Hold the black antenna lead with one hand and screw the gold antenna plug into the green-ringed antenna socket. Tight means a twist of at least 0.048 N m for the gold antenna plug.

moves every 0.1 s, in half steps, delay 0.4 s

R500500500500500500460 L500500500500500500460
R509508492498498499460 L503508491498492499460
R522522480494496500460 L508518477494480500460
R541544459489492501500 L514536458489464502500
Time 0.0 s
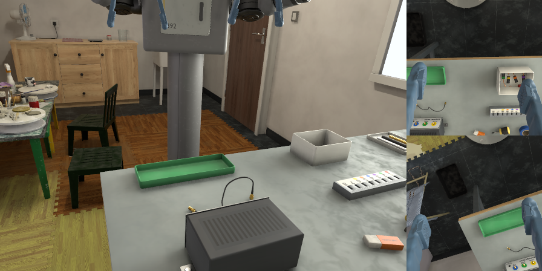C523 R458510457500600500598500518124e377461472 L538505468500600500598500518124e614463493

R560562440485488499460 L520552439483448507500
R572576429482484498460 L526564429482436511460
R578582425480484495460 L529568421480430514460
R581582424480482495460 L527568420483430520460
R581580422479482495473 L527568420483430524481
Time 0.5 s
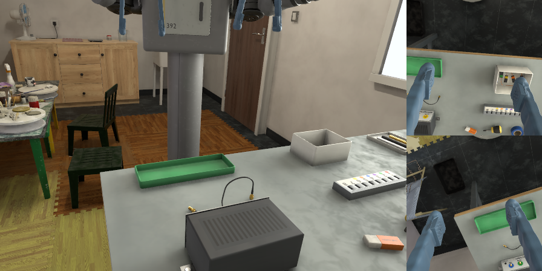C523 R464516451500600495598501522084e383463468 L540510462499600495593503536084e616466494

R581582422479482493500 L527568420486430529500
R581582422479484493500e556562471 L526568422489432532500
R581582424480484491500 L524568424492432537500
R583582423478484490500 L524568424495434540500
R581582424479484489500 L523568425496436543500
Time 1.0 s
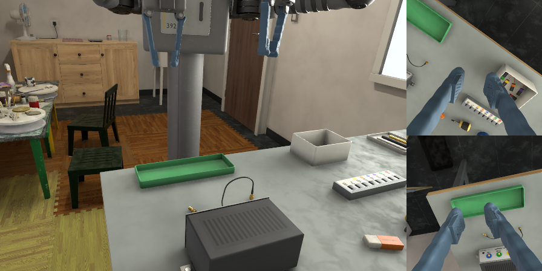C523 R480533436503599483594502533028e394470461 L545524446493598482565518574028e621477497

R581582424479486489500 L522568427499438546500
R581582424479486489500 L522568429500438549500
R583582424477488488500 L520566435504440552500
R581584424475490485500e554562497 L519566437505442553500
R579584423474492483500e552562501 L518566441507444555500
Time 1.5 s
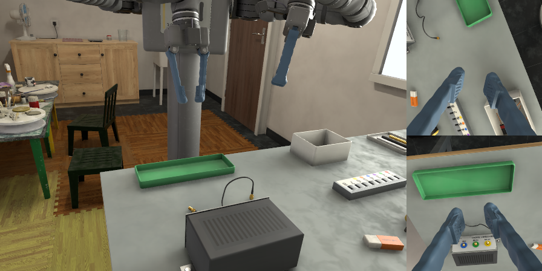C523 R499552418513594469590502544028e409486455 L551540428476592470509533594028e626494505

R578584425472494482500e554558503 L517566443506446557500
R578584425471494480500e556570508 L516564446507448559500
R570576435473496480500 L516556453507456555500
R556564447478498484500 L513546460506466546500
R537540466485500489500 L509530473504478531500
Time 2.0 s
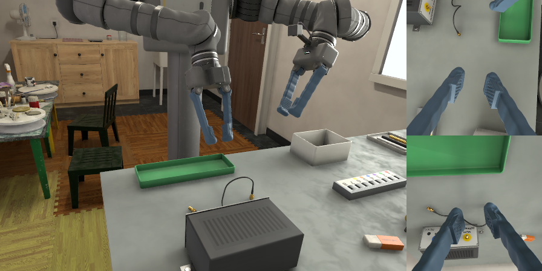C523 R517571401524586455586502550028e423500455 L555555415456580460457521588028e628505512

R519520481
L500504494
hold
hold
R501502498498500499494
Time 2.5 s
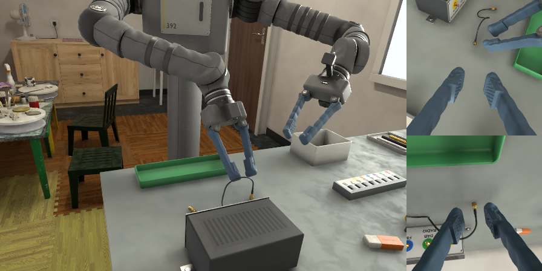C523 R528583391533576445586500552028e432511457 L558564407444567452434500575028e627512515

R503510492
R507520485498500499500
R513528475
R517528470497500497500
R519522468
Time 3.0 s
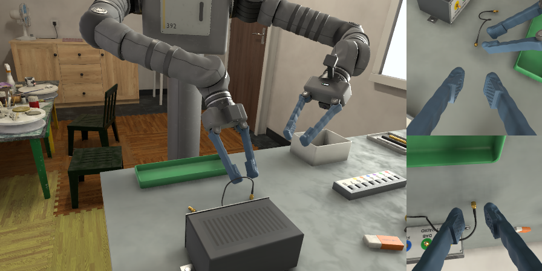C523 R529583390534575444586500552028e432512457 L558564407444567451434500575028e627512515

R516514472
R513506479e530494504
R509506486e521488501
hold
hold
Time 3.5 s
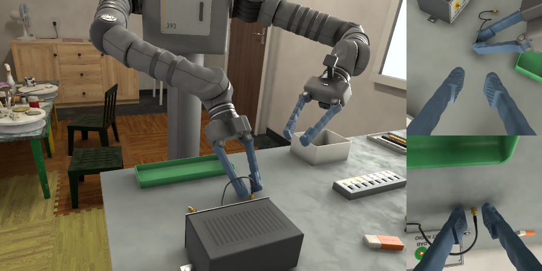C523 R532589384535574443586500552022e439516460 L558564407444567451434500575028e627512515

hold
hold
R499504497500500500478
hold
R501506498
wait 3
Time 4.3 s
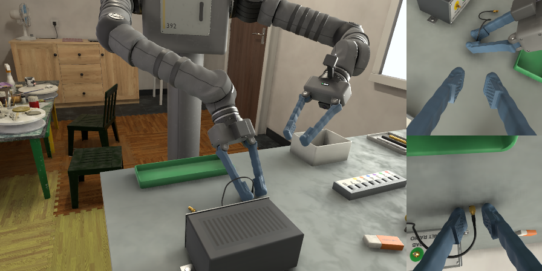C523 R533589383535574442586500552021e442515460 L558564407444567451434500575028e627512515

hold
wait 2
R499484502 L494502498
R499466502503504499500 L489502496499500502500
R492450497516522489500 L479504495
R484454497531542477500 L473506493497498501500
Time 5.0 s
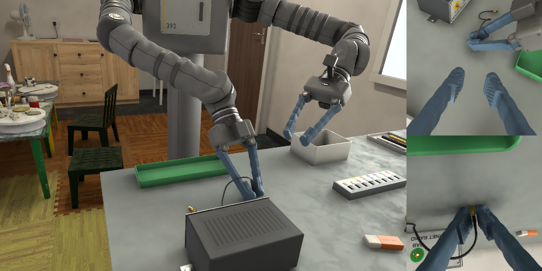C523 R533589382535574442586500552007e442515460 L558564407444567451434500575028e627512515

R479464495540558469500 L469508492497498501500
R476476496543564468500 L468508489497500503500
R478482497542566470500 L468508489
R478486497542568470500 L470508490
R478488497539570473500 L469506492497500501500
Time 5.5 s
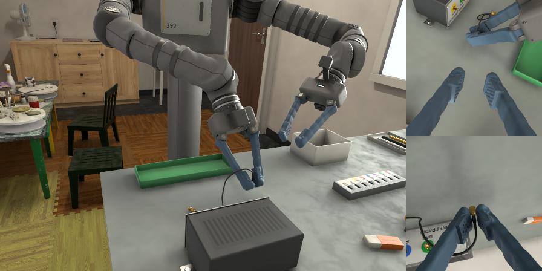C523 R531582382532577446592487537007e441511458 L554565406444566450434500575028e626513513

R477488494536572474500 L469506492
R479488495534574474500 L469508492497500503500
R479488495532574473500 L468508489
R477488494528576474500e506502502 L468508489
R477486494524576472500 L468506489497498501500
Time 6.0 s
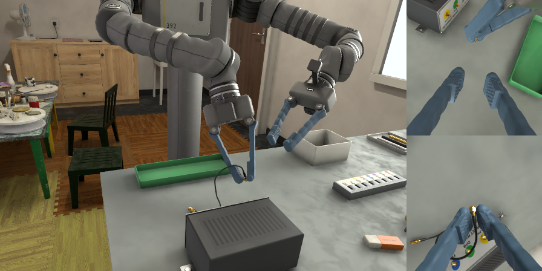C523 R526578381525587458589462474007e443509458 L546567403443564449434500575028e623517509

R477484494520576471500 L467506491
R477482494517576470500 L469506492497500503500
R479480493515576467500 L470508490
R479480493512576464500 L468508489499500504500
R477478492511576461500 L468508489
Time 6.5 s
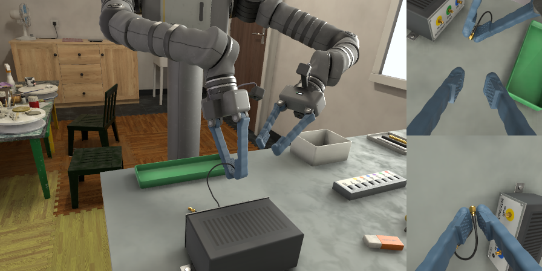C523 R521575380522590463549457424007e444509458 L539569401442563448434500575028e620520506

R477478492508574458500e444516498 L467506491497500501500
R480476491505572455500e440512497 L469506492497500501500
R480476491503570453500e436508497 L469506492497500503500
R480474491503568448500e432508500 L467508491
R480474491501568446500e434508503 L470508490
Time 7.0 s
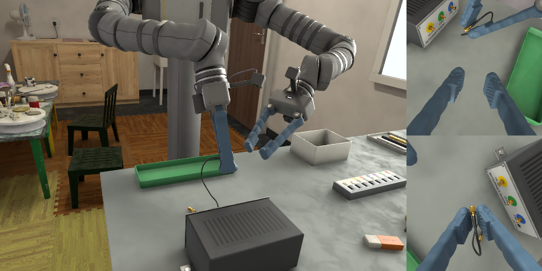C523 R516571378524588459487461409007e435511458 L532570399441561448434500575028e617523502

R482474492502566444500e437512506 L468508489497500501500
R482474492503564442500e441512507 L470508490
R482472492506560439500e445526513 L467508491497498503500
R479472493506556439500e451532515 L469506492
R483476494505546447500e459528516 L473506493
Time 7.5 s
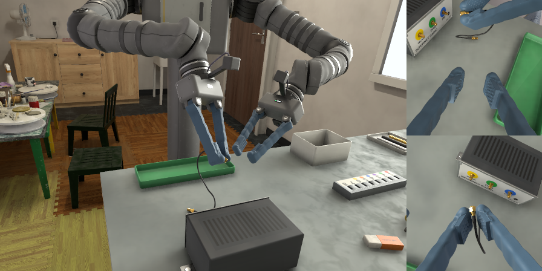C523 R512565377531579447436476427007e424512457 L526572397440560447434500575028e614526500

R487482496503536459500e470522513 L481504494499500502500
R493490496503522473500e485514508 L489504496
hold
hold
hold
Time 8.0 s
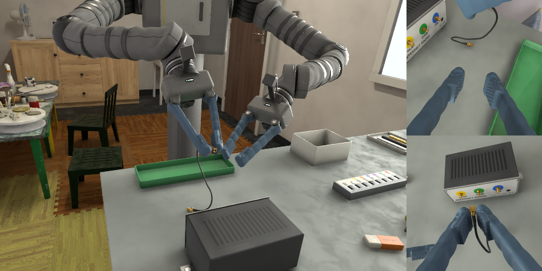C523 R508559375538566435409515462007e411518460 L519573395439558446433500574028e609529497

hold
hold
hold
hold
hold
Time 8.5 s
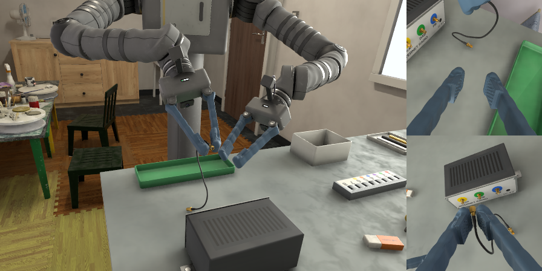C523 R507559375539564434408521467007e410519461 L519573394439557445433500575028e609529496

hold
hold
hold
hold
hold
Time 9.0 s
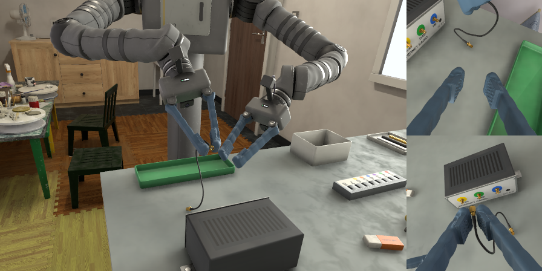C523 R507559375539564434408521467007e410519461 L519573395439557445433500575028e609529496

hold
hold
hold
hold
hold
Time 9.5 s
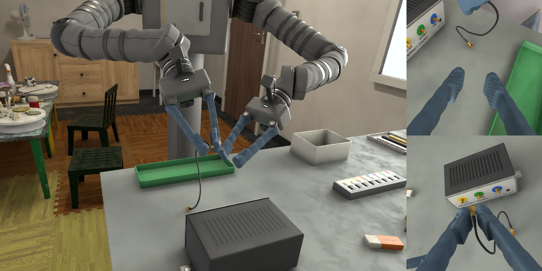C523 R507559375539564434408521467007e410519461 L519573395439557445433500575028e609529496

hold
hold
hold
hold
hold
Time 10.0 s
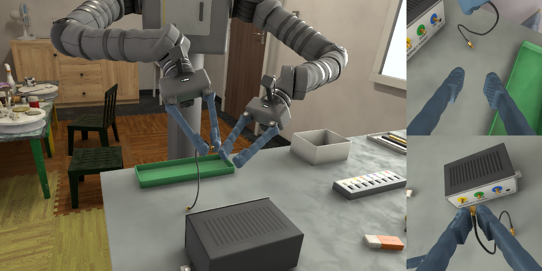C523 R507559375539564434408521467007e410519461 L519573395439557445433500575028e609529496

hold
hold
hold
hold
hold
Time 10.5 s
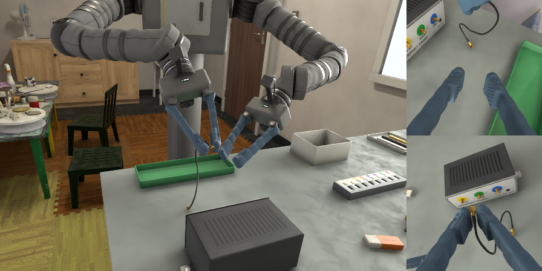C523 R507559375539564434408521467007e410519461 L519573395439557445433500575028e609529496

hold
hold
hold
hold
hold
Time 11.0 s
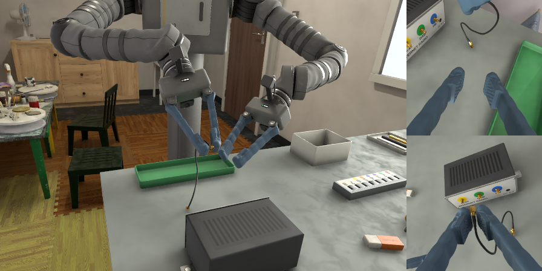C523 R507559375539564434408521467007e410519461 L519573395439557445433500575028e609529496

hold
hold
hold
hold
hold
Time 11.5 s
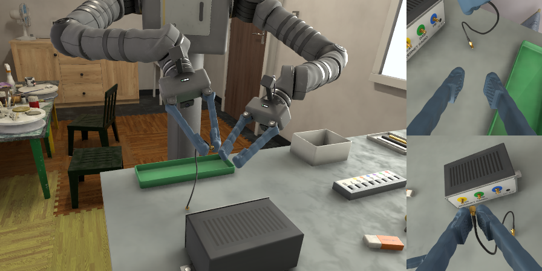C523 R507559375539564434408521467007e410519461 L519573395439557445433500575028e609529496

hold
hold
hold
hold
hold
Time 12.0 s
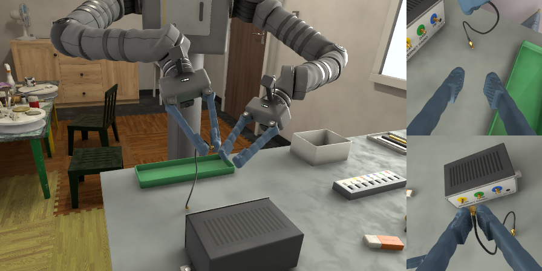C523 R507559375539564434408521467007e410519461 L519573395439557445433500575028e609529496

hold
hold
hold
hold
hold
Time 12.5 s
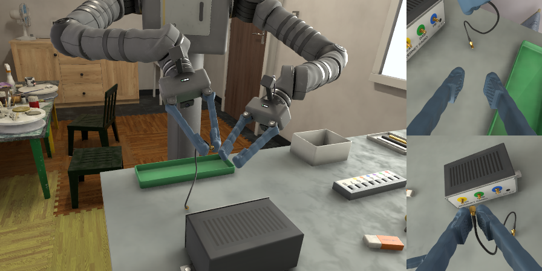C523 R507559375539564434408521467007e410519461 L519573395439557445433500575028e609529496

hold
hold
L485508482500498506490
L469516462500494513500
L445528433501490523500
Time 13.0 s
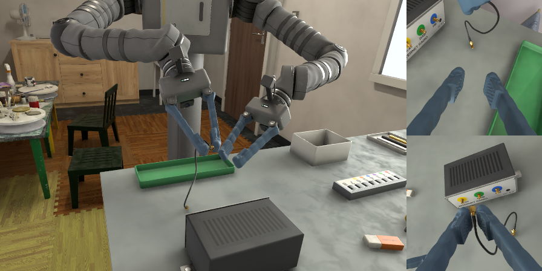C523 R507559375539564434408521467007e410519461 L519573395439557445433500575028e609529496

L430534413501488530500
L422540400501486534500
L419542397501486534500
L427538410503488528500
L440534429501492522500
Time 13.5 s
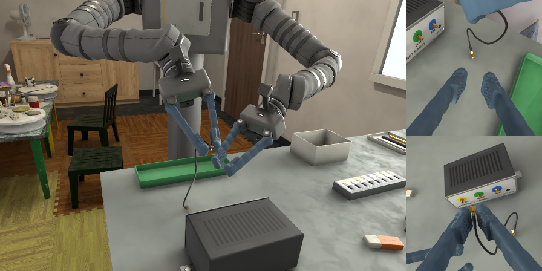C523 R507559375539564434408521467007e410519461 L512577387436552444431493572018e603533493

L459522452501494511500
L475516473
hold
hold
hold
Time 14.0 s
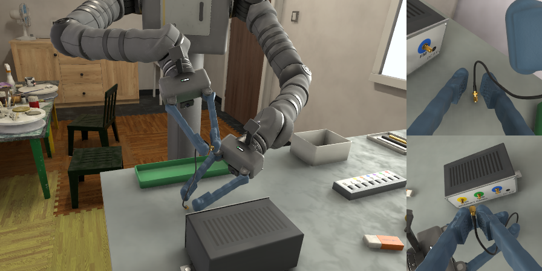C523 R507559375539564434408521467007e411519461 L496585367430538440430476567018e574545482

hold
L500500500500500500482
hold
hold
hold
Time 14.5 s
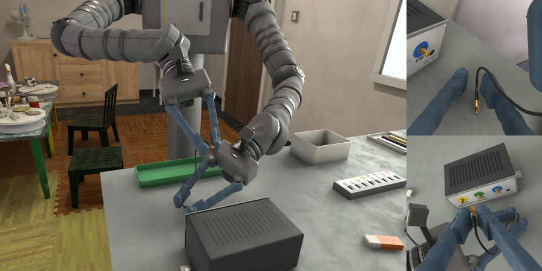C523 R507559375539564434408521467007e410519461 L495586365430538439429476566018e571545481

hold
hold
hold
hold
hold
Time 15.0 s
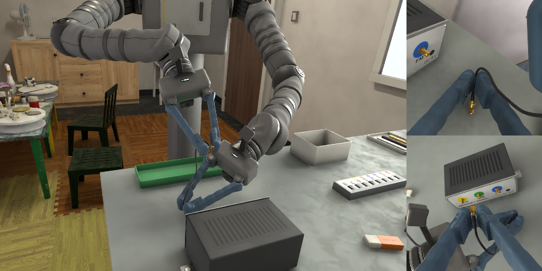C523 R507559375539564434408521467007e410519461 L494586365430538439429476566001e571545481

hold
hold
hold
hold
hold
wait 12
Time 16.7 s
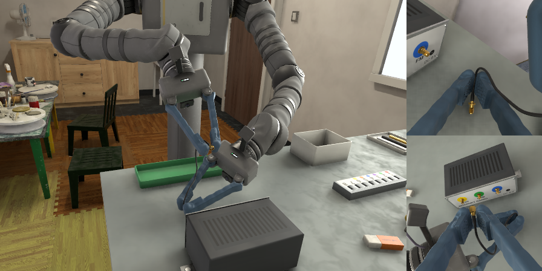C523 R507559375539564434408521467006e410519461 L495586365430538439429476566001e571545481

hold
hold
hold
hold
hold
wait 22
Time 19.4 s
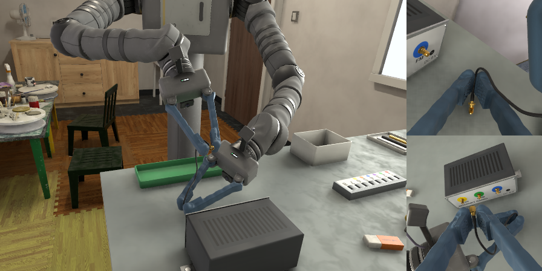C523 R507559375539564434408521467006e410519461 L494586365430538439429476566001e571545481

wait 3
R503512497496500505500 L520500509499502496500
R507526492494500511500e518494496 L544498519499504491500
R511548487489500520500e534482488 L580496533499506483500
R513560481487500525500e548464482 L604494543499510477500
R512570477488502530500e564456479 L618492550498512474500
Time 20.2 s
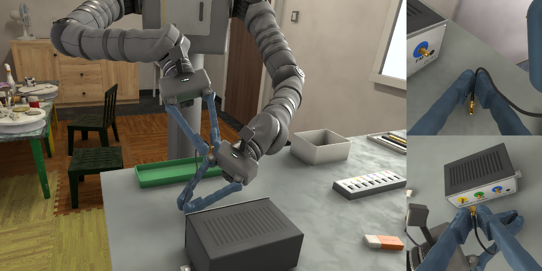C523 R507559375539564434408521467006e411519461 L495586365430538439429476566001e572545481

R515572475488502530500e577458484 L623494554499514472500
R513570475490502530500e587474492 L621494554499514472500
R513566473492500531500e590492501 L617494552500514475500
R514554471494500525500e589500507 L601494545499512478500
R515540469496500518500e582500509 L579496535499510483500
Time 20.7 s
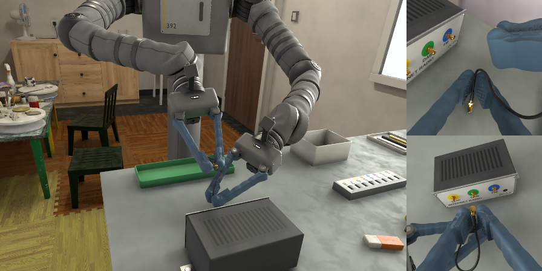C523 R510571371528564429406503466006e422513457 L514585374433547442430488570001e592539488

R513524468e564498509 L545498522501508490500
R512512472499500504500e550498508
R509504480e534496505
R506500487e522496503
hold
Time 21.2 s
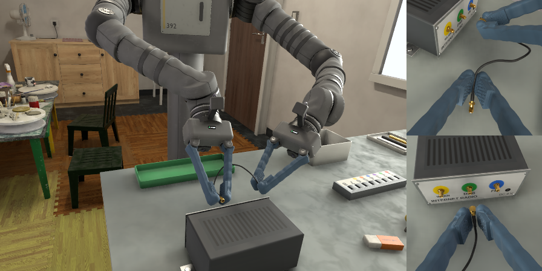C523 R513583364516564425407484466006e440512458 L536584384438558447435500576001e606532495

hold
hold
R499500497502500501500
R499500496504500501500
R499500496
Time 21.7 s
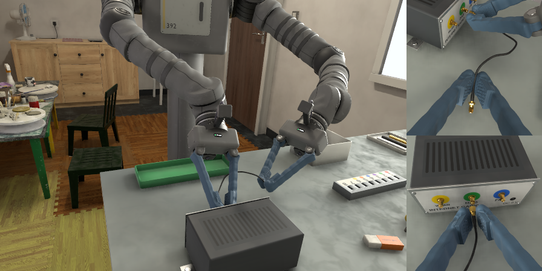C523 R515584361515564424407483466006e445511459 L537584384438559448436500577001e607531495

R501500496
R501500496
hold
R501500496
R501500496
hold
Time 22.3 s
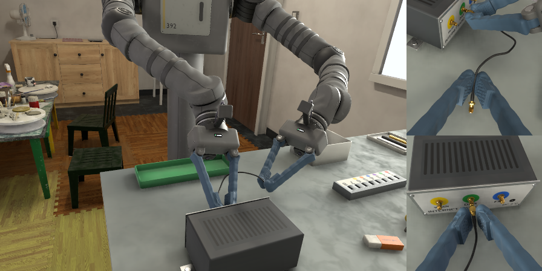C523 R515584360515565426408483466007e446511459 L537584384438559448436500577001e607531495

hold
R501502498
hold
hold
hold
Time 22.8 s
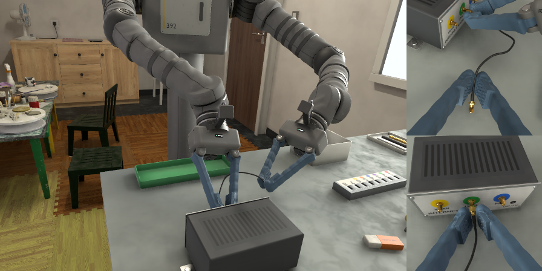C523 R515584360515565425408483466006e447511460 L537584384438559448436500577001e607531495

hold
R501502498503500491500
R503502499509500480500
R504502499515500463500
R506502500519500451500
R506502500521500444500
R506502500522500442500
R506500500522502442500
R506500500522502442500
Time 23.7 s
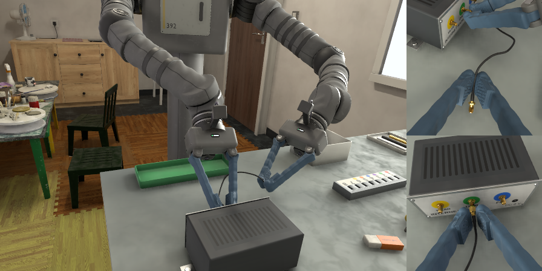C523 R515584360522566428406494465006e443512459 L537584384438559448436500577001e607531495

R506500500520504441500
R506498500520504441500
R506498500520506441500
R505496497520504441500
R505496497520506441500
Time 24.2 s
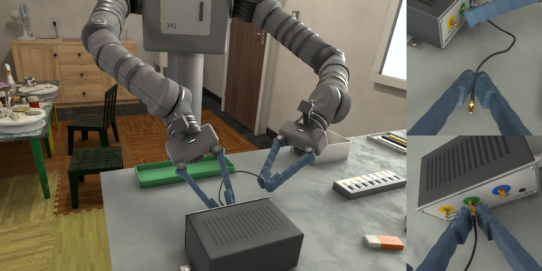C523 R516584360553560441416543468006e429521460 L537584384438559448436500577001e607531495

R505496497517508443500
R503498497515508450500
R503498497513506462500
R501500498507504479500
R501500498
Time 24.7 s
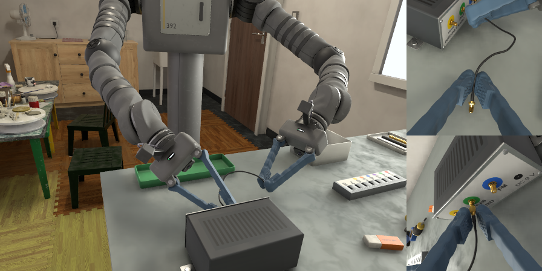C523 R517583360575540447443580480006e433535467 L537584384438559448436500577001e607531495

R501502498503502499500
hold
hold
R500502500
R499502502
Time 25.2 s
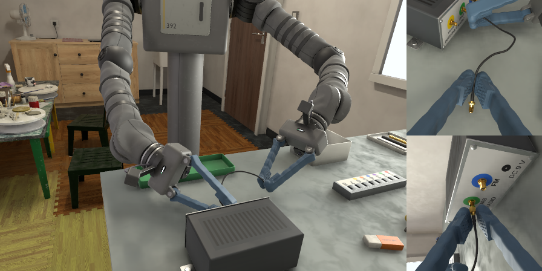C523 R518582360580526447461591486006e438536469 L537584384438559448436500577001e607531495

hold
hold
hold
hold
hold
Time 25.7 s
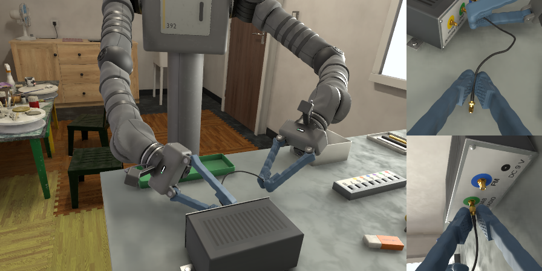C523 R518582360580527447461591487006e437536469 L537584384438559448436500577001e607531495

hold
hold
hold
hold
hold
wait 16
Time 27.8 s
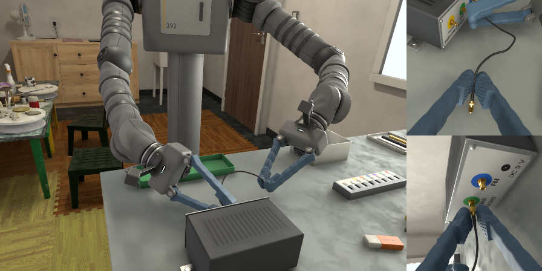C523 R518582360580527447461591487006e437536469 L537584384438559448436500577001e607531495

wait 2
R499502502500500500511
R500500500
hold
R500500500499500504500
R499502496490500518500
R498504493480500535500
R498504493474496557500e457480483
R499502497476492572500e457448466
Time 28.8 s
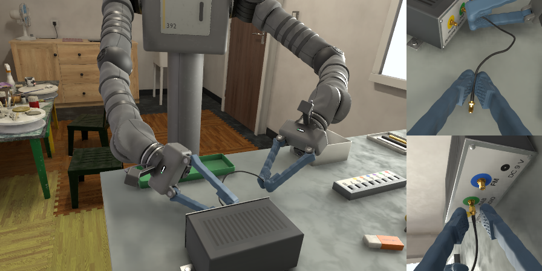C523 R518582360580527446461591487018e437537469 L537584384438559448436500577001e607531495

R496502499476492578500
R492504497476496576500
R492506497476498572500e511408461
R491504497476500570500e534414469
R491504497471500581500e562422479
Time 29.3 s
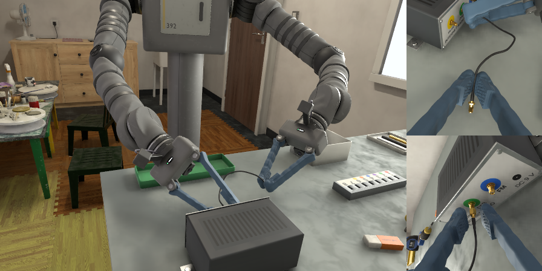C523 R518583360569545443433569473018e430530464 L537584384438559448436500577001e607531495

R489502496464502595500
R489500494456502605500
R489496494451502608500
R491492495454500592500
R496490499461498571500
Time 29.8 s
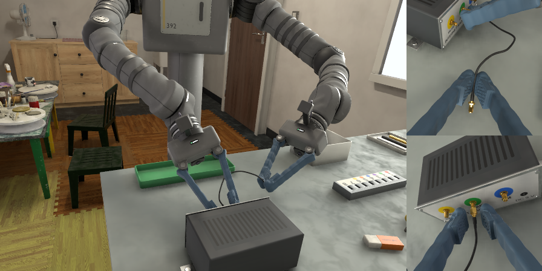C523 R516584359543562435410523463018e434515459 L537584384438559449436500577001e607531495

R498494499475498544500
R499498502
hold
hold
hold
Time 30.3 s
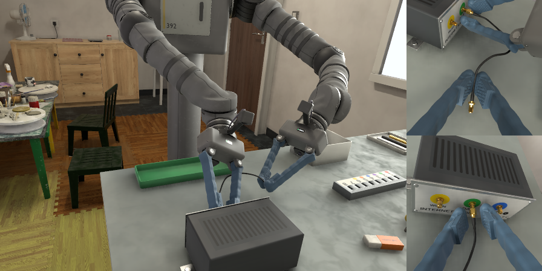C523 R514583358499549413423444469018e461513465 L537584384438559449436500577001e607531495

R500502500500502500482
hold
hold
hold
hold
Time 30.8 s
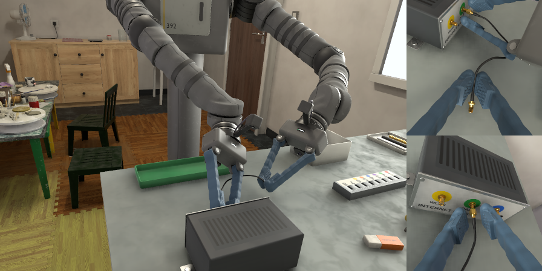C523 R514583358497546411427438471018e462514466 L537584384438559448436500577001e607531495

hold
hold
hold
hold
hold
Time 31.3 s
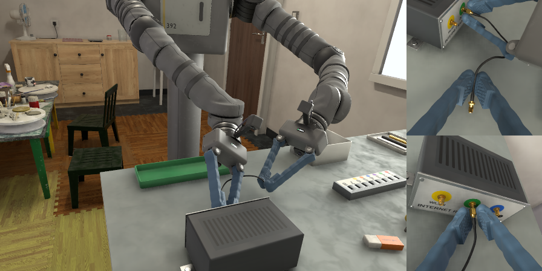C523 R514583358496546411427438471007e463515467 L537584384438559448436500577001e607531495

hold
R501500503508500490500
R503502503514502477500
R503504503525504458500
R505504504531506441500
R507504504537504428500
R507504504536502424500
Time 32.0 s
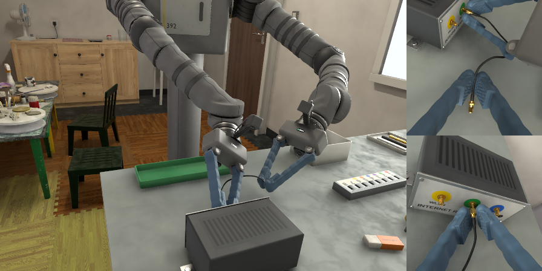C523 R514583358496547412426439471007e462514466 L537584384438559448436500577001e607531495

R507502504534502423500
R509502505531502422500
R509500505530502424500
R509500505528502425500
R508498503526502429500e463566521
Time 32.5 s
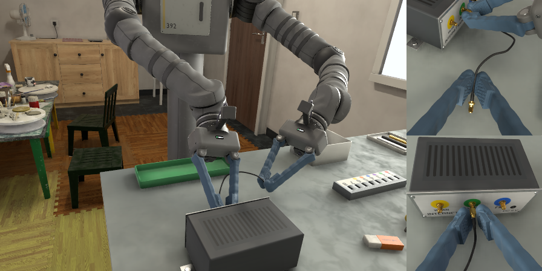C523 R515584359523564427408491463007e441512459 L537584384438559448436500577001e607531495

R508498503524504430500e480584533
R506496500522506429500e502594543
R506494500521510427500e526592549
R504494499519512426500e545576547
R504496499515514436500
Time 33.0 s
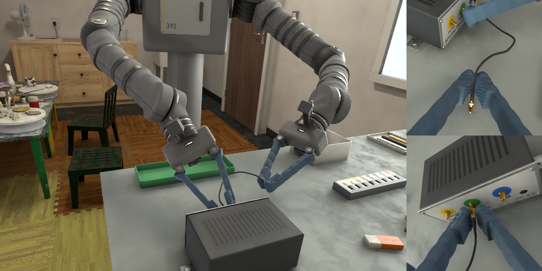C523 R517584359555558440417545467007e430520460 L537584384438559448436500577001e607531495

R503498499512512451500
R503500499507508473500
hold
hold
hold
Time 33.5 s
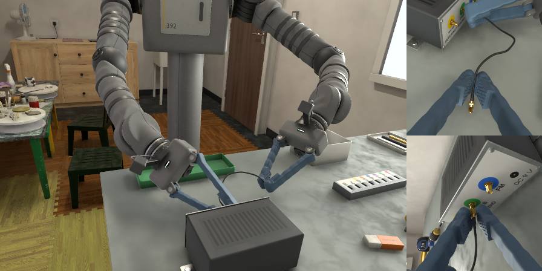C523 R518582360577527443455588482007e437539470 L537584384438559448436500577001e607531495

R501502498502500501511
R500502500
hold
R500502500499500502500
hold
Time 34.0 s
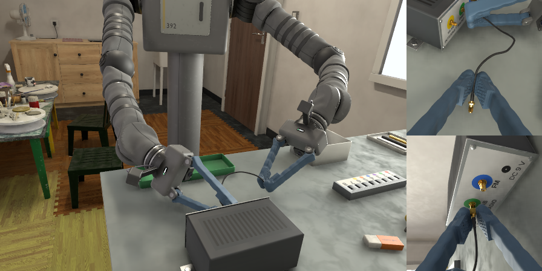C523 R518582360578522442463592485007e438539471 L537584384438559449436500577001e606531495

hold
hold
R500502500498498512500
R498502499492492531500
R496502499486490554500
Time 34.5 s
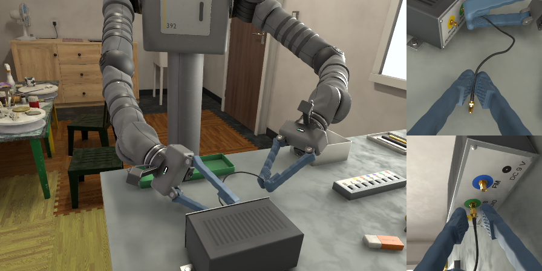C523 R518582359578523442462591485018e438539471 L537584384438559448436500577001e607531495

R496504499483488570500e451446462
R497506501480490578500e460424455
R496506501478494577500e484412454
R492504499477496575500e503408459
R491504497476500572500e526410467
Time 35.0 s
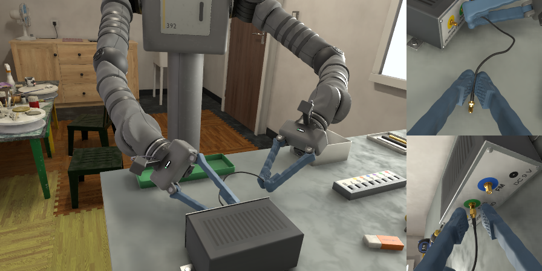C523 R518583359574536443445581478018e434537469 L537584384438559448436500577001e607531495

R491504497473500580500e553418476
R489504496464502593500e586430489
R487500496457502604500
R487496494451500608500
R491492495452500598500
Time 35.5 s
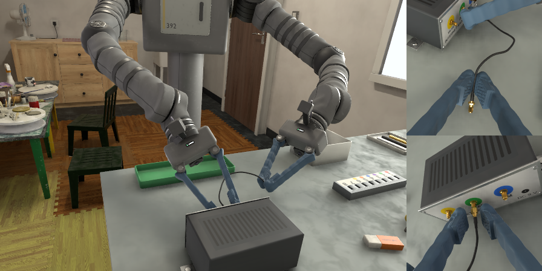C523 R517584359545562435411527464018e433516459 L537584384438559449436500577001e607531495

R497492497459498579500
R500494500471498554500
hold
R499500502
R499502502499502502500
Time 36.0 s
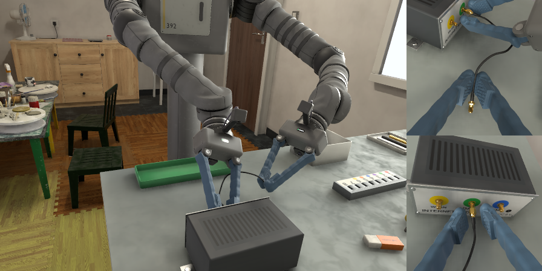C523 R514584358502552415420450467018e457512463 L537584384438559449436500577001e606531495

hold
hold
hold
R500500500500500500482
hold
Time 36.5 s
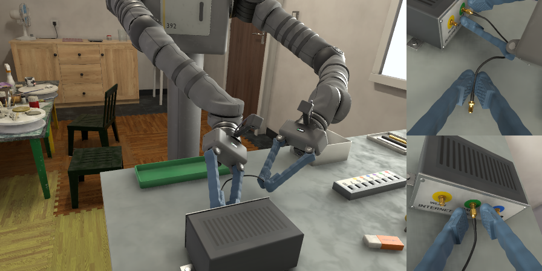C523 R514583358496546411427438471018e462514466 L537584384438559448436500577001e607531495

hold
hold
hold
hold
hold
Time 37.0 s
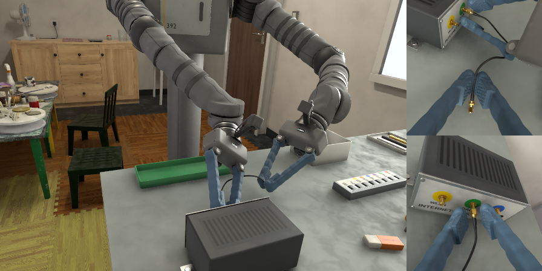C523 R514583358496546411427438471017e463515467 L537584384438559448436500577001e607531495

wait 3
R501502503504500493500
R501502503511502480500
R501504503521504463500
R503506503531506445500
R505506504536504432500
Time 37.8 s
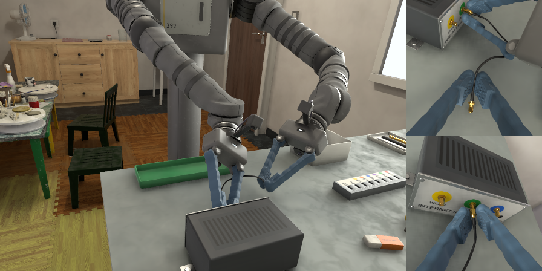C523 R514583358496547412426439471007e462514466 L537584384438559448436500577001e607531495

R507504504536504426500
R507504504534502423500
R507502504533502422500
R507502504531502422500
R509500505528502425500
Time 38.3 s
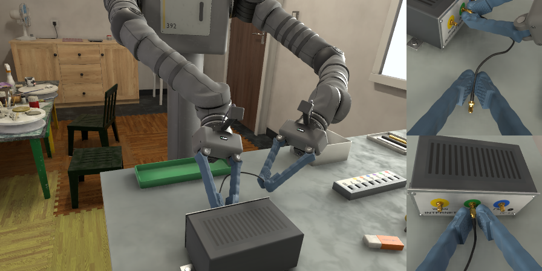C523 R515584359517563424409480463007e447510459 L537584384438559448436500577001e607531495

R509500505527502427500e456562517
R508498503526504431500e475580530
R508496503523504432500
R506496500521508427500
R506496500519512424500
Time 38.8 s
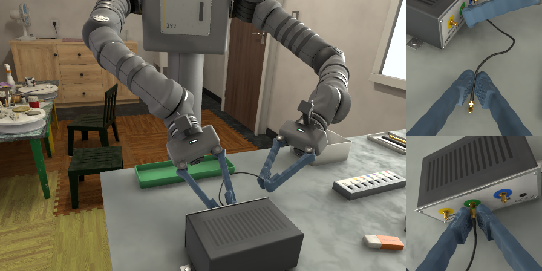C523 R517584359553559439416542466007e431519459 L537584384438559448436500577001e607531495

R504496499517514432500
R504496499514514446500
R503498499509510467500
hold
hold
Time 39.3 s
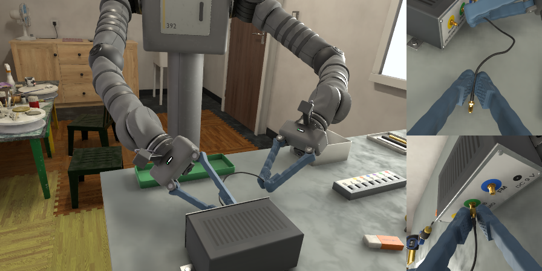C523 R518583360576532443450584480007e434537469 L537584384438559448436500577001e607531495

R500502500500500500500
hold
hold
R500502500500500500511
hold
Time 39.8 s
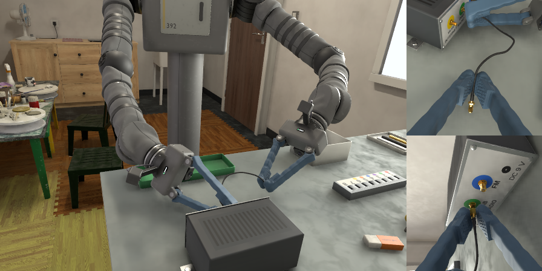C523 R518582359578523441462591485007e438540471 L537584384438559448436500577001e607531495

hold
hold
hold
hold
hold
hold
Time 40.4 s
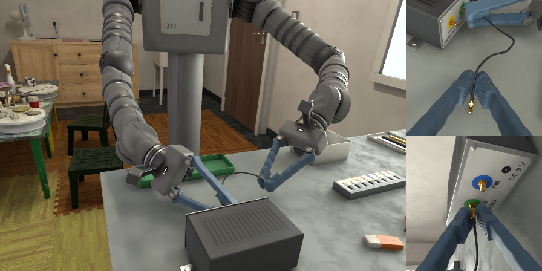C523 R518582359578523441462591485008e438539471 L537584384438559448436500577001e607531495

hold
R500500500498496512500
R498500499494492532500
R498502499486490554500
R496504501483490570500e451448464
R497506501480490578500
R494504500478492577500
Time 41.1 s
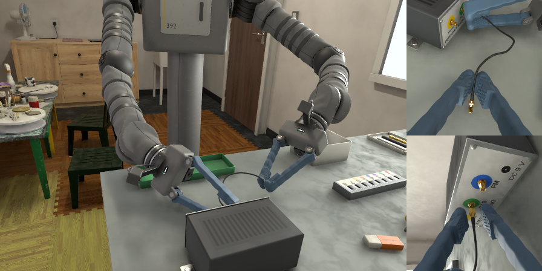C523 R518582359577527442456588483018e436538470 L537584384438559448436500577001e607531495

R492504497477496575500
R491506497476500572500e526412467
R491504497471500579500e554418476
R489502496464500593500e584428488
R487500496457502604500e614450505
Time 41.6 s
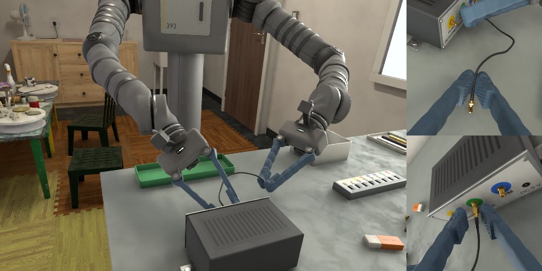C523 R517583360558555440419549467018e430524461 L537584384438559448436500577001e607531495

R489498494451502608500
R491494495452500598500
R495492496459498579500
R498492499471498554500
hold
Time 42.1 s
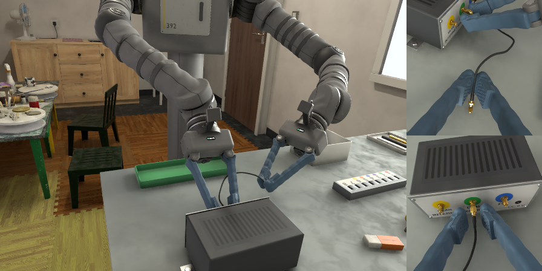C523 R515585359516561423410477463018e447511460 L537584384438559448436500577001e607531495

hold
hold
hold
hold
hold
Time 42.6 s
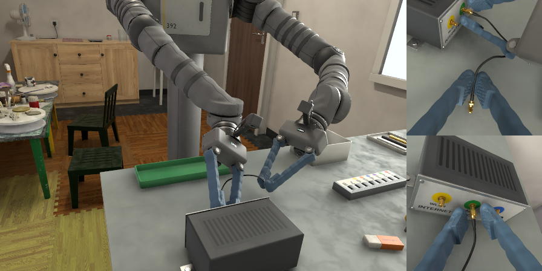C523 R515583358497546411427439471018e462514466 L537584384438559448436500577001e607531495

R500502500500500500482
hold
R500500500
hold
hold
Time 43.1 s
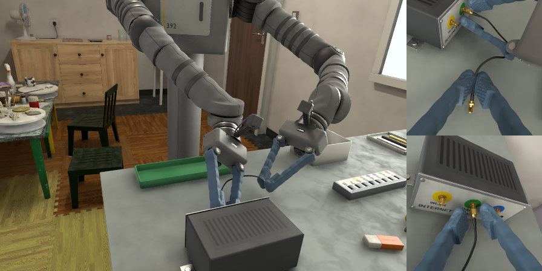C523 R514583358496546411427439471018e462514466 L537584384438559448436500577001e607531495

hold
hold
hold
hold
hold
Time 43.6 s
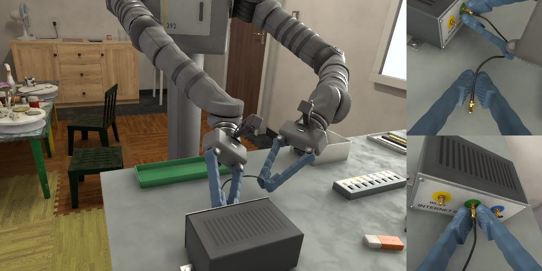C523 R514583358497546411427439471007e462514466 L537584384438559448436500577001e607531495

R501500503501502498500
R501502503508502488500
R501504503515504474500
R503506503526504454500
R505506504534504438500
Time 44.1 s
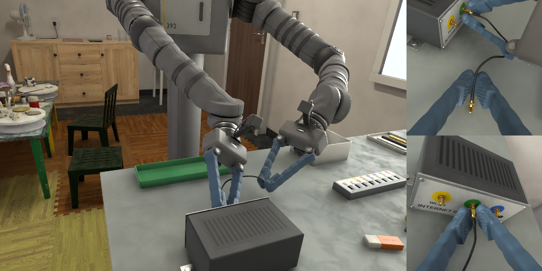C523 R514583358496546411427439471007e462514466 L537584384438559448436500577001e607531495

R507506504537504428500
R507504504534502423500
R507502504533502420500
R507502504533502420500
R507500504530502424500
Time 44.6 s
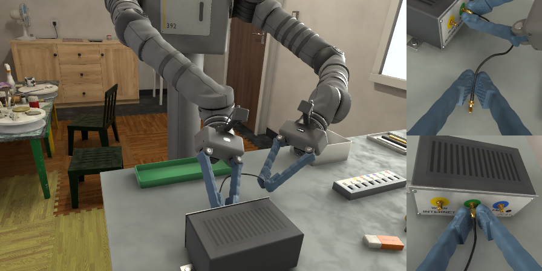C523 R515584358513562422411474464007e449510460 L537584384438559448436500577001e607531495

R507500504527502427500
R508498503524504428500e464574524
R508498503524504430500e486590535
R506496502522506429500e508598545
R506496500521510425500e532590549
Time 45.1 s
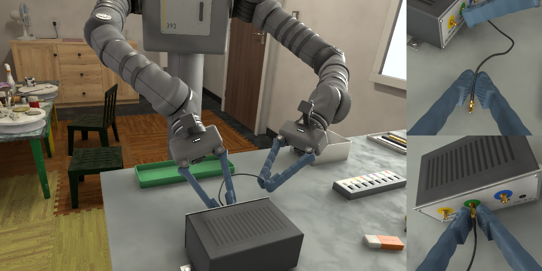C523 R516584359547562437412531464007e434515459 L537584384438559448436500577001e607531495

R504496499519514426500
R503496499515514437500
R503498499510512457500
R503500499508506477500
hold
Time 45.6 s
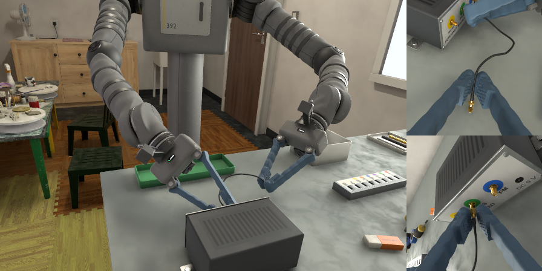C523 R518583360575535444446581478007e433536468 L537584384438559448436500577001e607531495

hold
R500502500
hold
hold
hold
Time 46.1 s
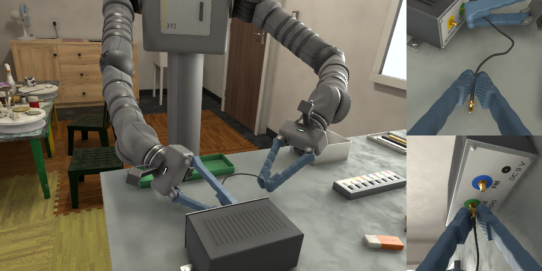C523 R518582359578523442462591485007e438539471 L537584384438559448436500577001e607531495

R500502500500500500511
hold
hold
hold
hold
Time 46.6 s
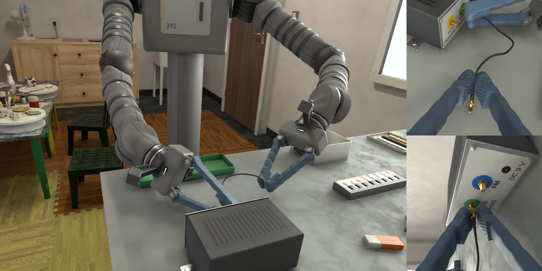C523 R518582359578523442462591485007e438539471 L537584384438559448436500577001e607531495

hold
hold
hold
R499500502498500506500
R498500499494496523500
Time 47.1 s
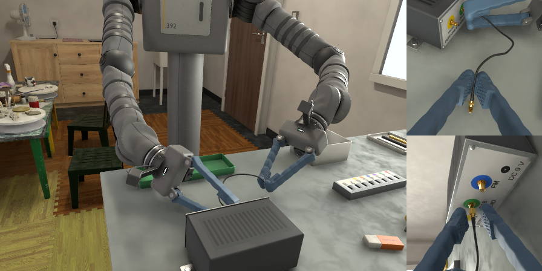C523 R518582359578523442462591485018e438539471 L537584384438559448436500577001e607531495

R498502499489490545500
R498502499485488564500e455454466
R496506499481488576500e458430456
R494506500478492579500e474416453
R492504497476496576500e494408456
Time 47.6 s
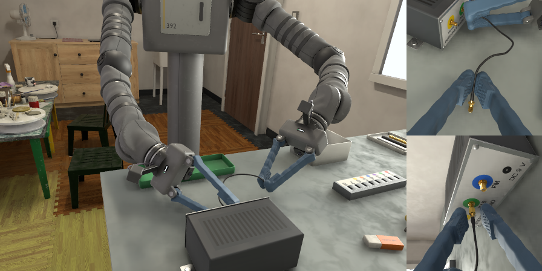C523 R518583359576530443452586481018e435538469 L537584384438559448436500577001e607531495

R492504499477498575500e517410463
R491504497474500576500e541414472
R489504496468502588500e573426483
R489502496460502598500e604442499
R489498494453502607500
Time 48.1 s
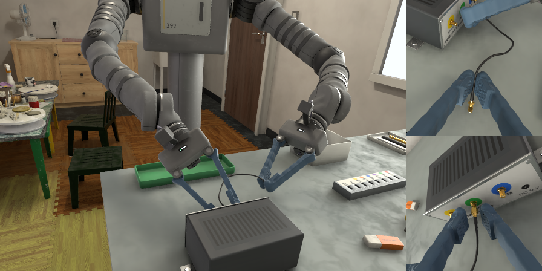C523 R517584360554558439416543466018e430522460 L537584384438559448436500577001e607531495

R490494492450500604500
R495492496456498586500
R498492499466498564500
R499494502481500538500
hold
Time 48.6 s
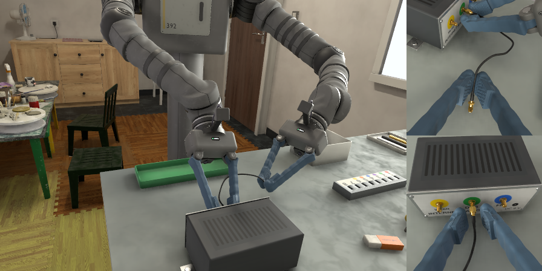C523 R515584358511559420413467464018e451511461 L537584384438559449436500577001e607531495

hold
hold
hold
hold
R500502500500500500482
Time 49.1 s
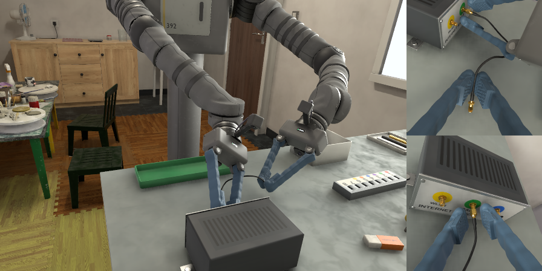C523 R514583358496546412427438471018e463515467 L537584384438559448436500577001e607531495

hold
hold
hold
hold
hold
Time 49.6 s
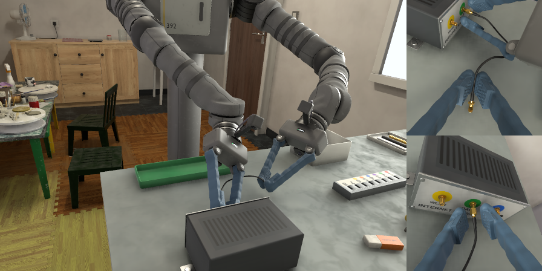C523 R514583358496547412427438471018e463515467 L537584384438559448436500577001e607531495

hold
hold
hold
hold
hold
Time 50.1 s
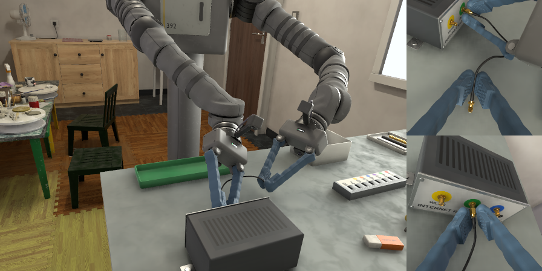C523 R514583358496547412427438471007e463515467 L537584384438559448436500577001e607531495

R502500501505500491500
R502502501511502479500
R504504501522502461500
R506504502529504444500
R506504502534504431500
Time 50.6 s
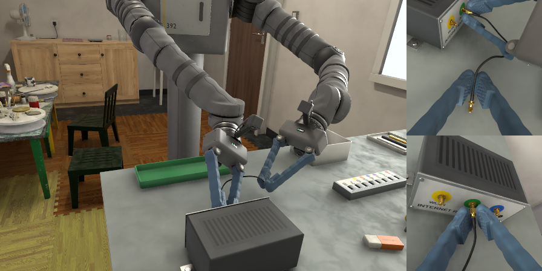C523 R514583358496547412426439471007e463515466 L537584384438559448436500577001e607531495

R508504503536504424500
R508502503535502421500
R508502503533502420500
R508500503530502424500
R508500503528502425500
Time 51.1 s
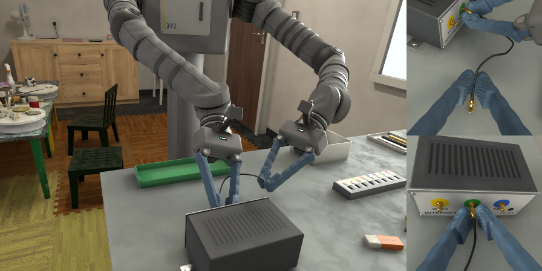C523 R515584358514561422410475464007e451511461 L537584384438559448436500577001e607531495

R508498503526502429500e460562518
R506498502523504432500e478576528
R506496500522504436500
R506496500519508431500
R505494497519512426500
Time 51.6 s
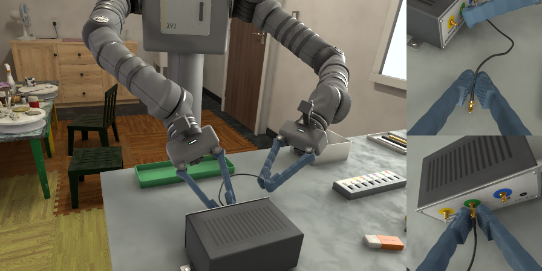C523 R517584359555558440416543466007e431519460 L537584384438559448436500577001e607531495

R505496497517514432500
R503496497514514446500
R501498498509508467500
R501500498
hold
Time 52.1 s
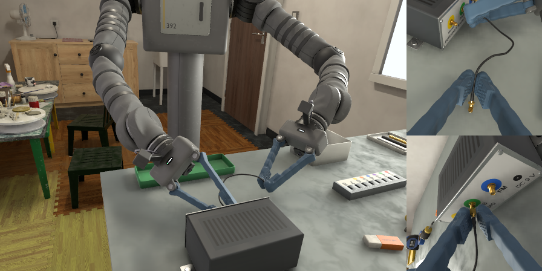C523 R518583359576531444450584480007e435537469 L537584384438559448436500577001e607531495

hold
hold
R499502497499502502511
R498502499
R500502500
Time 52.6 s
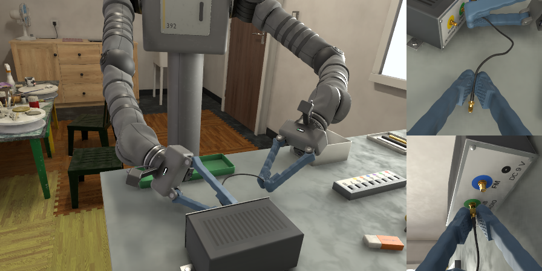C523 R518582359578522442463592485007e439538470 L537584384438559449436500577001e607531495

hold
hold
hold
hold
R498502499497496516500
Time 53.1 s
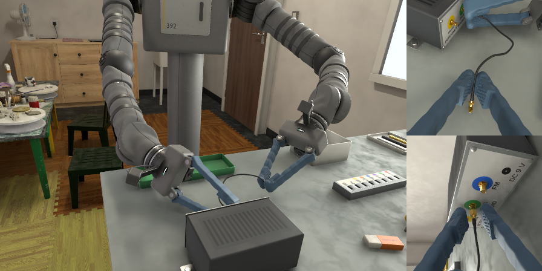C523 R518582359578522441462591485018e438539471 L537584384438559448436500577001e607531495

R498502499492490535500
R496502499487488557500
R496504499483488570500e453444463
R496506501480490578500e464424456
R494506500478494577500
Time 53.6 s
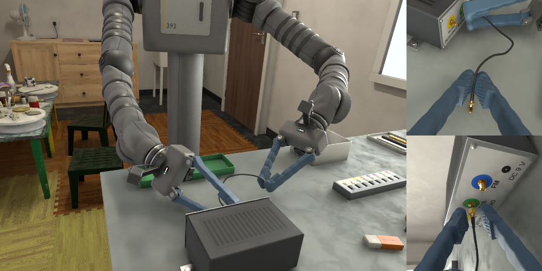C523 R518583359577525442458589484018e438539471 L537584384438559448436500577001e607531495

R492504497478498573500e505408460
R491504497476500570500e526412467
R491504497472500577500e552420477
R489502496465500592500e584432490
R489500496457502604500e614452507
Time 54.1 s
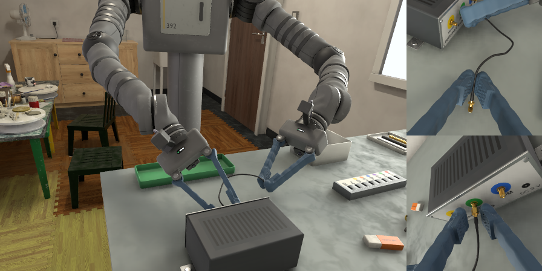C523 R517584359557556440419548467018e430523461 L537584384438559448436500577001e607531495

R489496494451502608500
R493492496452500598500
R495492496459498579500
R496494499472498552500
R499498502485500526500
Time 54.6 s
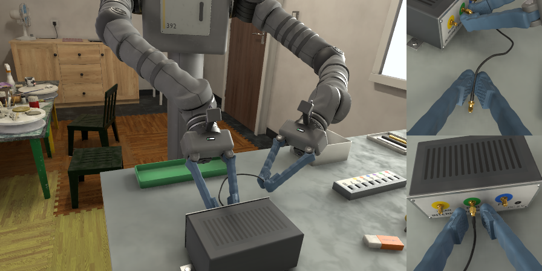C523 R515585358516561423410477463018e448510460 L537584384438559449436500577001e607531495

hold
hold
hold
hold
hold
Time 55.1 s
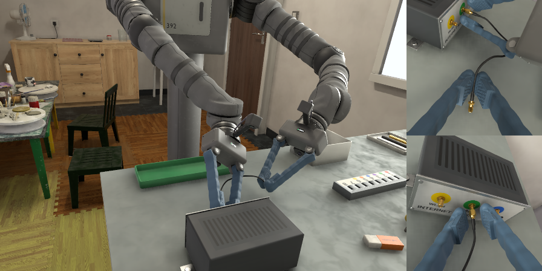C523 R514583358497546411427439471018e463514466 L537584384438559448436500577001e607531495

R500500500500500500482
hold
hold
hold
hold
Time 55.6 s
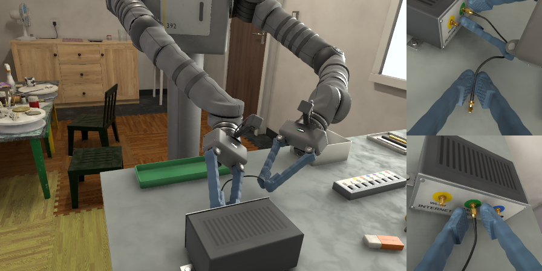C523 R514583358496546411426439471018e463514466 L537584384438559448436500577001e607531495

hold
hold
hold
hold
hold
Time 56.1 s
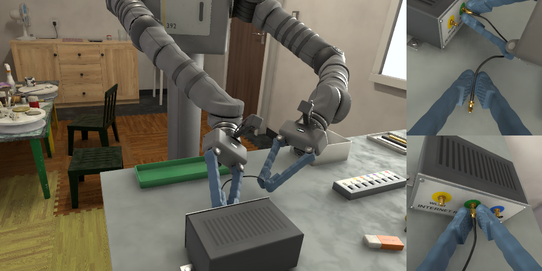C523 R514583358497546411427439471007e463514466 L537584384438559448436500577001e607531495

R500502500503500499500
R502502501508502488500
R502504501515504474500
R503506503526504454500
R505506504533504439500
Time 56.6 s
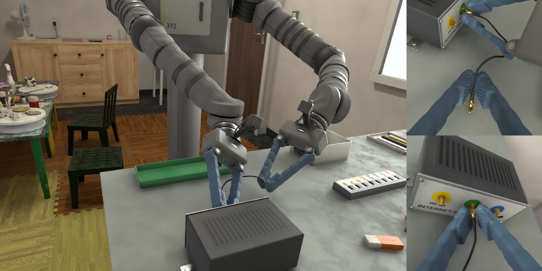C523 R514583358497546411426439471007e463514466 L537584384438559448436500577001e607531495

R505506504537504428500
R507504504536502424500
R507504504533502420500
R507502504533502420500
R509502505530502424500
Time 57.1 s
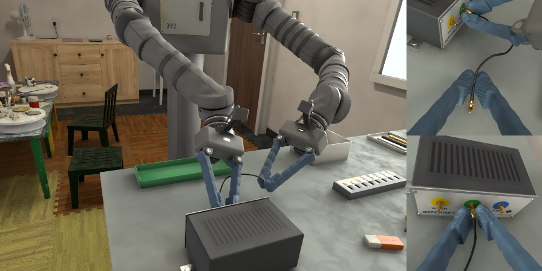C523 R515584358513561422411474464007e450510460 L537584384438559448436500577001e607531495

R509500505529502425500
R508500503526504431500e467570523
R508498503523504432500
R506496500521506433500
R506496500519510426500
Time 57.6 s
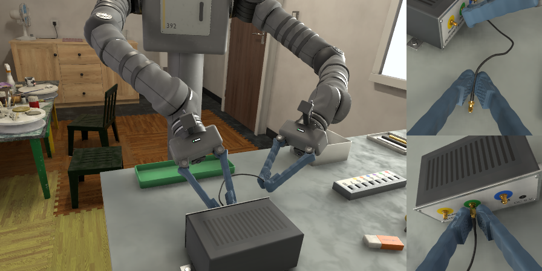C523 R517584359550560438414536465007e432517459 L537584384438559448436500577001e607531495

R504496499519512426500
R504496499515514436500
R503498499512512453500
hold
hold
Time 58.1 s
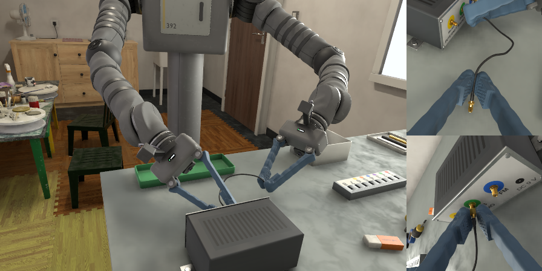C523 R518583359575536444445581478007e433536468 L537584384438559448436500577001e607531495

hold
hold
hold
R500502500500500500511
hold
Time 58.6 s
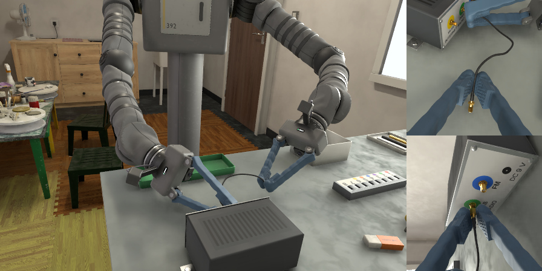C523 R518582359578523442462591485007e438539470 L537584384438559448436500577001e607531495

hold
R500500500
hold
hold
hold
hold
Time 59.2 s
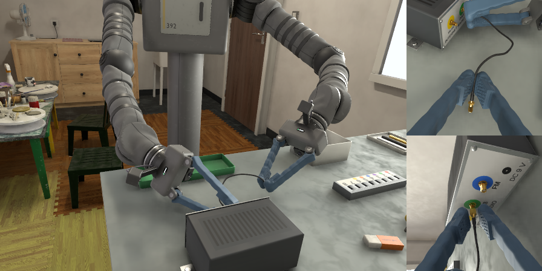C523 R518582359578522442462591484018e439539470 L537584384438559448436500577001e607531495

R500502500500500506500
R500502500494494523500
R498502499490490543500
R496504499485488563500e455458470
R496506499481490574500e457436458
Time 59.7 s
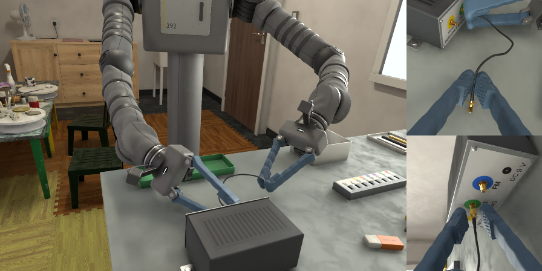C523 R518582359578523442462591485018e438539470 L537584384438559448436500577001e607531495

R496504499478492577500e473416455
R494504498478496573500e492408455
R492506499479498569500e513408462
R490506499477500568500e535414472
R491504497471500581500e563424481
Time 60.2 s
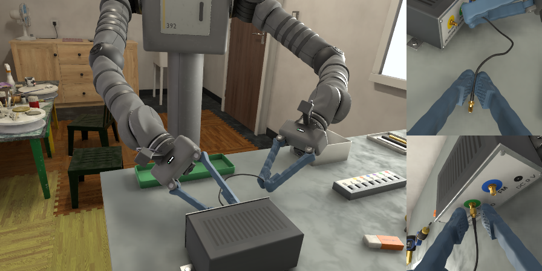C523 R518583359570543443436572475018e431533466 L537584384438559448436500577001e607531495

R489502496464502595500e596440497
R489498494456502605500e624462514
R489494494451502606500e639490532
R493492496454500592500
R496492499461498571500
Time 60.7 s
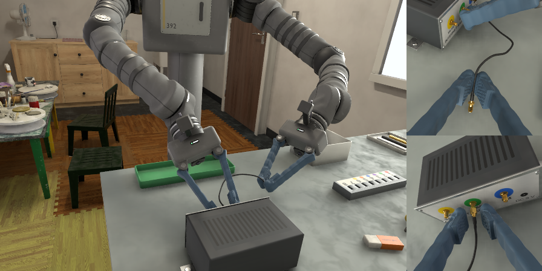C523 R516584359538563433409515462018e439512458 L537584384438559449436500577001e607531495

R499494502475498544500
hold
hold
hold
hold
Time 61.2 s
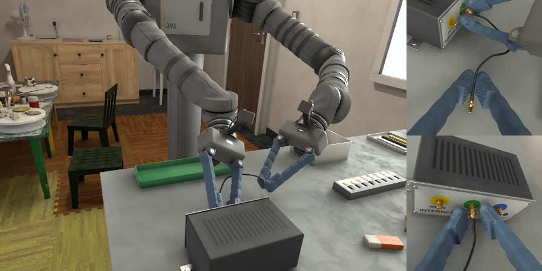C523 R514583358501551414421447468018e459512464 L537584384438559448436500577001e606531495

R500502500
hold
R500502500500500500482
hold
hold
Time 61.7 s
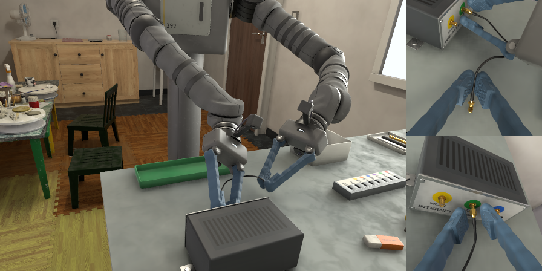C523 R515583358497546411427439471018e463514466 L537584384438559448436500577001e607531495

hold
hold
hold
hold
hold
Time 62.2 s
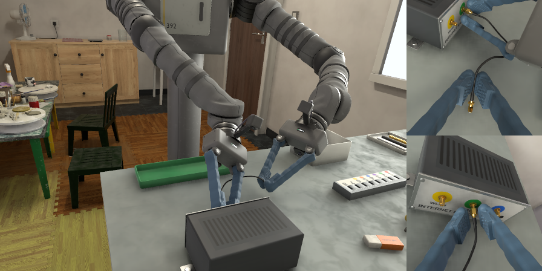C523 R514583358497546411427439471008e463514466 L537584384438559448436500577001e607531495

hold
hold
R502500501503502497500
R502502501510502484500
R501504503519504468500
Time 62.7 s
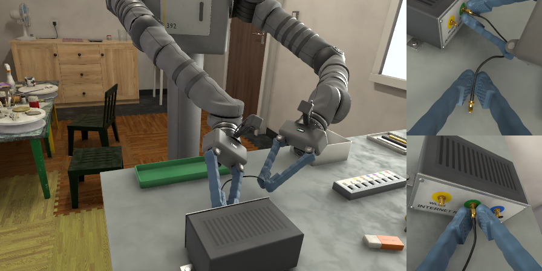C523 R514583358497546411427439471007e463514467 L537584384438559448436500577001e607531495

R503506503528504448500
R505506504535504434500
R507504504538504426500
R507504504536502424500
R507502504533502422500
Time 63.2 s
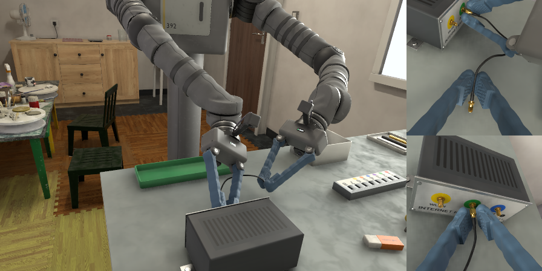C523 R515583358501553415420450468007e457511463 L537584384438559448436500577001e607531495

R507502504531502422500
R507500504531502422500
R509498503528502423500e451570519
R508498503525504426500e471586530
R506496500524506430500e493594540
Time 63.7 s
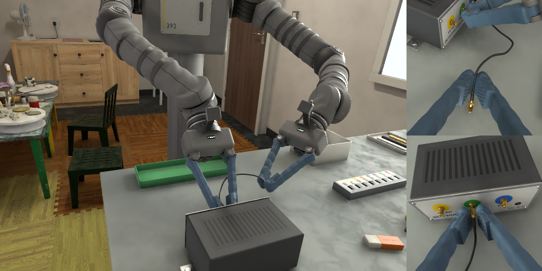C523 R516584359534564432408509463007e437513458 L537584384438559448436500577001e607531495

R506496500522508429500
R504494499519512424500
R503496499515514429500
R503496499513514443500
R501498498510510465500
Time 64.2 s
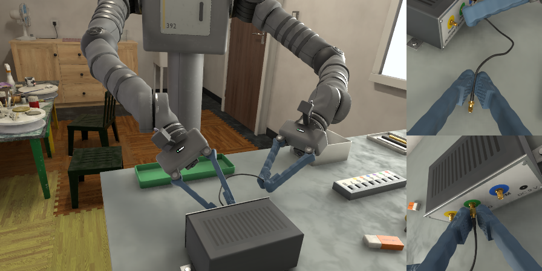C523 R517583359567549444429564472007e431530464 L537584384438559448436500577001e607531495

R501500498
hold
hold
hold
R499502497500500500511
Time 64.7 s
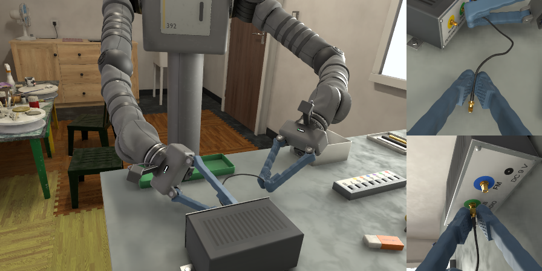C523 R518582359578523442462591485007e439539470 L537584384438559448436500577001e607531495

R500502500
hold
hold
hold
hold
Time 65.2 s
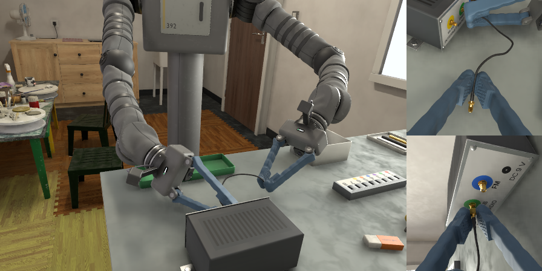C523 R518582359578523442462591485007e439539470 L537584384438559449436500577001e606531495

hold
R498502499497496516500
R498502499492492535500
R496502499485490556500
R498504499483490570500e453448463
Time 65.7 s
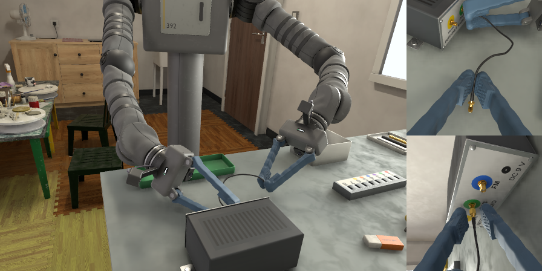C523 R518582359578523442462591485018e439539470 L537584384438559448436500577001e607531495

R496506501480490578500
R494504500478492577500
R492504499478496573500
R490506499476500570500e528412467
R492504497472500577500e556420477
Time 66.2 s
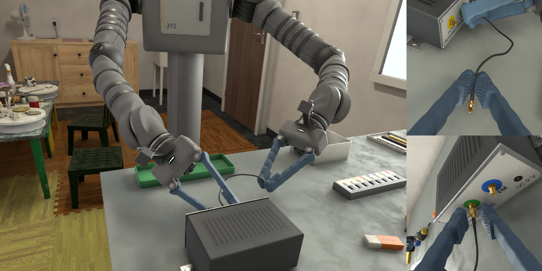C523 R518583359568546443431567473018e431531465 L537584384438559448436500577001e607531495

R489502494465500592500e588430490
R489500494458502604500
R487496494451502608500
R493492496452500598500
R494492498459498579500
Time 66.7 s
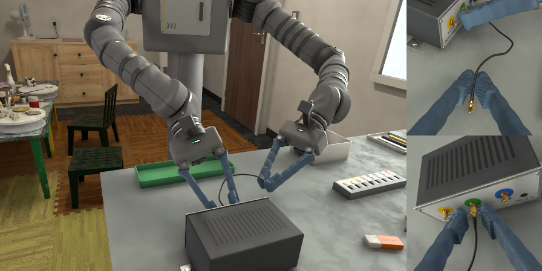C523 R517584359541563434409520463018e434516459 L537584384438559449436500577001e607531495

R498494499471498554500
hold
hold
hold
hold
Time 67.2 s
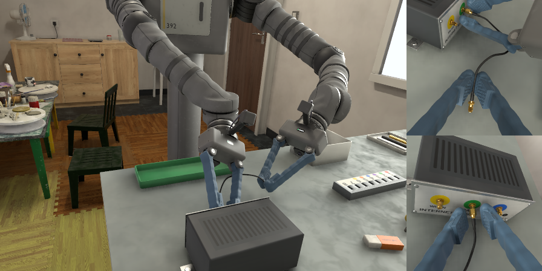C523 R514583358500550414422446468018e458512464 L537584384438559449436500577001e606531495

hold
hold
R500500500500500500482
hold
hold
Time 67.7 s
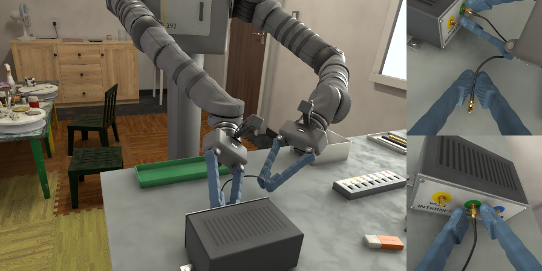C523 R514583358496547412427438471018e463515467 L537584384438559448436500577001e607531495

hold
hold
hold
hold
hold
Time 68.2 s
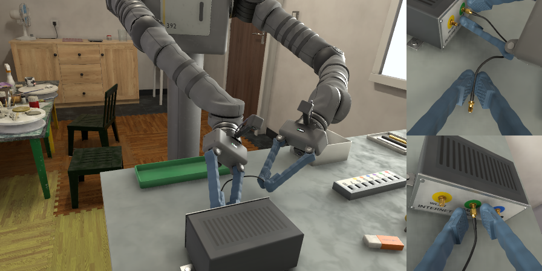C523 R514583358496546412427438471008e463515467 L537584384438559448436500577001e607531495

hold
hold
R501500503501500498500
R501502503506502487500
R501502503515504474500
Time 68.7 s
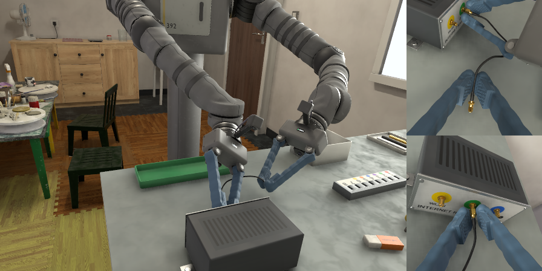C523 R514583358496547412427438471007e463515467 L537584384438559448436500577001e607531495

R503504503526504454500
R505504504534504438500
R507504504535504427500
R507504504536504424500
R507502504533502422500
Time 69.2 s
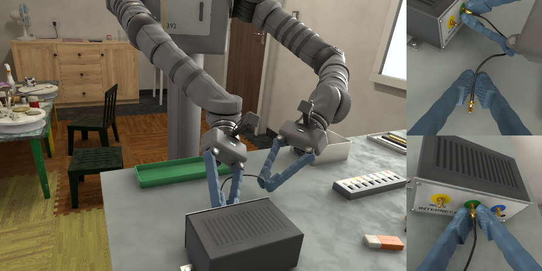C523 R515583358500552414421448468007e461513465 L537584384438559448436500577001e607531495

R509502505533502422500
R509500505530502424500
R509498505528502425500
R507498504524502428500e461570521
R508496503523504432500e483584532
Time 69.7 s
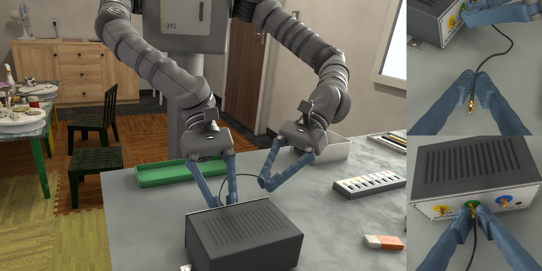C523 R516584359536564432408512463007e438513458 L537584384438559448436500577001e607531495

R506496502521506433500
R506494500521510427500
R504494499519512426500
R504496499515514436500
R503498499511512455500
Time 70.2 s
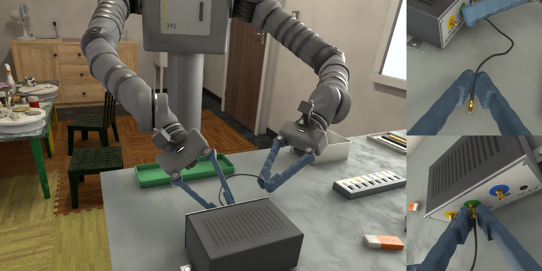C523 R517583359567549444429565472007e430528463 L537584384438559449436500577001e607531495

R503498499506508477500
hold
R500500500
hold
R500500500500500500500
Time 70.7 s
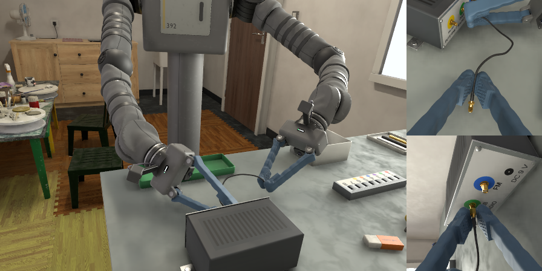C523 R518582359578524442460590484007e437538470 L537584384438559448436500577001e607531495

R500500500500500500511
hold
hold
hold
R499502502
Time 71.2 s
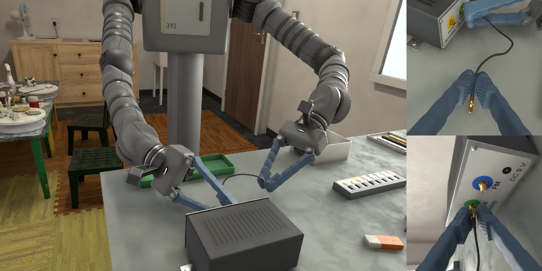C523 R518582359578523441462591485007e438539470 L537584384438559448436500577001e607531495

hold
hold
hold
R500502500500498506500
R500502500494494523500
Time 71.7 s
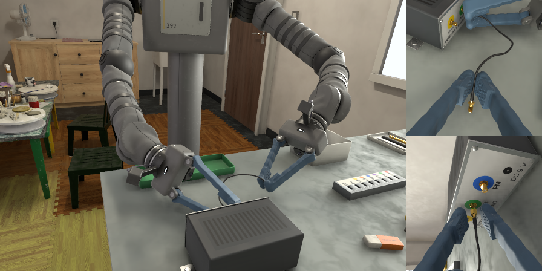C523 R518582359578523441462591485018e438539470 L537584384438559448436500577001e607531495

R499502497490490543500
R496502499485490563500e455458470
R496504499481490574500
R494504500478492577500
R494506500478494573500
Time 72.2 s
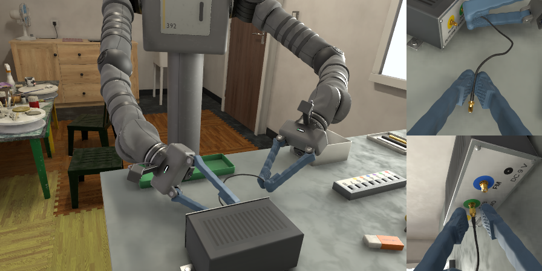C523 R518583359576530443452586481018e435537469 L537584384438559448436500577001e607531495

R492506499479498569500e515410463
R490506499477500568500e537416472
R491502497471502581500e565422482
R489502496464502595500e596438497
R489498494456502605500e626462515
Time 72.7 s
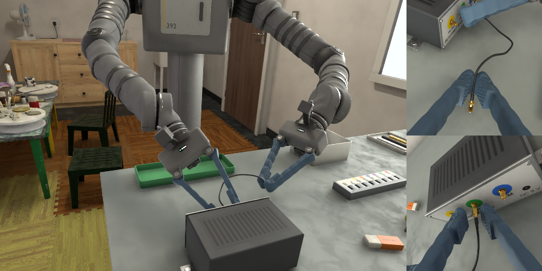C523 R517584359555557439417545466018e431521460 L537584384438559448436500577001e607531495

R489496494451500606500e640492535
R493492496454498592500e626518545
R497492497460498573500e600536548
R498494499475500544500
R499500502489500521500
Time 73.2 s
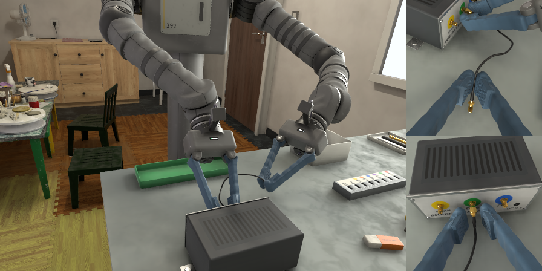C523 R515584358513560421411472464018e450510460 L537584384438559449436500577001e607531495

hold
hold
R501502503
R501502503500500500482
hold
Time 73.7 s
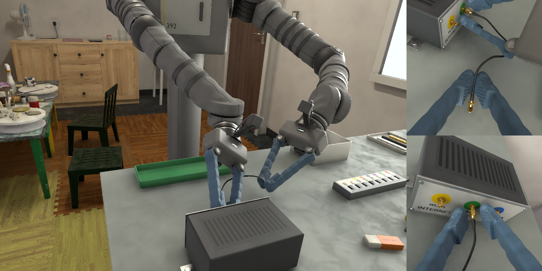C523 R514583357497546411427438471018e463514467 L537584384438559448436500577001e607531495

hold
hold
hold
hold
hold
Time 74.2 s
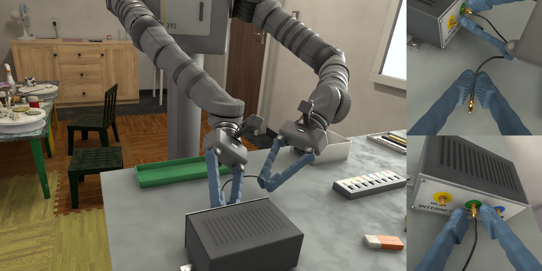C523 R515583358496546411427438471018e463514467 L537584384438559448436500577001e607531495

hold
hold
hold
hold
hold
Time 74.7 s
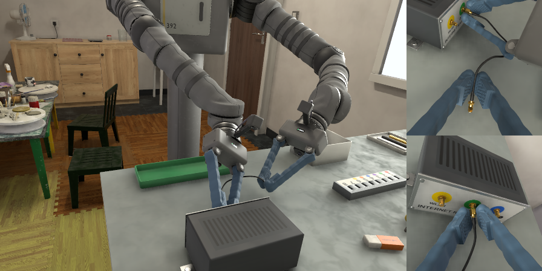C523 R514583358496546411427438471007e463514467 L537584384438559448436500577001e607531495

hold
R501502503506502489500
R503504503514504477500
R505506504525504458500
R505506504533504441500
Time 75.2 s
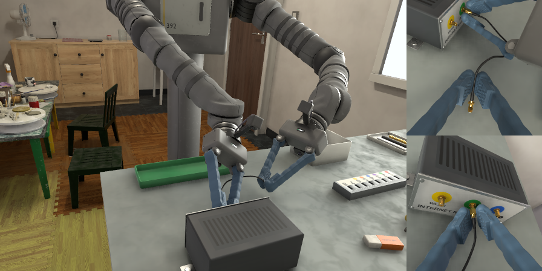C523 R514583358496546411427438471007e463514467 L537584384438559448436500577001e607531495

R507506504537504428500
R509506505536502424500
R509504505535502421500
R509502505533502422500
R509502505530502424500
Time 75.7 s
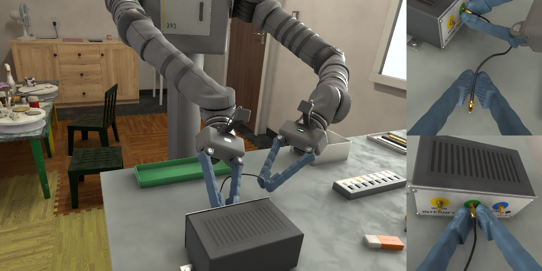C523 R515584358512561421411471464007e451510461 L537584384438559448436500577001e607531495

R509500505528502425500
R509500505526502429500e461570521
R509498503523504432500e479582531
R508498503521506433500
R508496501520508429500
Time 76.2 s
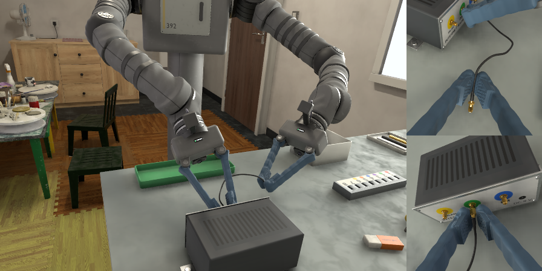C523 R517584359549561437413534465007e433516459 L537584384438559448436500577001e607531495

R506496500519512424500
R506496500516514434500
R504498499513512449500
R504500499508508471500
hold
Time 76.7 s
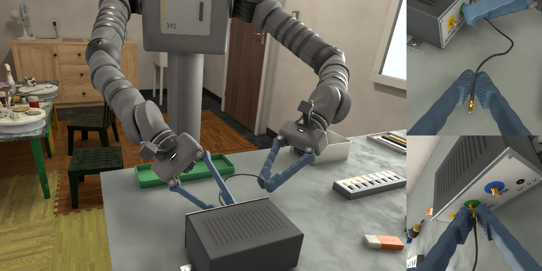C523 R518583359574537444443579477007e433535467 L537584384438559448436500577001e607531495

R502502501
hold
hold
hold
R502502501502500501511
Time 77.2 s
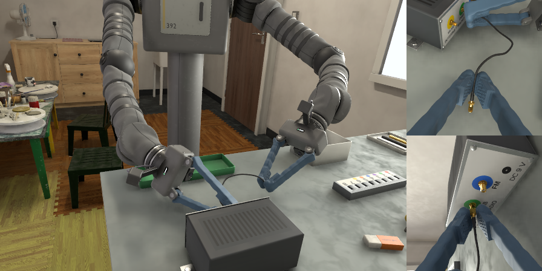C523 R518582359578522441462591485007e439539471 L537584384438559448436500577001e607531495

R501502503
hold
R501502503499498504500
R500502500495494520500
R497502497490490541500
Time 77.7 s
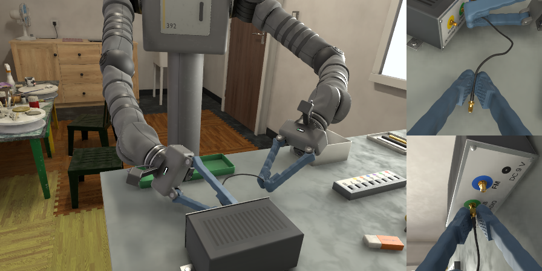C523 R518582359578523441462591485007e438539471 L537584384438559448436500577001e607531495

R497502497486490561500e455462472 L500500500
R496504499482490572500
R496504501478492577500
R492504499477494575500
R492506499478496573500
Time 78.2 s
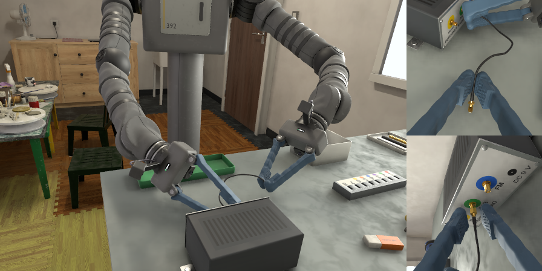C523 R518583359576532443450584481018e436538469 L537584384438559448436500577001e607531495

R490508499478500571500e535418472
R492504497471500581500e563424481
R489502496464502593500e593434493
R489498494456502605500e621458511
R489496494451500608500e641488533
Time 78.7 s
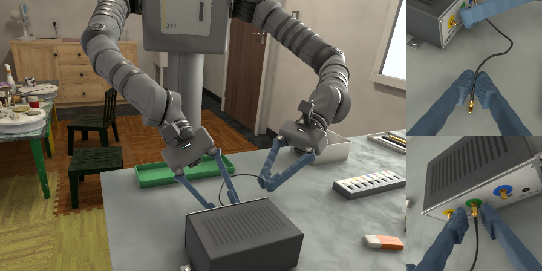C523 R517584359550560438413536465018e432519459 L537584384438559449436500577001e607531495

R493492496453498594500
R495492496460498573500
R498494499474500546500
R499498502
hold
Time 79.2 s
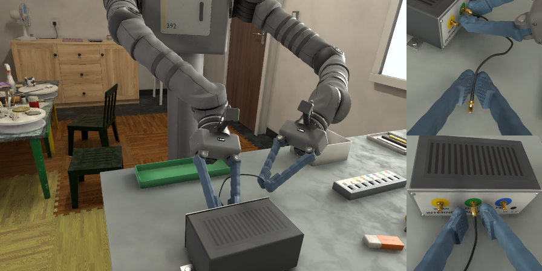C523 R515584358506556417416458465018e455511462 L537584384438559449436500577001e607531495

R499502502499500502500
hold
hold
R500500500500500500482
R500500500
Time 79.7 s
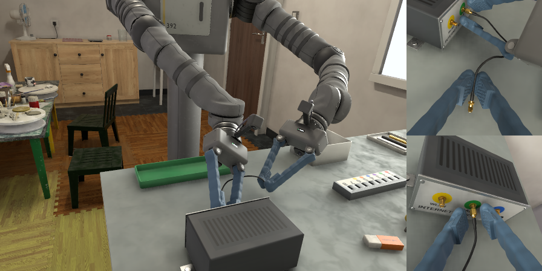C523 R515583358496546411427439471018e464514467 L537584384438559448436500577001e607531495

hold
hold
hold
hold
hold
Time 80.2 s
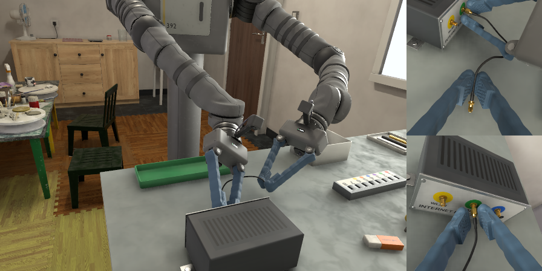C523 R514583358496546411427438471008e463515467 L537584384438559448436500577001e607531495

hold
hold
R501502503505502491500
R501504503513504479500
R503506503524504460500
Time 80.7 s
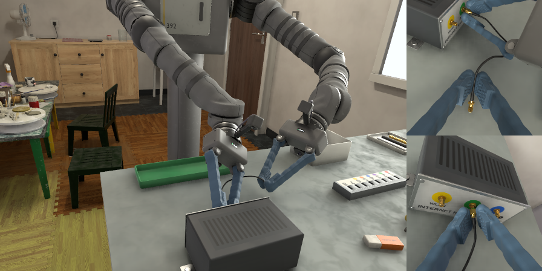C523 R514583358496546411427438471007e463515467 L537584384438559448436500577001e607531495

R503506503533504441500
R505506504537504428500
R507506504536502424500
R507504504534502423500
R507504504533502422500
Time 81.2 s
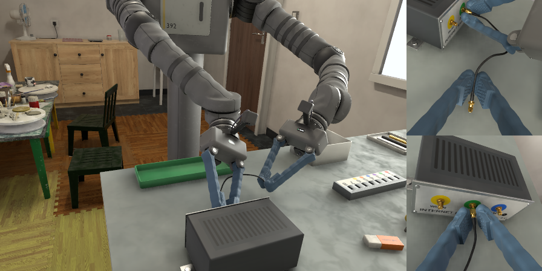C523 R515583358505556418416458466007e456511462 L537584384438559448436500577001e607531495

R509502505531502422500
R509502505530502424500
R509500503526504429500e459566520
R508498503523504432500e480580529
R508498501521506433500e499592540
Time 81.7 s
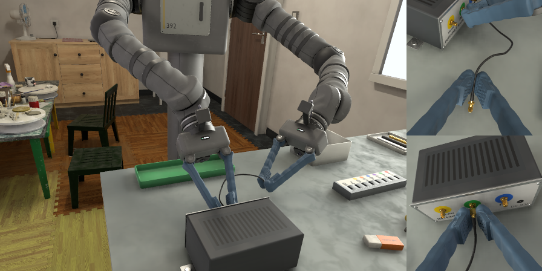C523 R516584359541563435409521463007e435514458 L537584384438559448436500577001e607531495

R506496500520508429500
R506496500519512426500
R504496499516512434500
R504498499514512448500
R503500499508508469500
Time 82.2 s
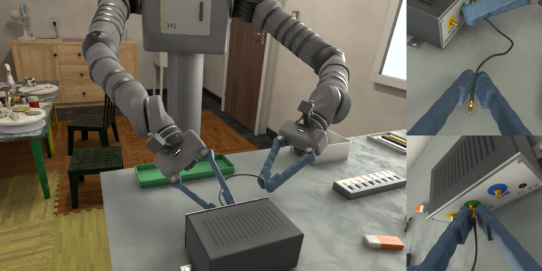C523 R517583359570545444434570474007e431531465 L537584384438559449436500577001e607531495

R503500499
hold
hold
R500502500500500500511
hold
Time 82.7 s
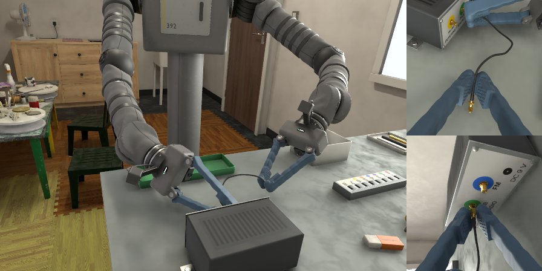C523 R518582359578523442462591485007e439538470 L537584384438559448436500577001e607531495

hold
R500502500501500504500
R500502500495496520500
R498502499491492539500
R496504499486490561500e455464472
R496506499482490572500e454440461
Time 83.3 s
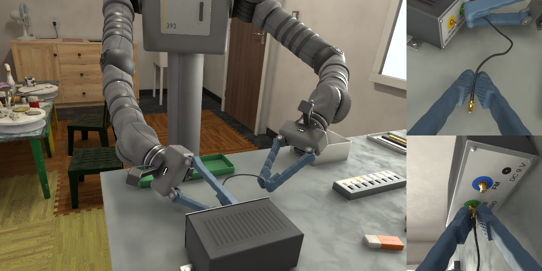C523 R518582359578522442462591485008e439538470 L537584384438559448436500577001e607531495

R496504501480490578500e469418454
R494504500479494575500e488408454
R492504499478498571500e511406461
R491506497477500568500e531412470
R491504497472500577500e558422479
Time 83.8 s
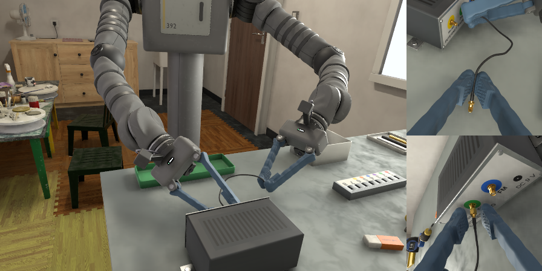C523 R518583359569544443433570474018e431530464 L537584384438559449436500577001e607531495

R491504497465500592500e591436493
R489500496457502604500
R489496494451502608500
R491492495453500596500
R497490497459498577500
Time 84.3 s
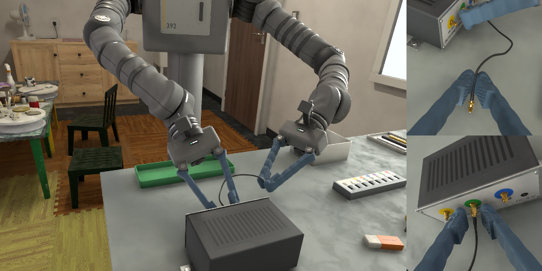C523 R516584359540563433409518463018e438512458 L537584384438559449436500577001e607531495

R498494499473498550500
hold
hold
hold
hold
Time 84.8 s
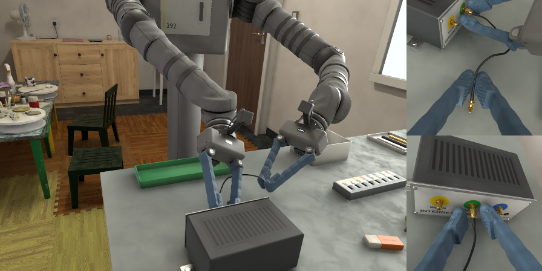C523 R514583357500550413423445469018e462513466 L537584384438559449436500577001e607531495

hold
hold
R500500500500500500482
hold
hold
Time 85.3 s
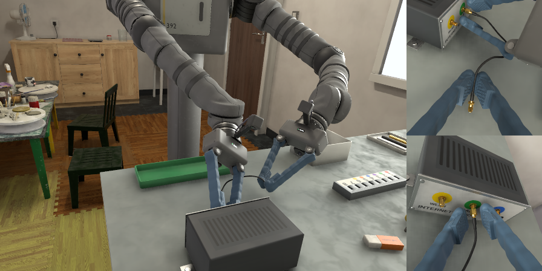C523 R515583358496546411427439471018e464514467 L537584384438559448436500577001e607531495

hold
hold
hold
hold
hold
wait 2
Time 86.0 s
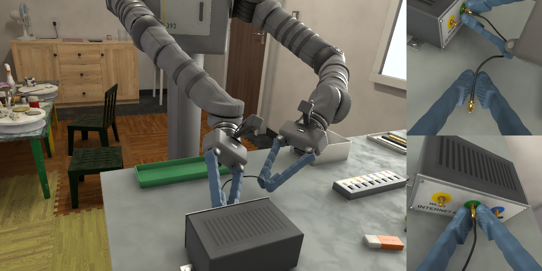C523 R514583358496546411427439471007e463514467 L537584384438559448436500577001e607531495

R501500503503502497500
R501502503509502486500
R501504503518504470500
R503504503527504450500
R505504504534504436500
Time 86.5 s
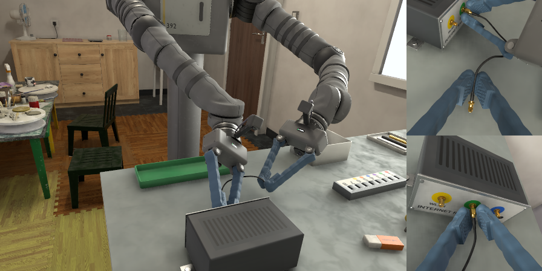C523 R514583358496546411427439471007e464514467 L537584384438559448436500577001e607531495

R507504504536504426500
R507502504534502423500
R507502504533502420500
R507500504533502422500
R509500505530502424500
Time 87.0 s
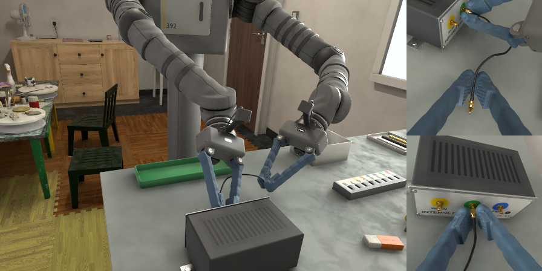C523 R515584358511560421412470464007e449509460 L537584384438559448436500577001e607531495

R509498505527502427500e450564517
R508498503524504428500e466580526
R508496503523504432500e488590536
R506494502522508429500
R506494500519510424500
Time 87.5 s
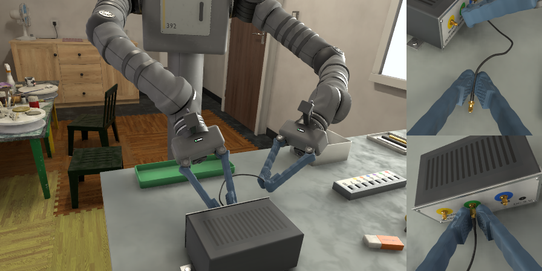C523 R517584359548561437412533465007e432517459 L537584384438559448436500577001e607531495

R504494499518514428500
R504496499514514439500
R503498499511510461500
R503498499505506480500
hold
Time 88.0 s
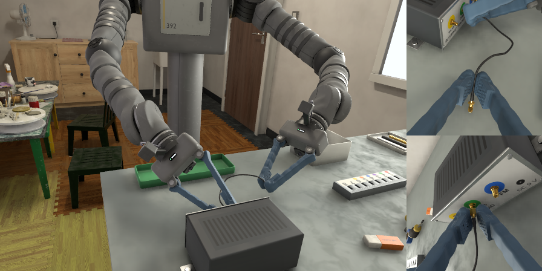C523 R518583359572541444439575476007e432533466 L537584384438559448436500577001e607531495

hold
R500500500
hold
hold
R500500500500500500511
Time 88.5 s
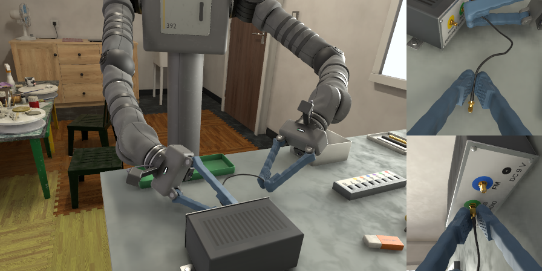C523 R518582359578523441462591485007e439538470 L537584384438559449436500577001e607531495

hold
hold
hold
hold
R499502502
hold
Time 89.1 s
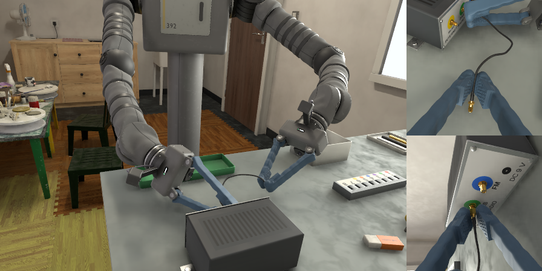C523 R518582359578523441462591485008e439538470 L537584384438559448436500577001e607531495

hold
hold
R500502500498496512500
R498502499494492532500
R499502497486490554500
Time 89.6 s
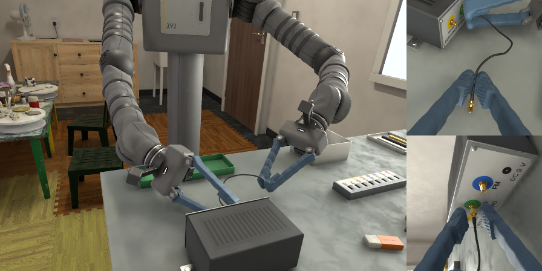C523 R518582359578523441462591485018e438539470 L537584384438559448436500577001e607531495

R498504499483490570500e453448465
R497506501480490578500e464424456
R494504500478492577500
R491504497477496575500
R491506497476500570500e526408467
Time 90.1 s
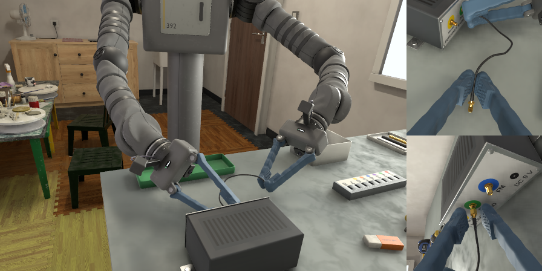C523 R518583359574536443445581479018e435537468 L537584384438559448436500577001e607531495

R491504497474500578500e553416476
R491502497465500590500e584428488
R489500496459502602500
R489498494451502608500
R491492495452500600500
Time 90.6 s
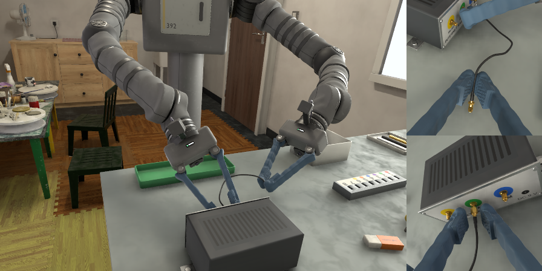C523 R517584359549560437413534465018e432520460 L537584384438559448436500577001e607531495

R495492496458498581500
R498492499471498556500
hold
hold
R499504504499502504500
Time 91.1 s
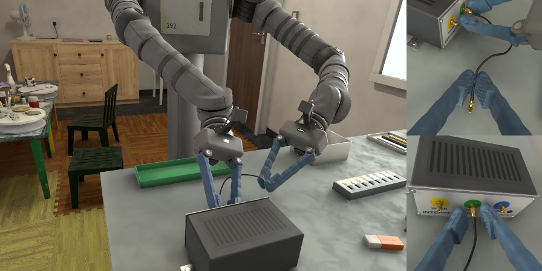C523 R515583357502553415420451467018e458512464 L537584384438559449436500577001e607531495

R499502502
hold
hold
hold
R500502500500500500482
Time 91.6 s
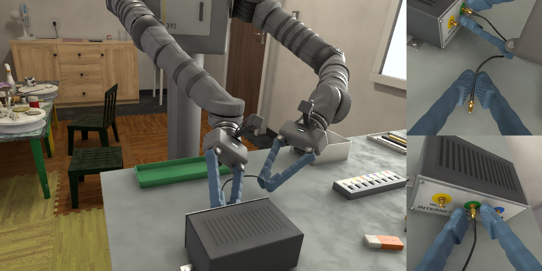C523 R515583358496547412427438471018e463514467 L537584384438559448436500577001e607531495

hold
hold
hold
hold
hold
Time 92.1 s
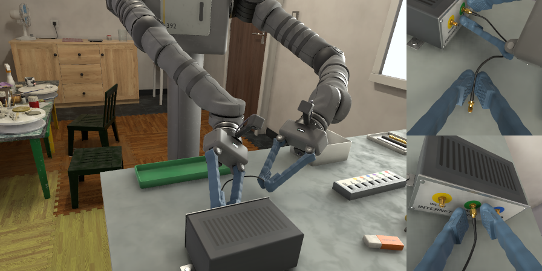C523 R515583358496546412427438471018e464515467 L537584384438559448436500577001e607531495

hold
hold
hold
hold
R502500501501500498500
R502502501506502487500
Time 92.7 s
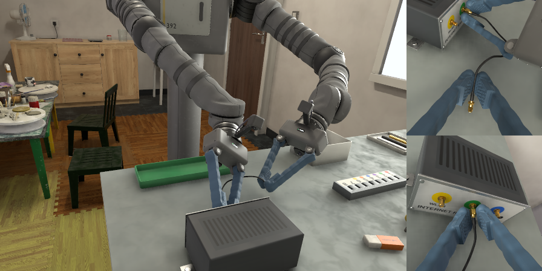C523 R514583358496546412427438471007e464515467 L537584384438559448436500577001e607531495

R502504501515502474500
R503506503526504454500
R505506504533504439500
R507504504537504428500
R507504504536502424500
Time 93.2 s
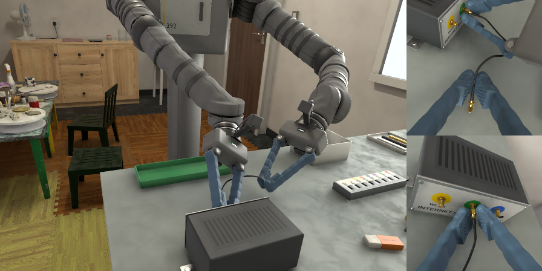C523 R514583358497548412425442470007e463514467 L537584384438559448436500577001e607531495

R507502504533502420500
R507502504531502422500
R507500504530502424500
R509500505529502425500e447558514
R508498503526504429500e464576524
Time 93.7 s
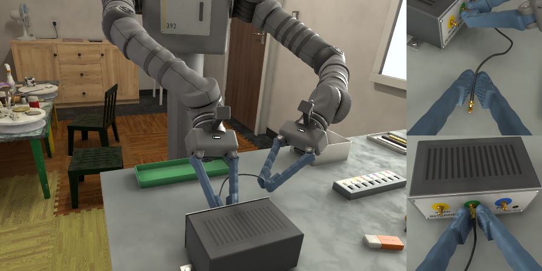C523 R516584358524564427408492462007e446510459 L537584384438559448436500577001e607531495

R508498503524506430500
R506496500522506429500
R506494500521510425500
R504494499519512426500
R503496499515514436500
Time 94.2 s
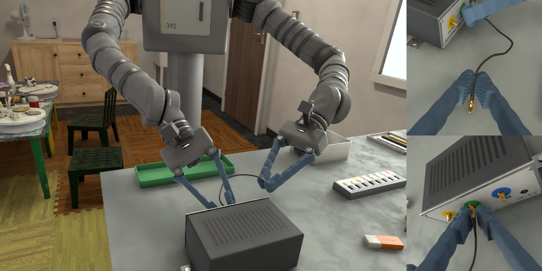C523 R517583359561554442423555469007e430524462 L537584384438559449436500577001e607531495

R503498499512512453500
hold
R501500498503504491500
hold
hold
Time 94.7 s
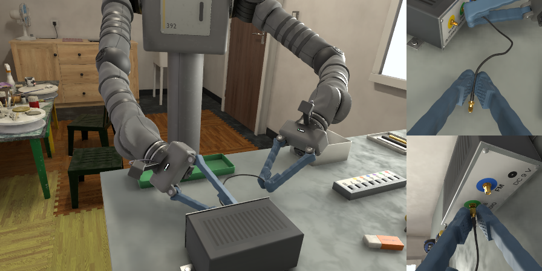C523 R518582359578525442459590483007e438538470 L537584384438559448436500577001e607531495

hold
R500502500500500500511
hold
hold
hold
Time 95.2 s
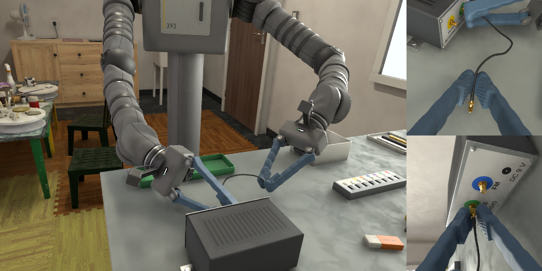C523 R518582359578522442463592485007e439538470 L537584384438559449436500577001e607531495

hold
hold
hold
hold
R500500500500498506500
R498500499494494523500
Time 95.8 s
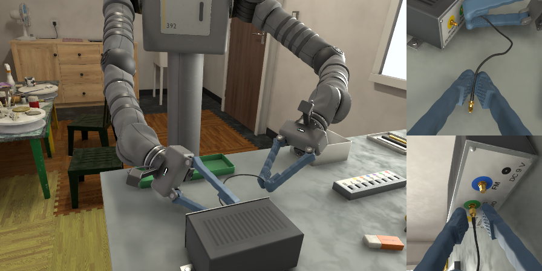C523 R518582359578522442463592485018e440538470 L537584384438559448436500577001e607531495

R496500499489490545500
R496504499485490564500e448464472
R497506501481490576500e455438459
R496506501478492579500e471418454
R494504500477494575500e492408455
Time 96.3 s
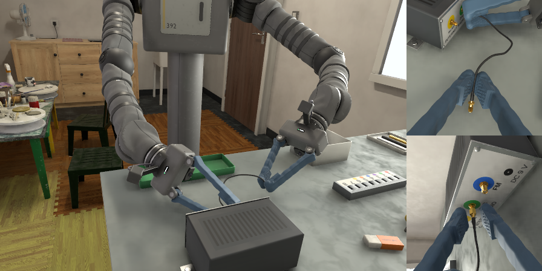C523 R518582359577530443453586481018e436537469 L537584384438559448436500577001e607531495

R492506499478498571500e517408463
R492506497476500572500e539414471
R491504497469502585500e571424484
R489502496460502598500
R489498494453502607500
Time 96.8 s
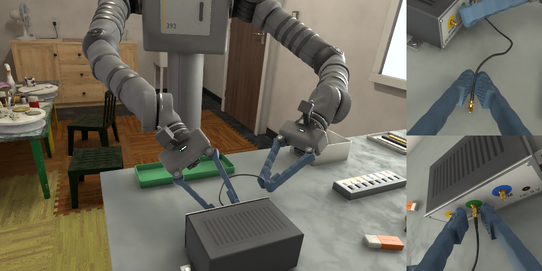C523 R518583359558555440419549467018e430525462 L537584384438559448436500577001e607531495

R489494494451500606500
R493492496455500588500
R496492499464498568500
R497496501478500539500
hold
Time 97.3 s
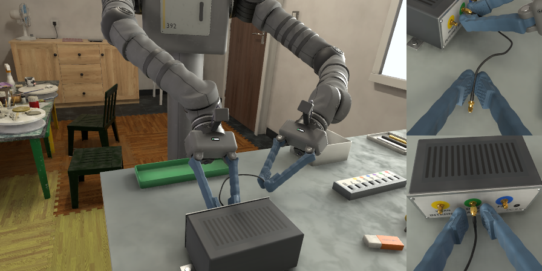C523 R515585358516561423410477463018e445511459 L537584384438559449436500577001e607531495

hold
hold
R502502501500500500500
hold
hold
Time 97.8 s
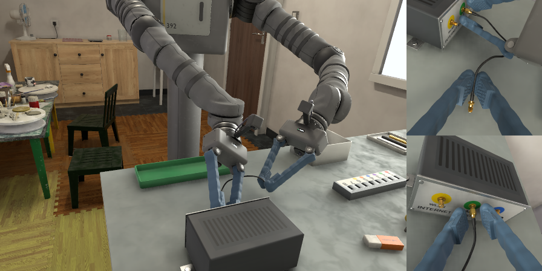C523 R514583357496546411427439471018e463515467 L537584384438559448436500577001e607531495

R499500502500500500482
hold
hold
hold
hold
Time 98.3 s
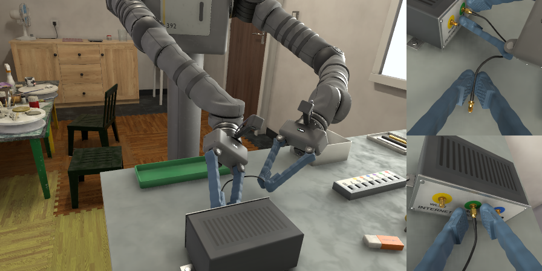C523 R515583358496546411427439471018e464515467 L537584384438559448436500577001e607531495

hold
hold
hold
hold
hold
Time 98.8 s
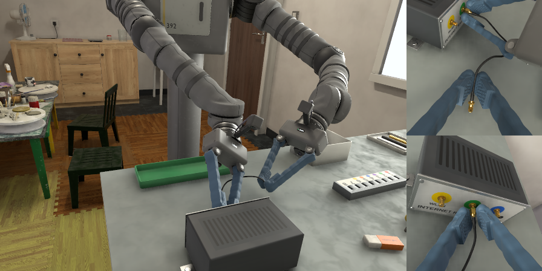C523 R514583358496546411427439471007e463515467 L537584384438559448436500577001e607531495

R502500501501500498500
R502502501508502488500
R502504501515502474500
R504504501526504454500
R506504502534504438500
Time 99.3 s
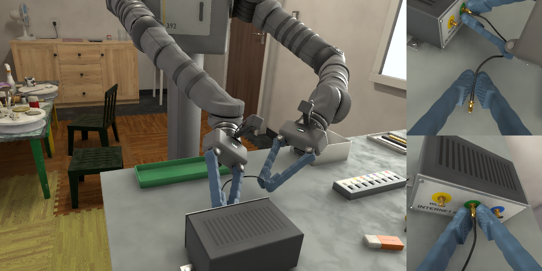C523 R514583358496546411426439471007e463515467 L537584384438559448436500577001e607531495

R508504503537504428500
R508504503536502424500
R509502503533502422500
R509502503531502422500e418530493
R509500503530502424500
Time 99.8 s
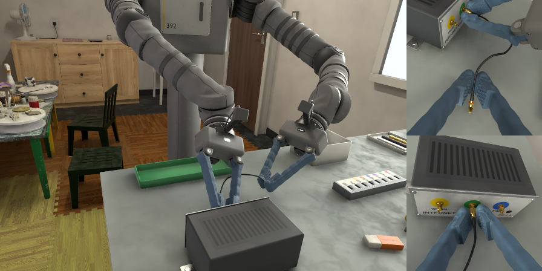C523 R515584358513562422411474464007e450510460 L537584384438559448436500577001e607531495

R509498503529502425500e447554512
R508498503526504429500e464576524
R508496501524504430500
R508496501522506429500
R506494500519510424500
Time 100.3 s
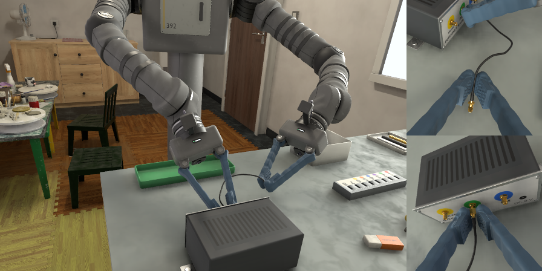C523 R517584359547562437412531464007e435514458 L537584384438559448436500577001e607531495

R505494497518514428500
R505496497515514437500
R503498499510512457500
R503498499506506477500
hold
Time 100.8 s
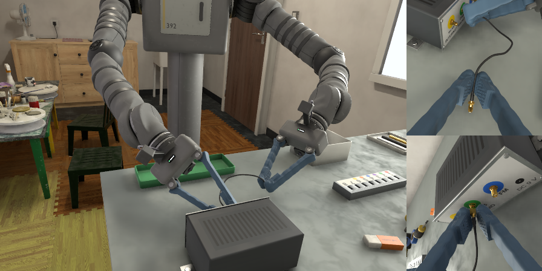C523 R518583359575535444446582478007e434535468 L537584384438559448436500577001e607531495

hold
hold
R500500500500500500511
hold
hold
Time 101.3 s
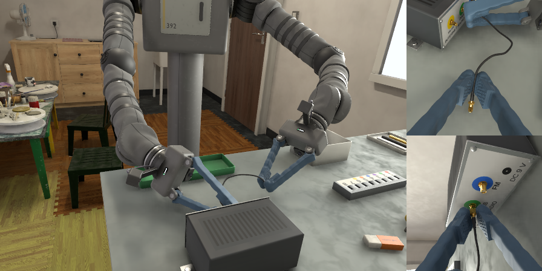C523 R518582359578522442462591485007e440538470 L537584384438559449436500577001e607531495

hold
hold
hold
R499502502501500503500
R500502500496496518500
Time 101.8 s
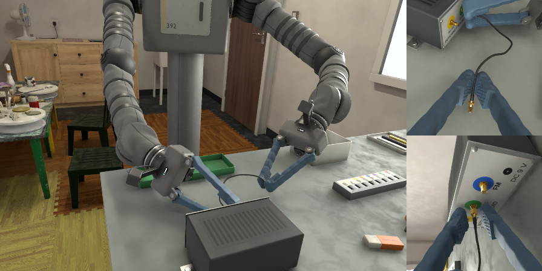C523 R518582359578522442463591485018e440538470 L537584384438559448436500577001e607531495

R498502499491492539500
R497502497485490558500
R496506501482490572500e453446463
R496506501480490578500
R496504501479494575500
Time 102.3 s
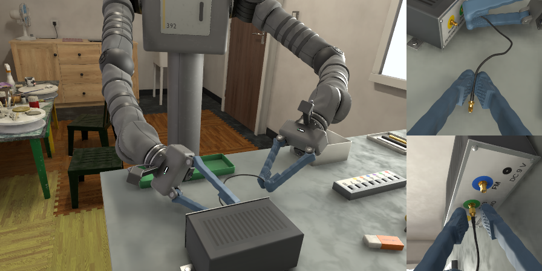C523 R518582359577528443454587482018e437537469 L537584384438559448436500577001e607531495

R492504497478498571500
R490506499478500566500e527418471
R491504497472500575500e553422480
R491502497465500590500e587430492
R489500494457500604500
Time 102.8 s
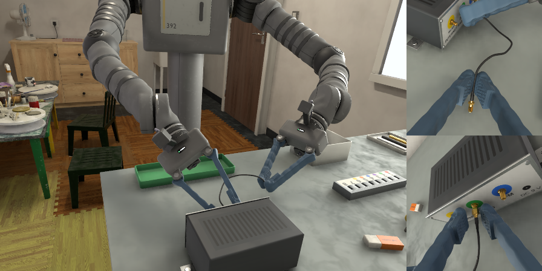C523 R518583359557556440418547467018e431522461 L537584384438559448436500577001e607531495

R489496494451500608500
R491492495452500598500
R495492496459500579500
R498494499472500552500
R499498502484500528500
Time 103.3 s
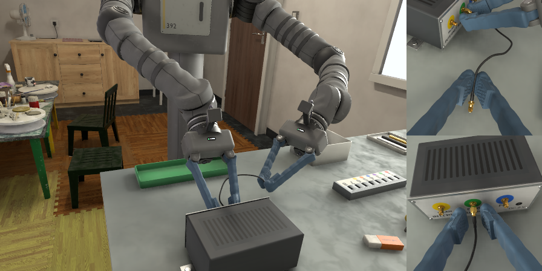C523 R515585358517561423410477463018e449510460 L537584384438559449436500577001e607531495

hold
hold
hold
hold
hold
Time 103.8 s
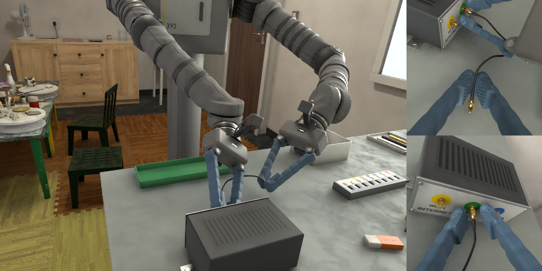C523 R515583357497546411427438471018e464514467 L537584384438559448436500577001e607531495

R500500500500500500482
hold
hold
hold
hold
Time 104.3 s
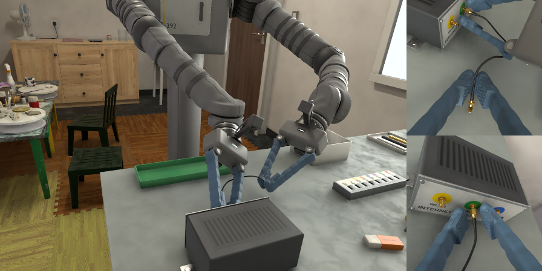C523 R515583358496546411427438471018e464515467 L537584384438559448436500577001e607531495

hold
hold
hold
hold
hold
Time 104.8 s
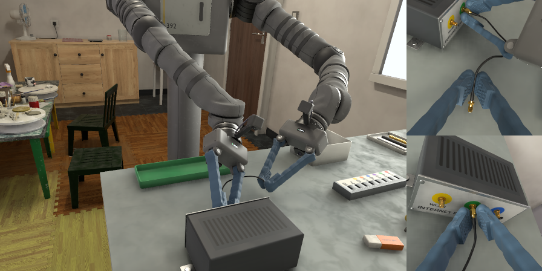C523 R515583357496546411427438471007e464515467 L537584384438559448436500577001e607531495

R501502503504500495500
R501504503510502484500
R501506503519504468500
R503506503527506452500
R505506504533504439500
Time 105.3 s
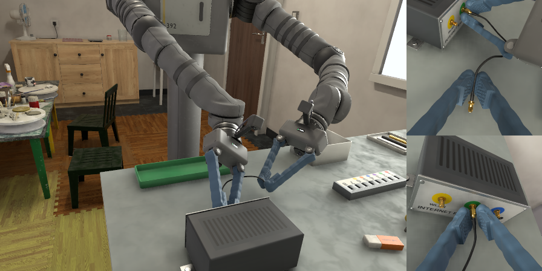C523 R515583357496546411427439471007e464514467 L537584384438559448436500577001e607531495

R505506504533504433500
R507504504532502431500
R507504504530502430500
R507502504530502430500
R507502504528502429500
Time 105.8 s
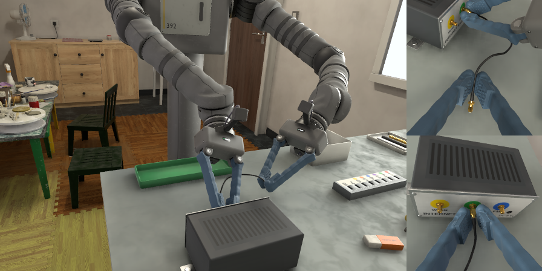C523 R515584358514561422410474464007e450509460 L537584384438559448436500577001e607531495

R507502504527502431500
R507500504525502432500e459562516
R508500503523502438500e475574525
R506498502518504447500
R504500501514504458500
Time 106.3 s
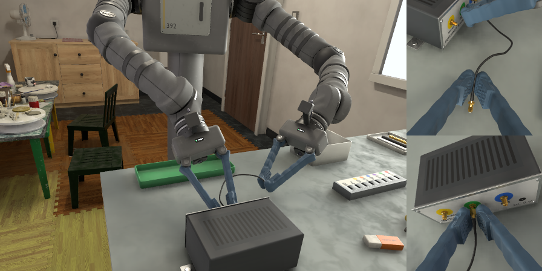C523 R517584358544562435410526464007e436513458 L537584384438559448436500577001e607531495

R502500501506502475500
hold
R502502501501502496500
hold
hold
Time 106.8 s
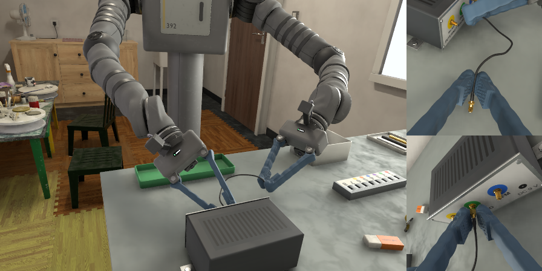C523 R517583359567548444430566472007e431528464 L537584384438559448436500577001e607531495

R500502500
R500502500501500498500
R500500500503500492500
R502500501506502483500
R502500501508504471500
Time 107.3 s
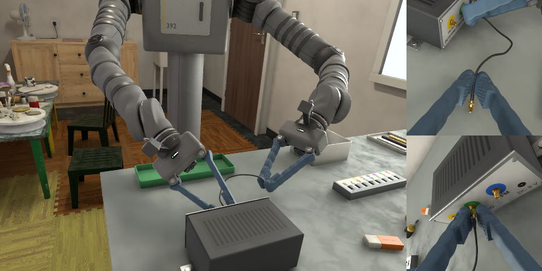C523 R517583359568547443431567473007e431529464 L537584384438559448436500577001e607531495

R502498501509506461500
R502498501510508457500
R502498501512510458500
R502498501510510463500
R502500501509508473500
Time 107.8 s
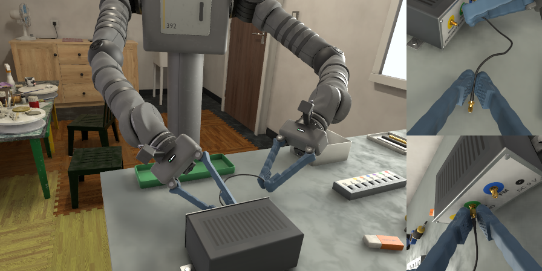C523 R518583359573538444441578476007e433534467 L537584384438559449436500577001e607531495

R502500501505504485500
hold
hold
hold
hold
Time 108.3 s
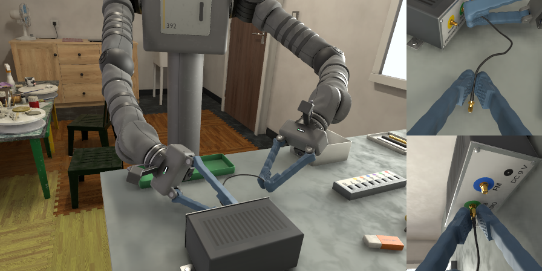C523 R518582359578523442461591485007e439538470 L537584384438559449436500577001e607531495

hold
R500502500501500498523 L500500500500500500529
hold
hold
R500500500
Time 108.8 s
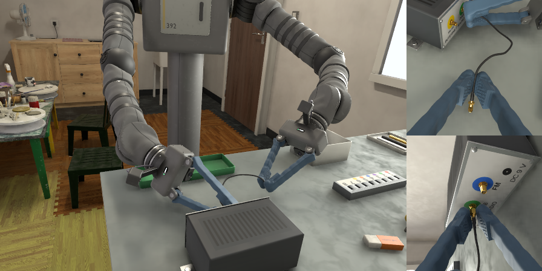C523 R518582359578523442462591485007e439538470 L537584384438559448436500577001e607531495

hold
hold
hold
hold
hold
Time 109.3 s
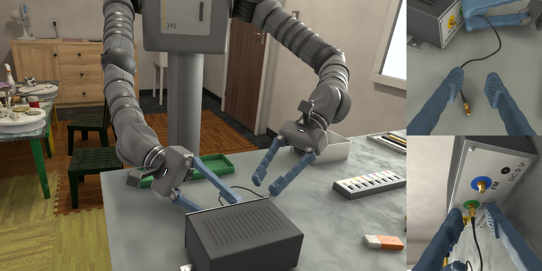C523 R518582359578522442463592485030e440538470 L537584384438559448436500577030e607531495

hold
hold
R492496504 L505496504
R485494508 L510488508
R470488515 L520474517
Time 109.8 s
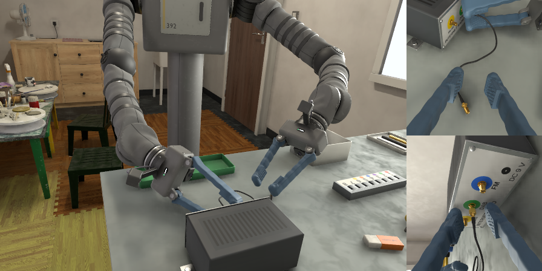C523 R518582359578523442463592485030e440538470 L537584384438559448436500577030e607531495

R456480523500500500500 L528458524
R438468528 L537440529
R426458532 L540424532
R425454528 L537418529
R429454522 L533422526
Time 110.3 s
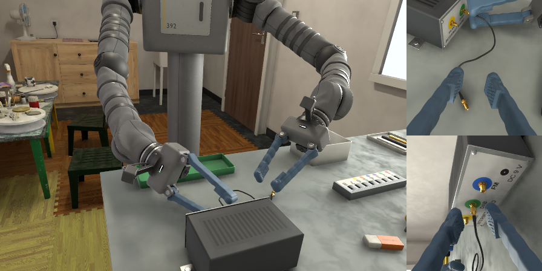C523 R515581360578523442462591485030e434541471 L539581386438559448436500577030e608530496

R447462514 L523440520
R464474507 L515458511
R482486502 L506478506
hold
hold
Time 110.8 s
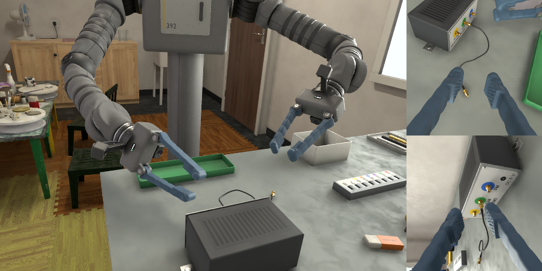C523 R498572366577523441462591486030e404542474 L548564393438559448436500577030e619520504

hold
hold
hold
hold
hold
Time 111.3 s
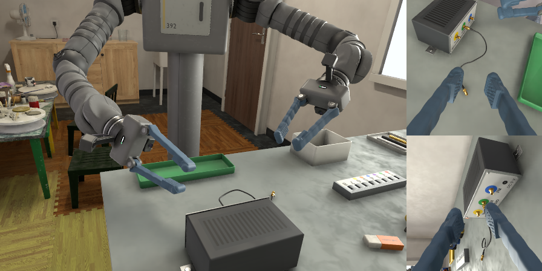C523 R496570366578523442462591485030e402541475 L549561394438559448436500577030e620519505

hold
hold
hold
hold
hold
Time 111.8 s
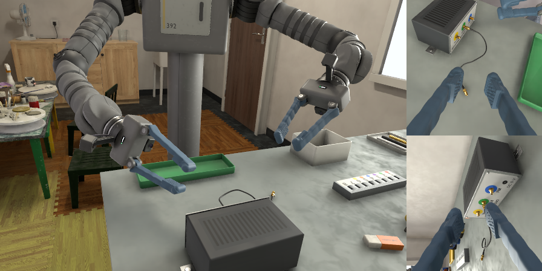C523 R496570366578523442462591485030e402541475 L549561394438559448436500577030e620519505

hold
hold
hold
hold
hold
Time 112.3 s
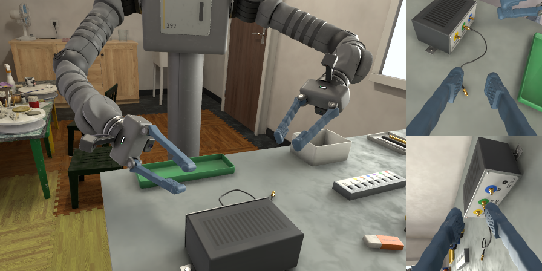C523 R496570366578523442462591485030e402541475 L548561394438559448436500577030e620519505

done
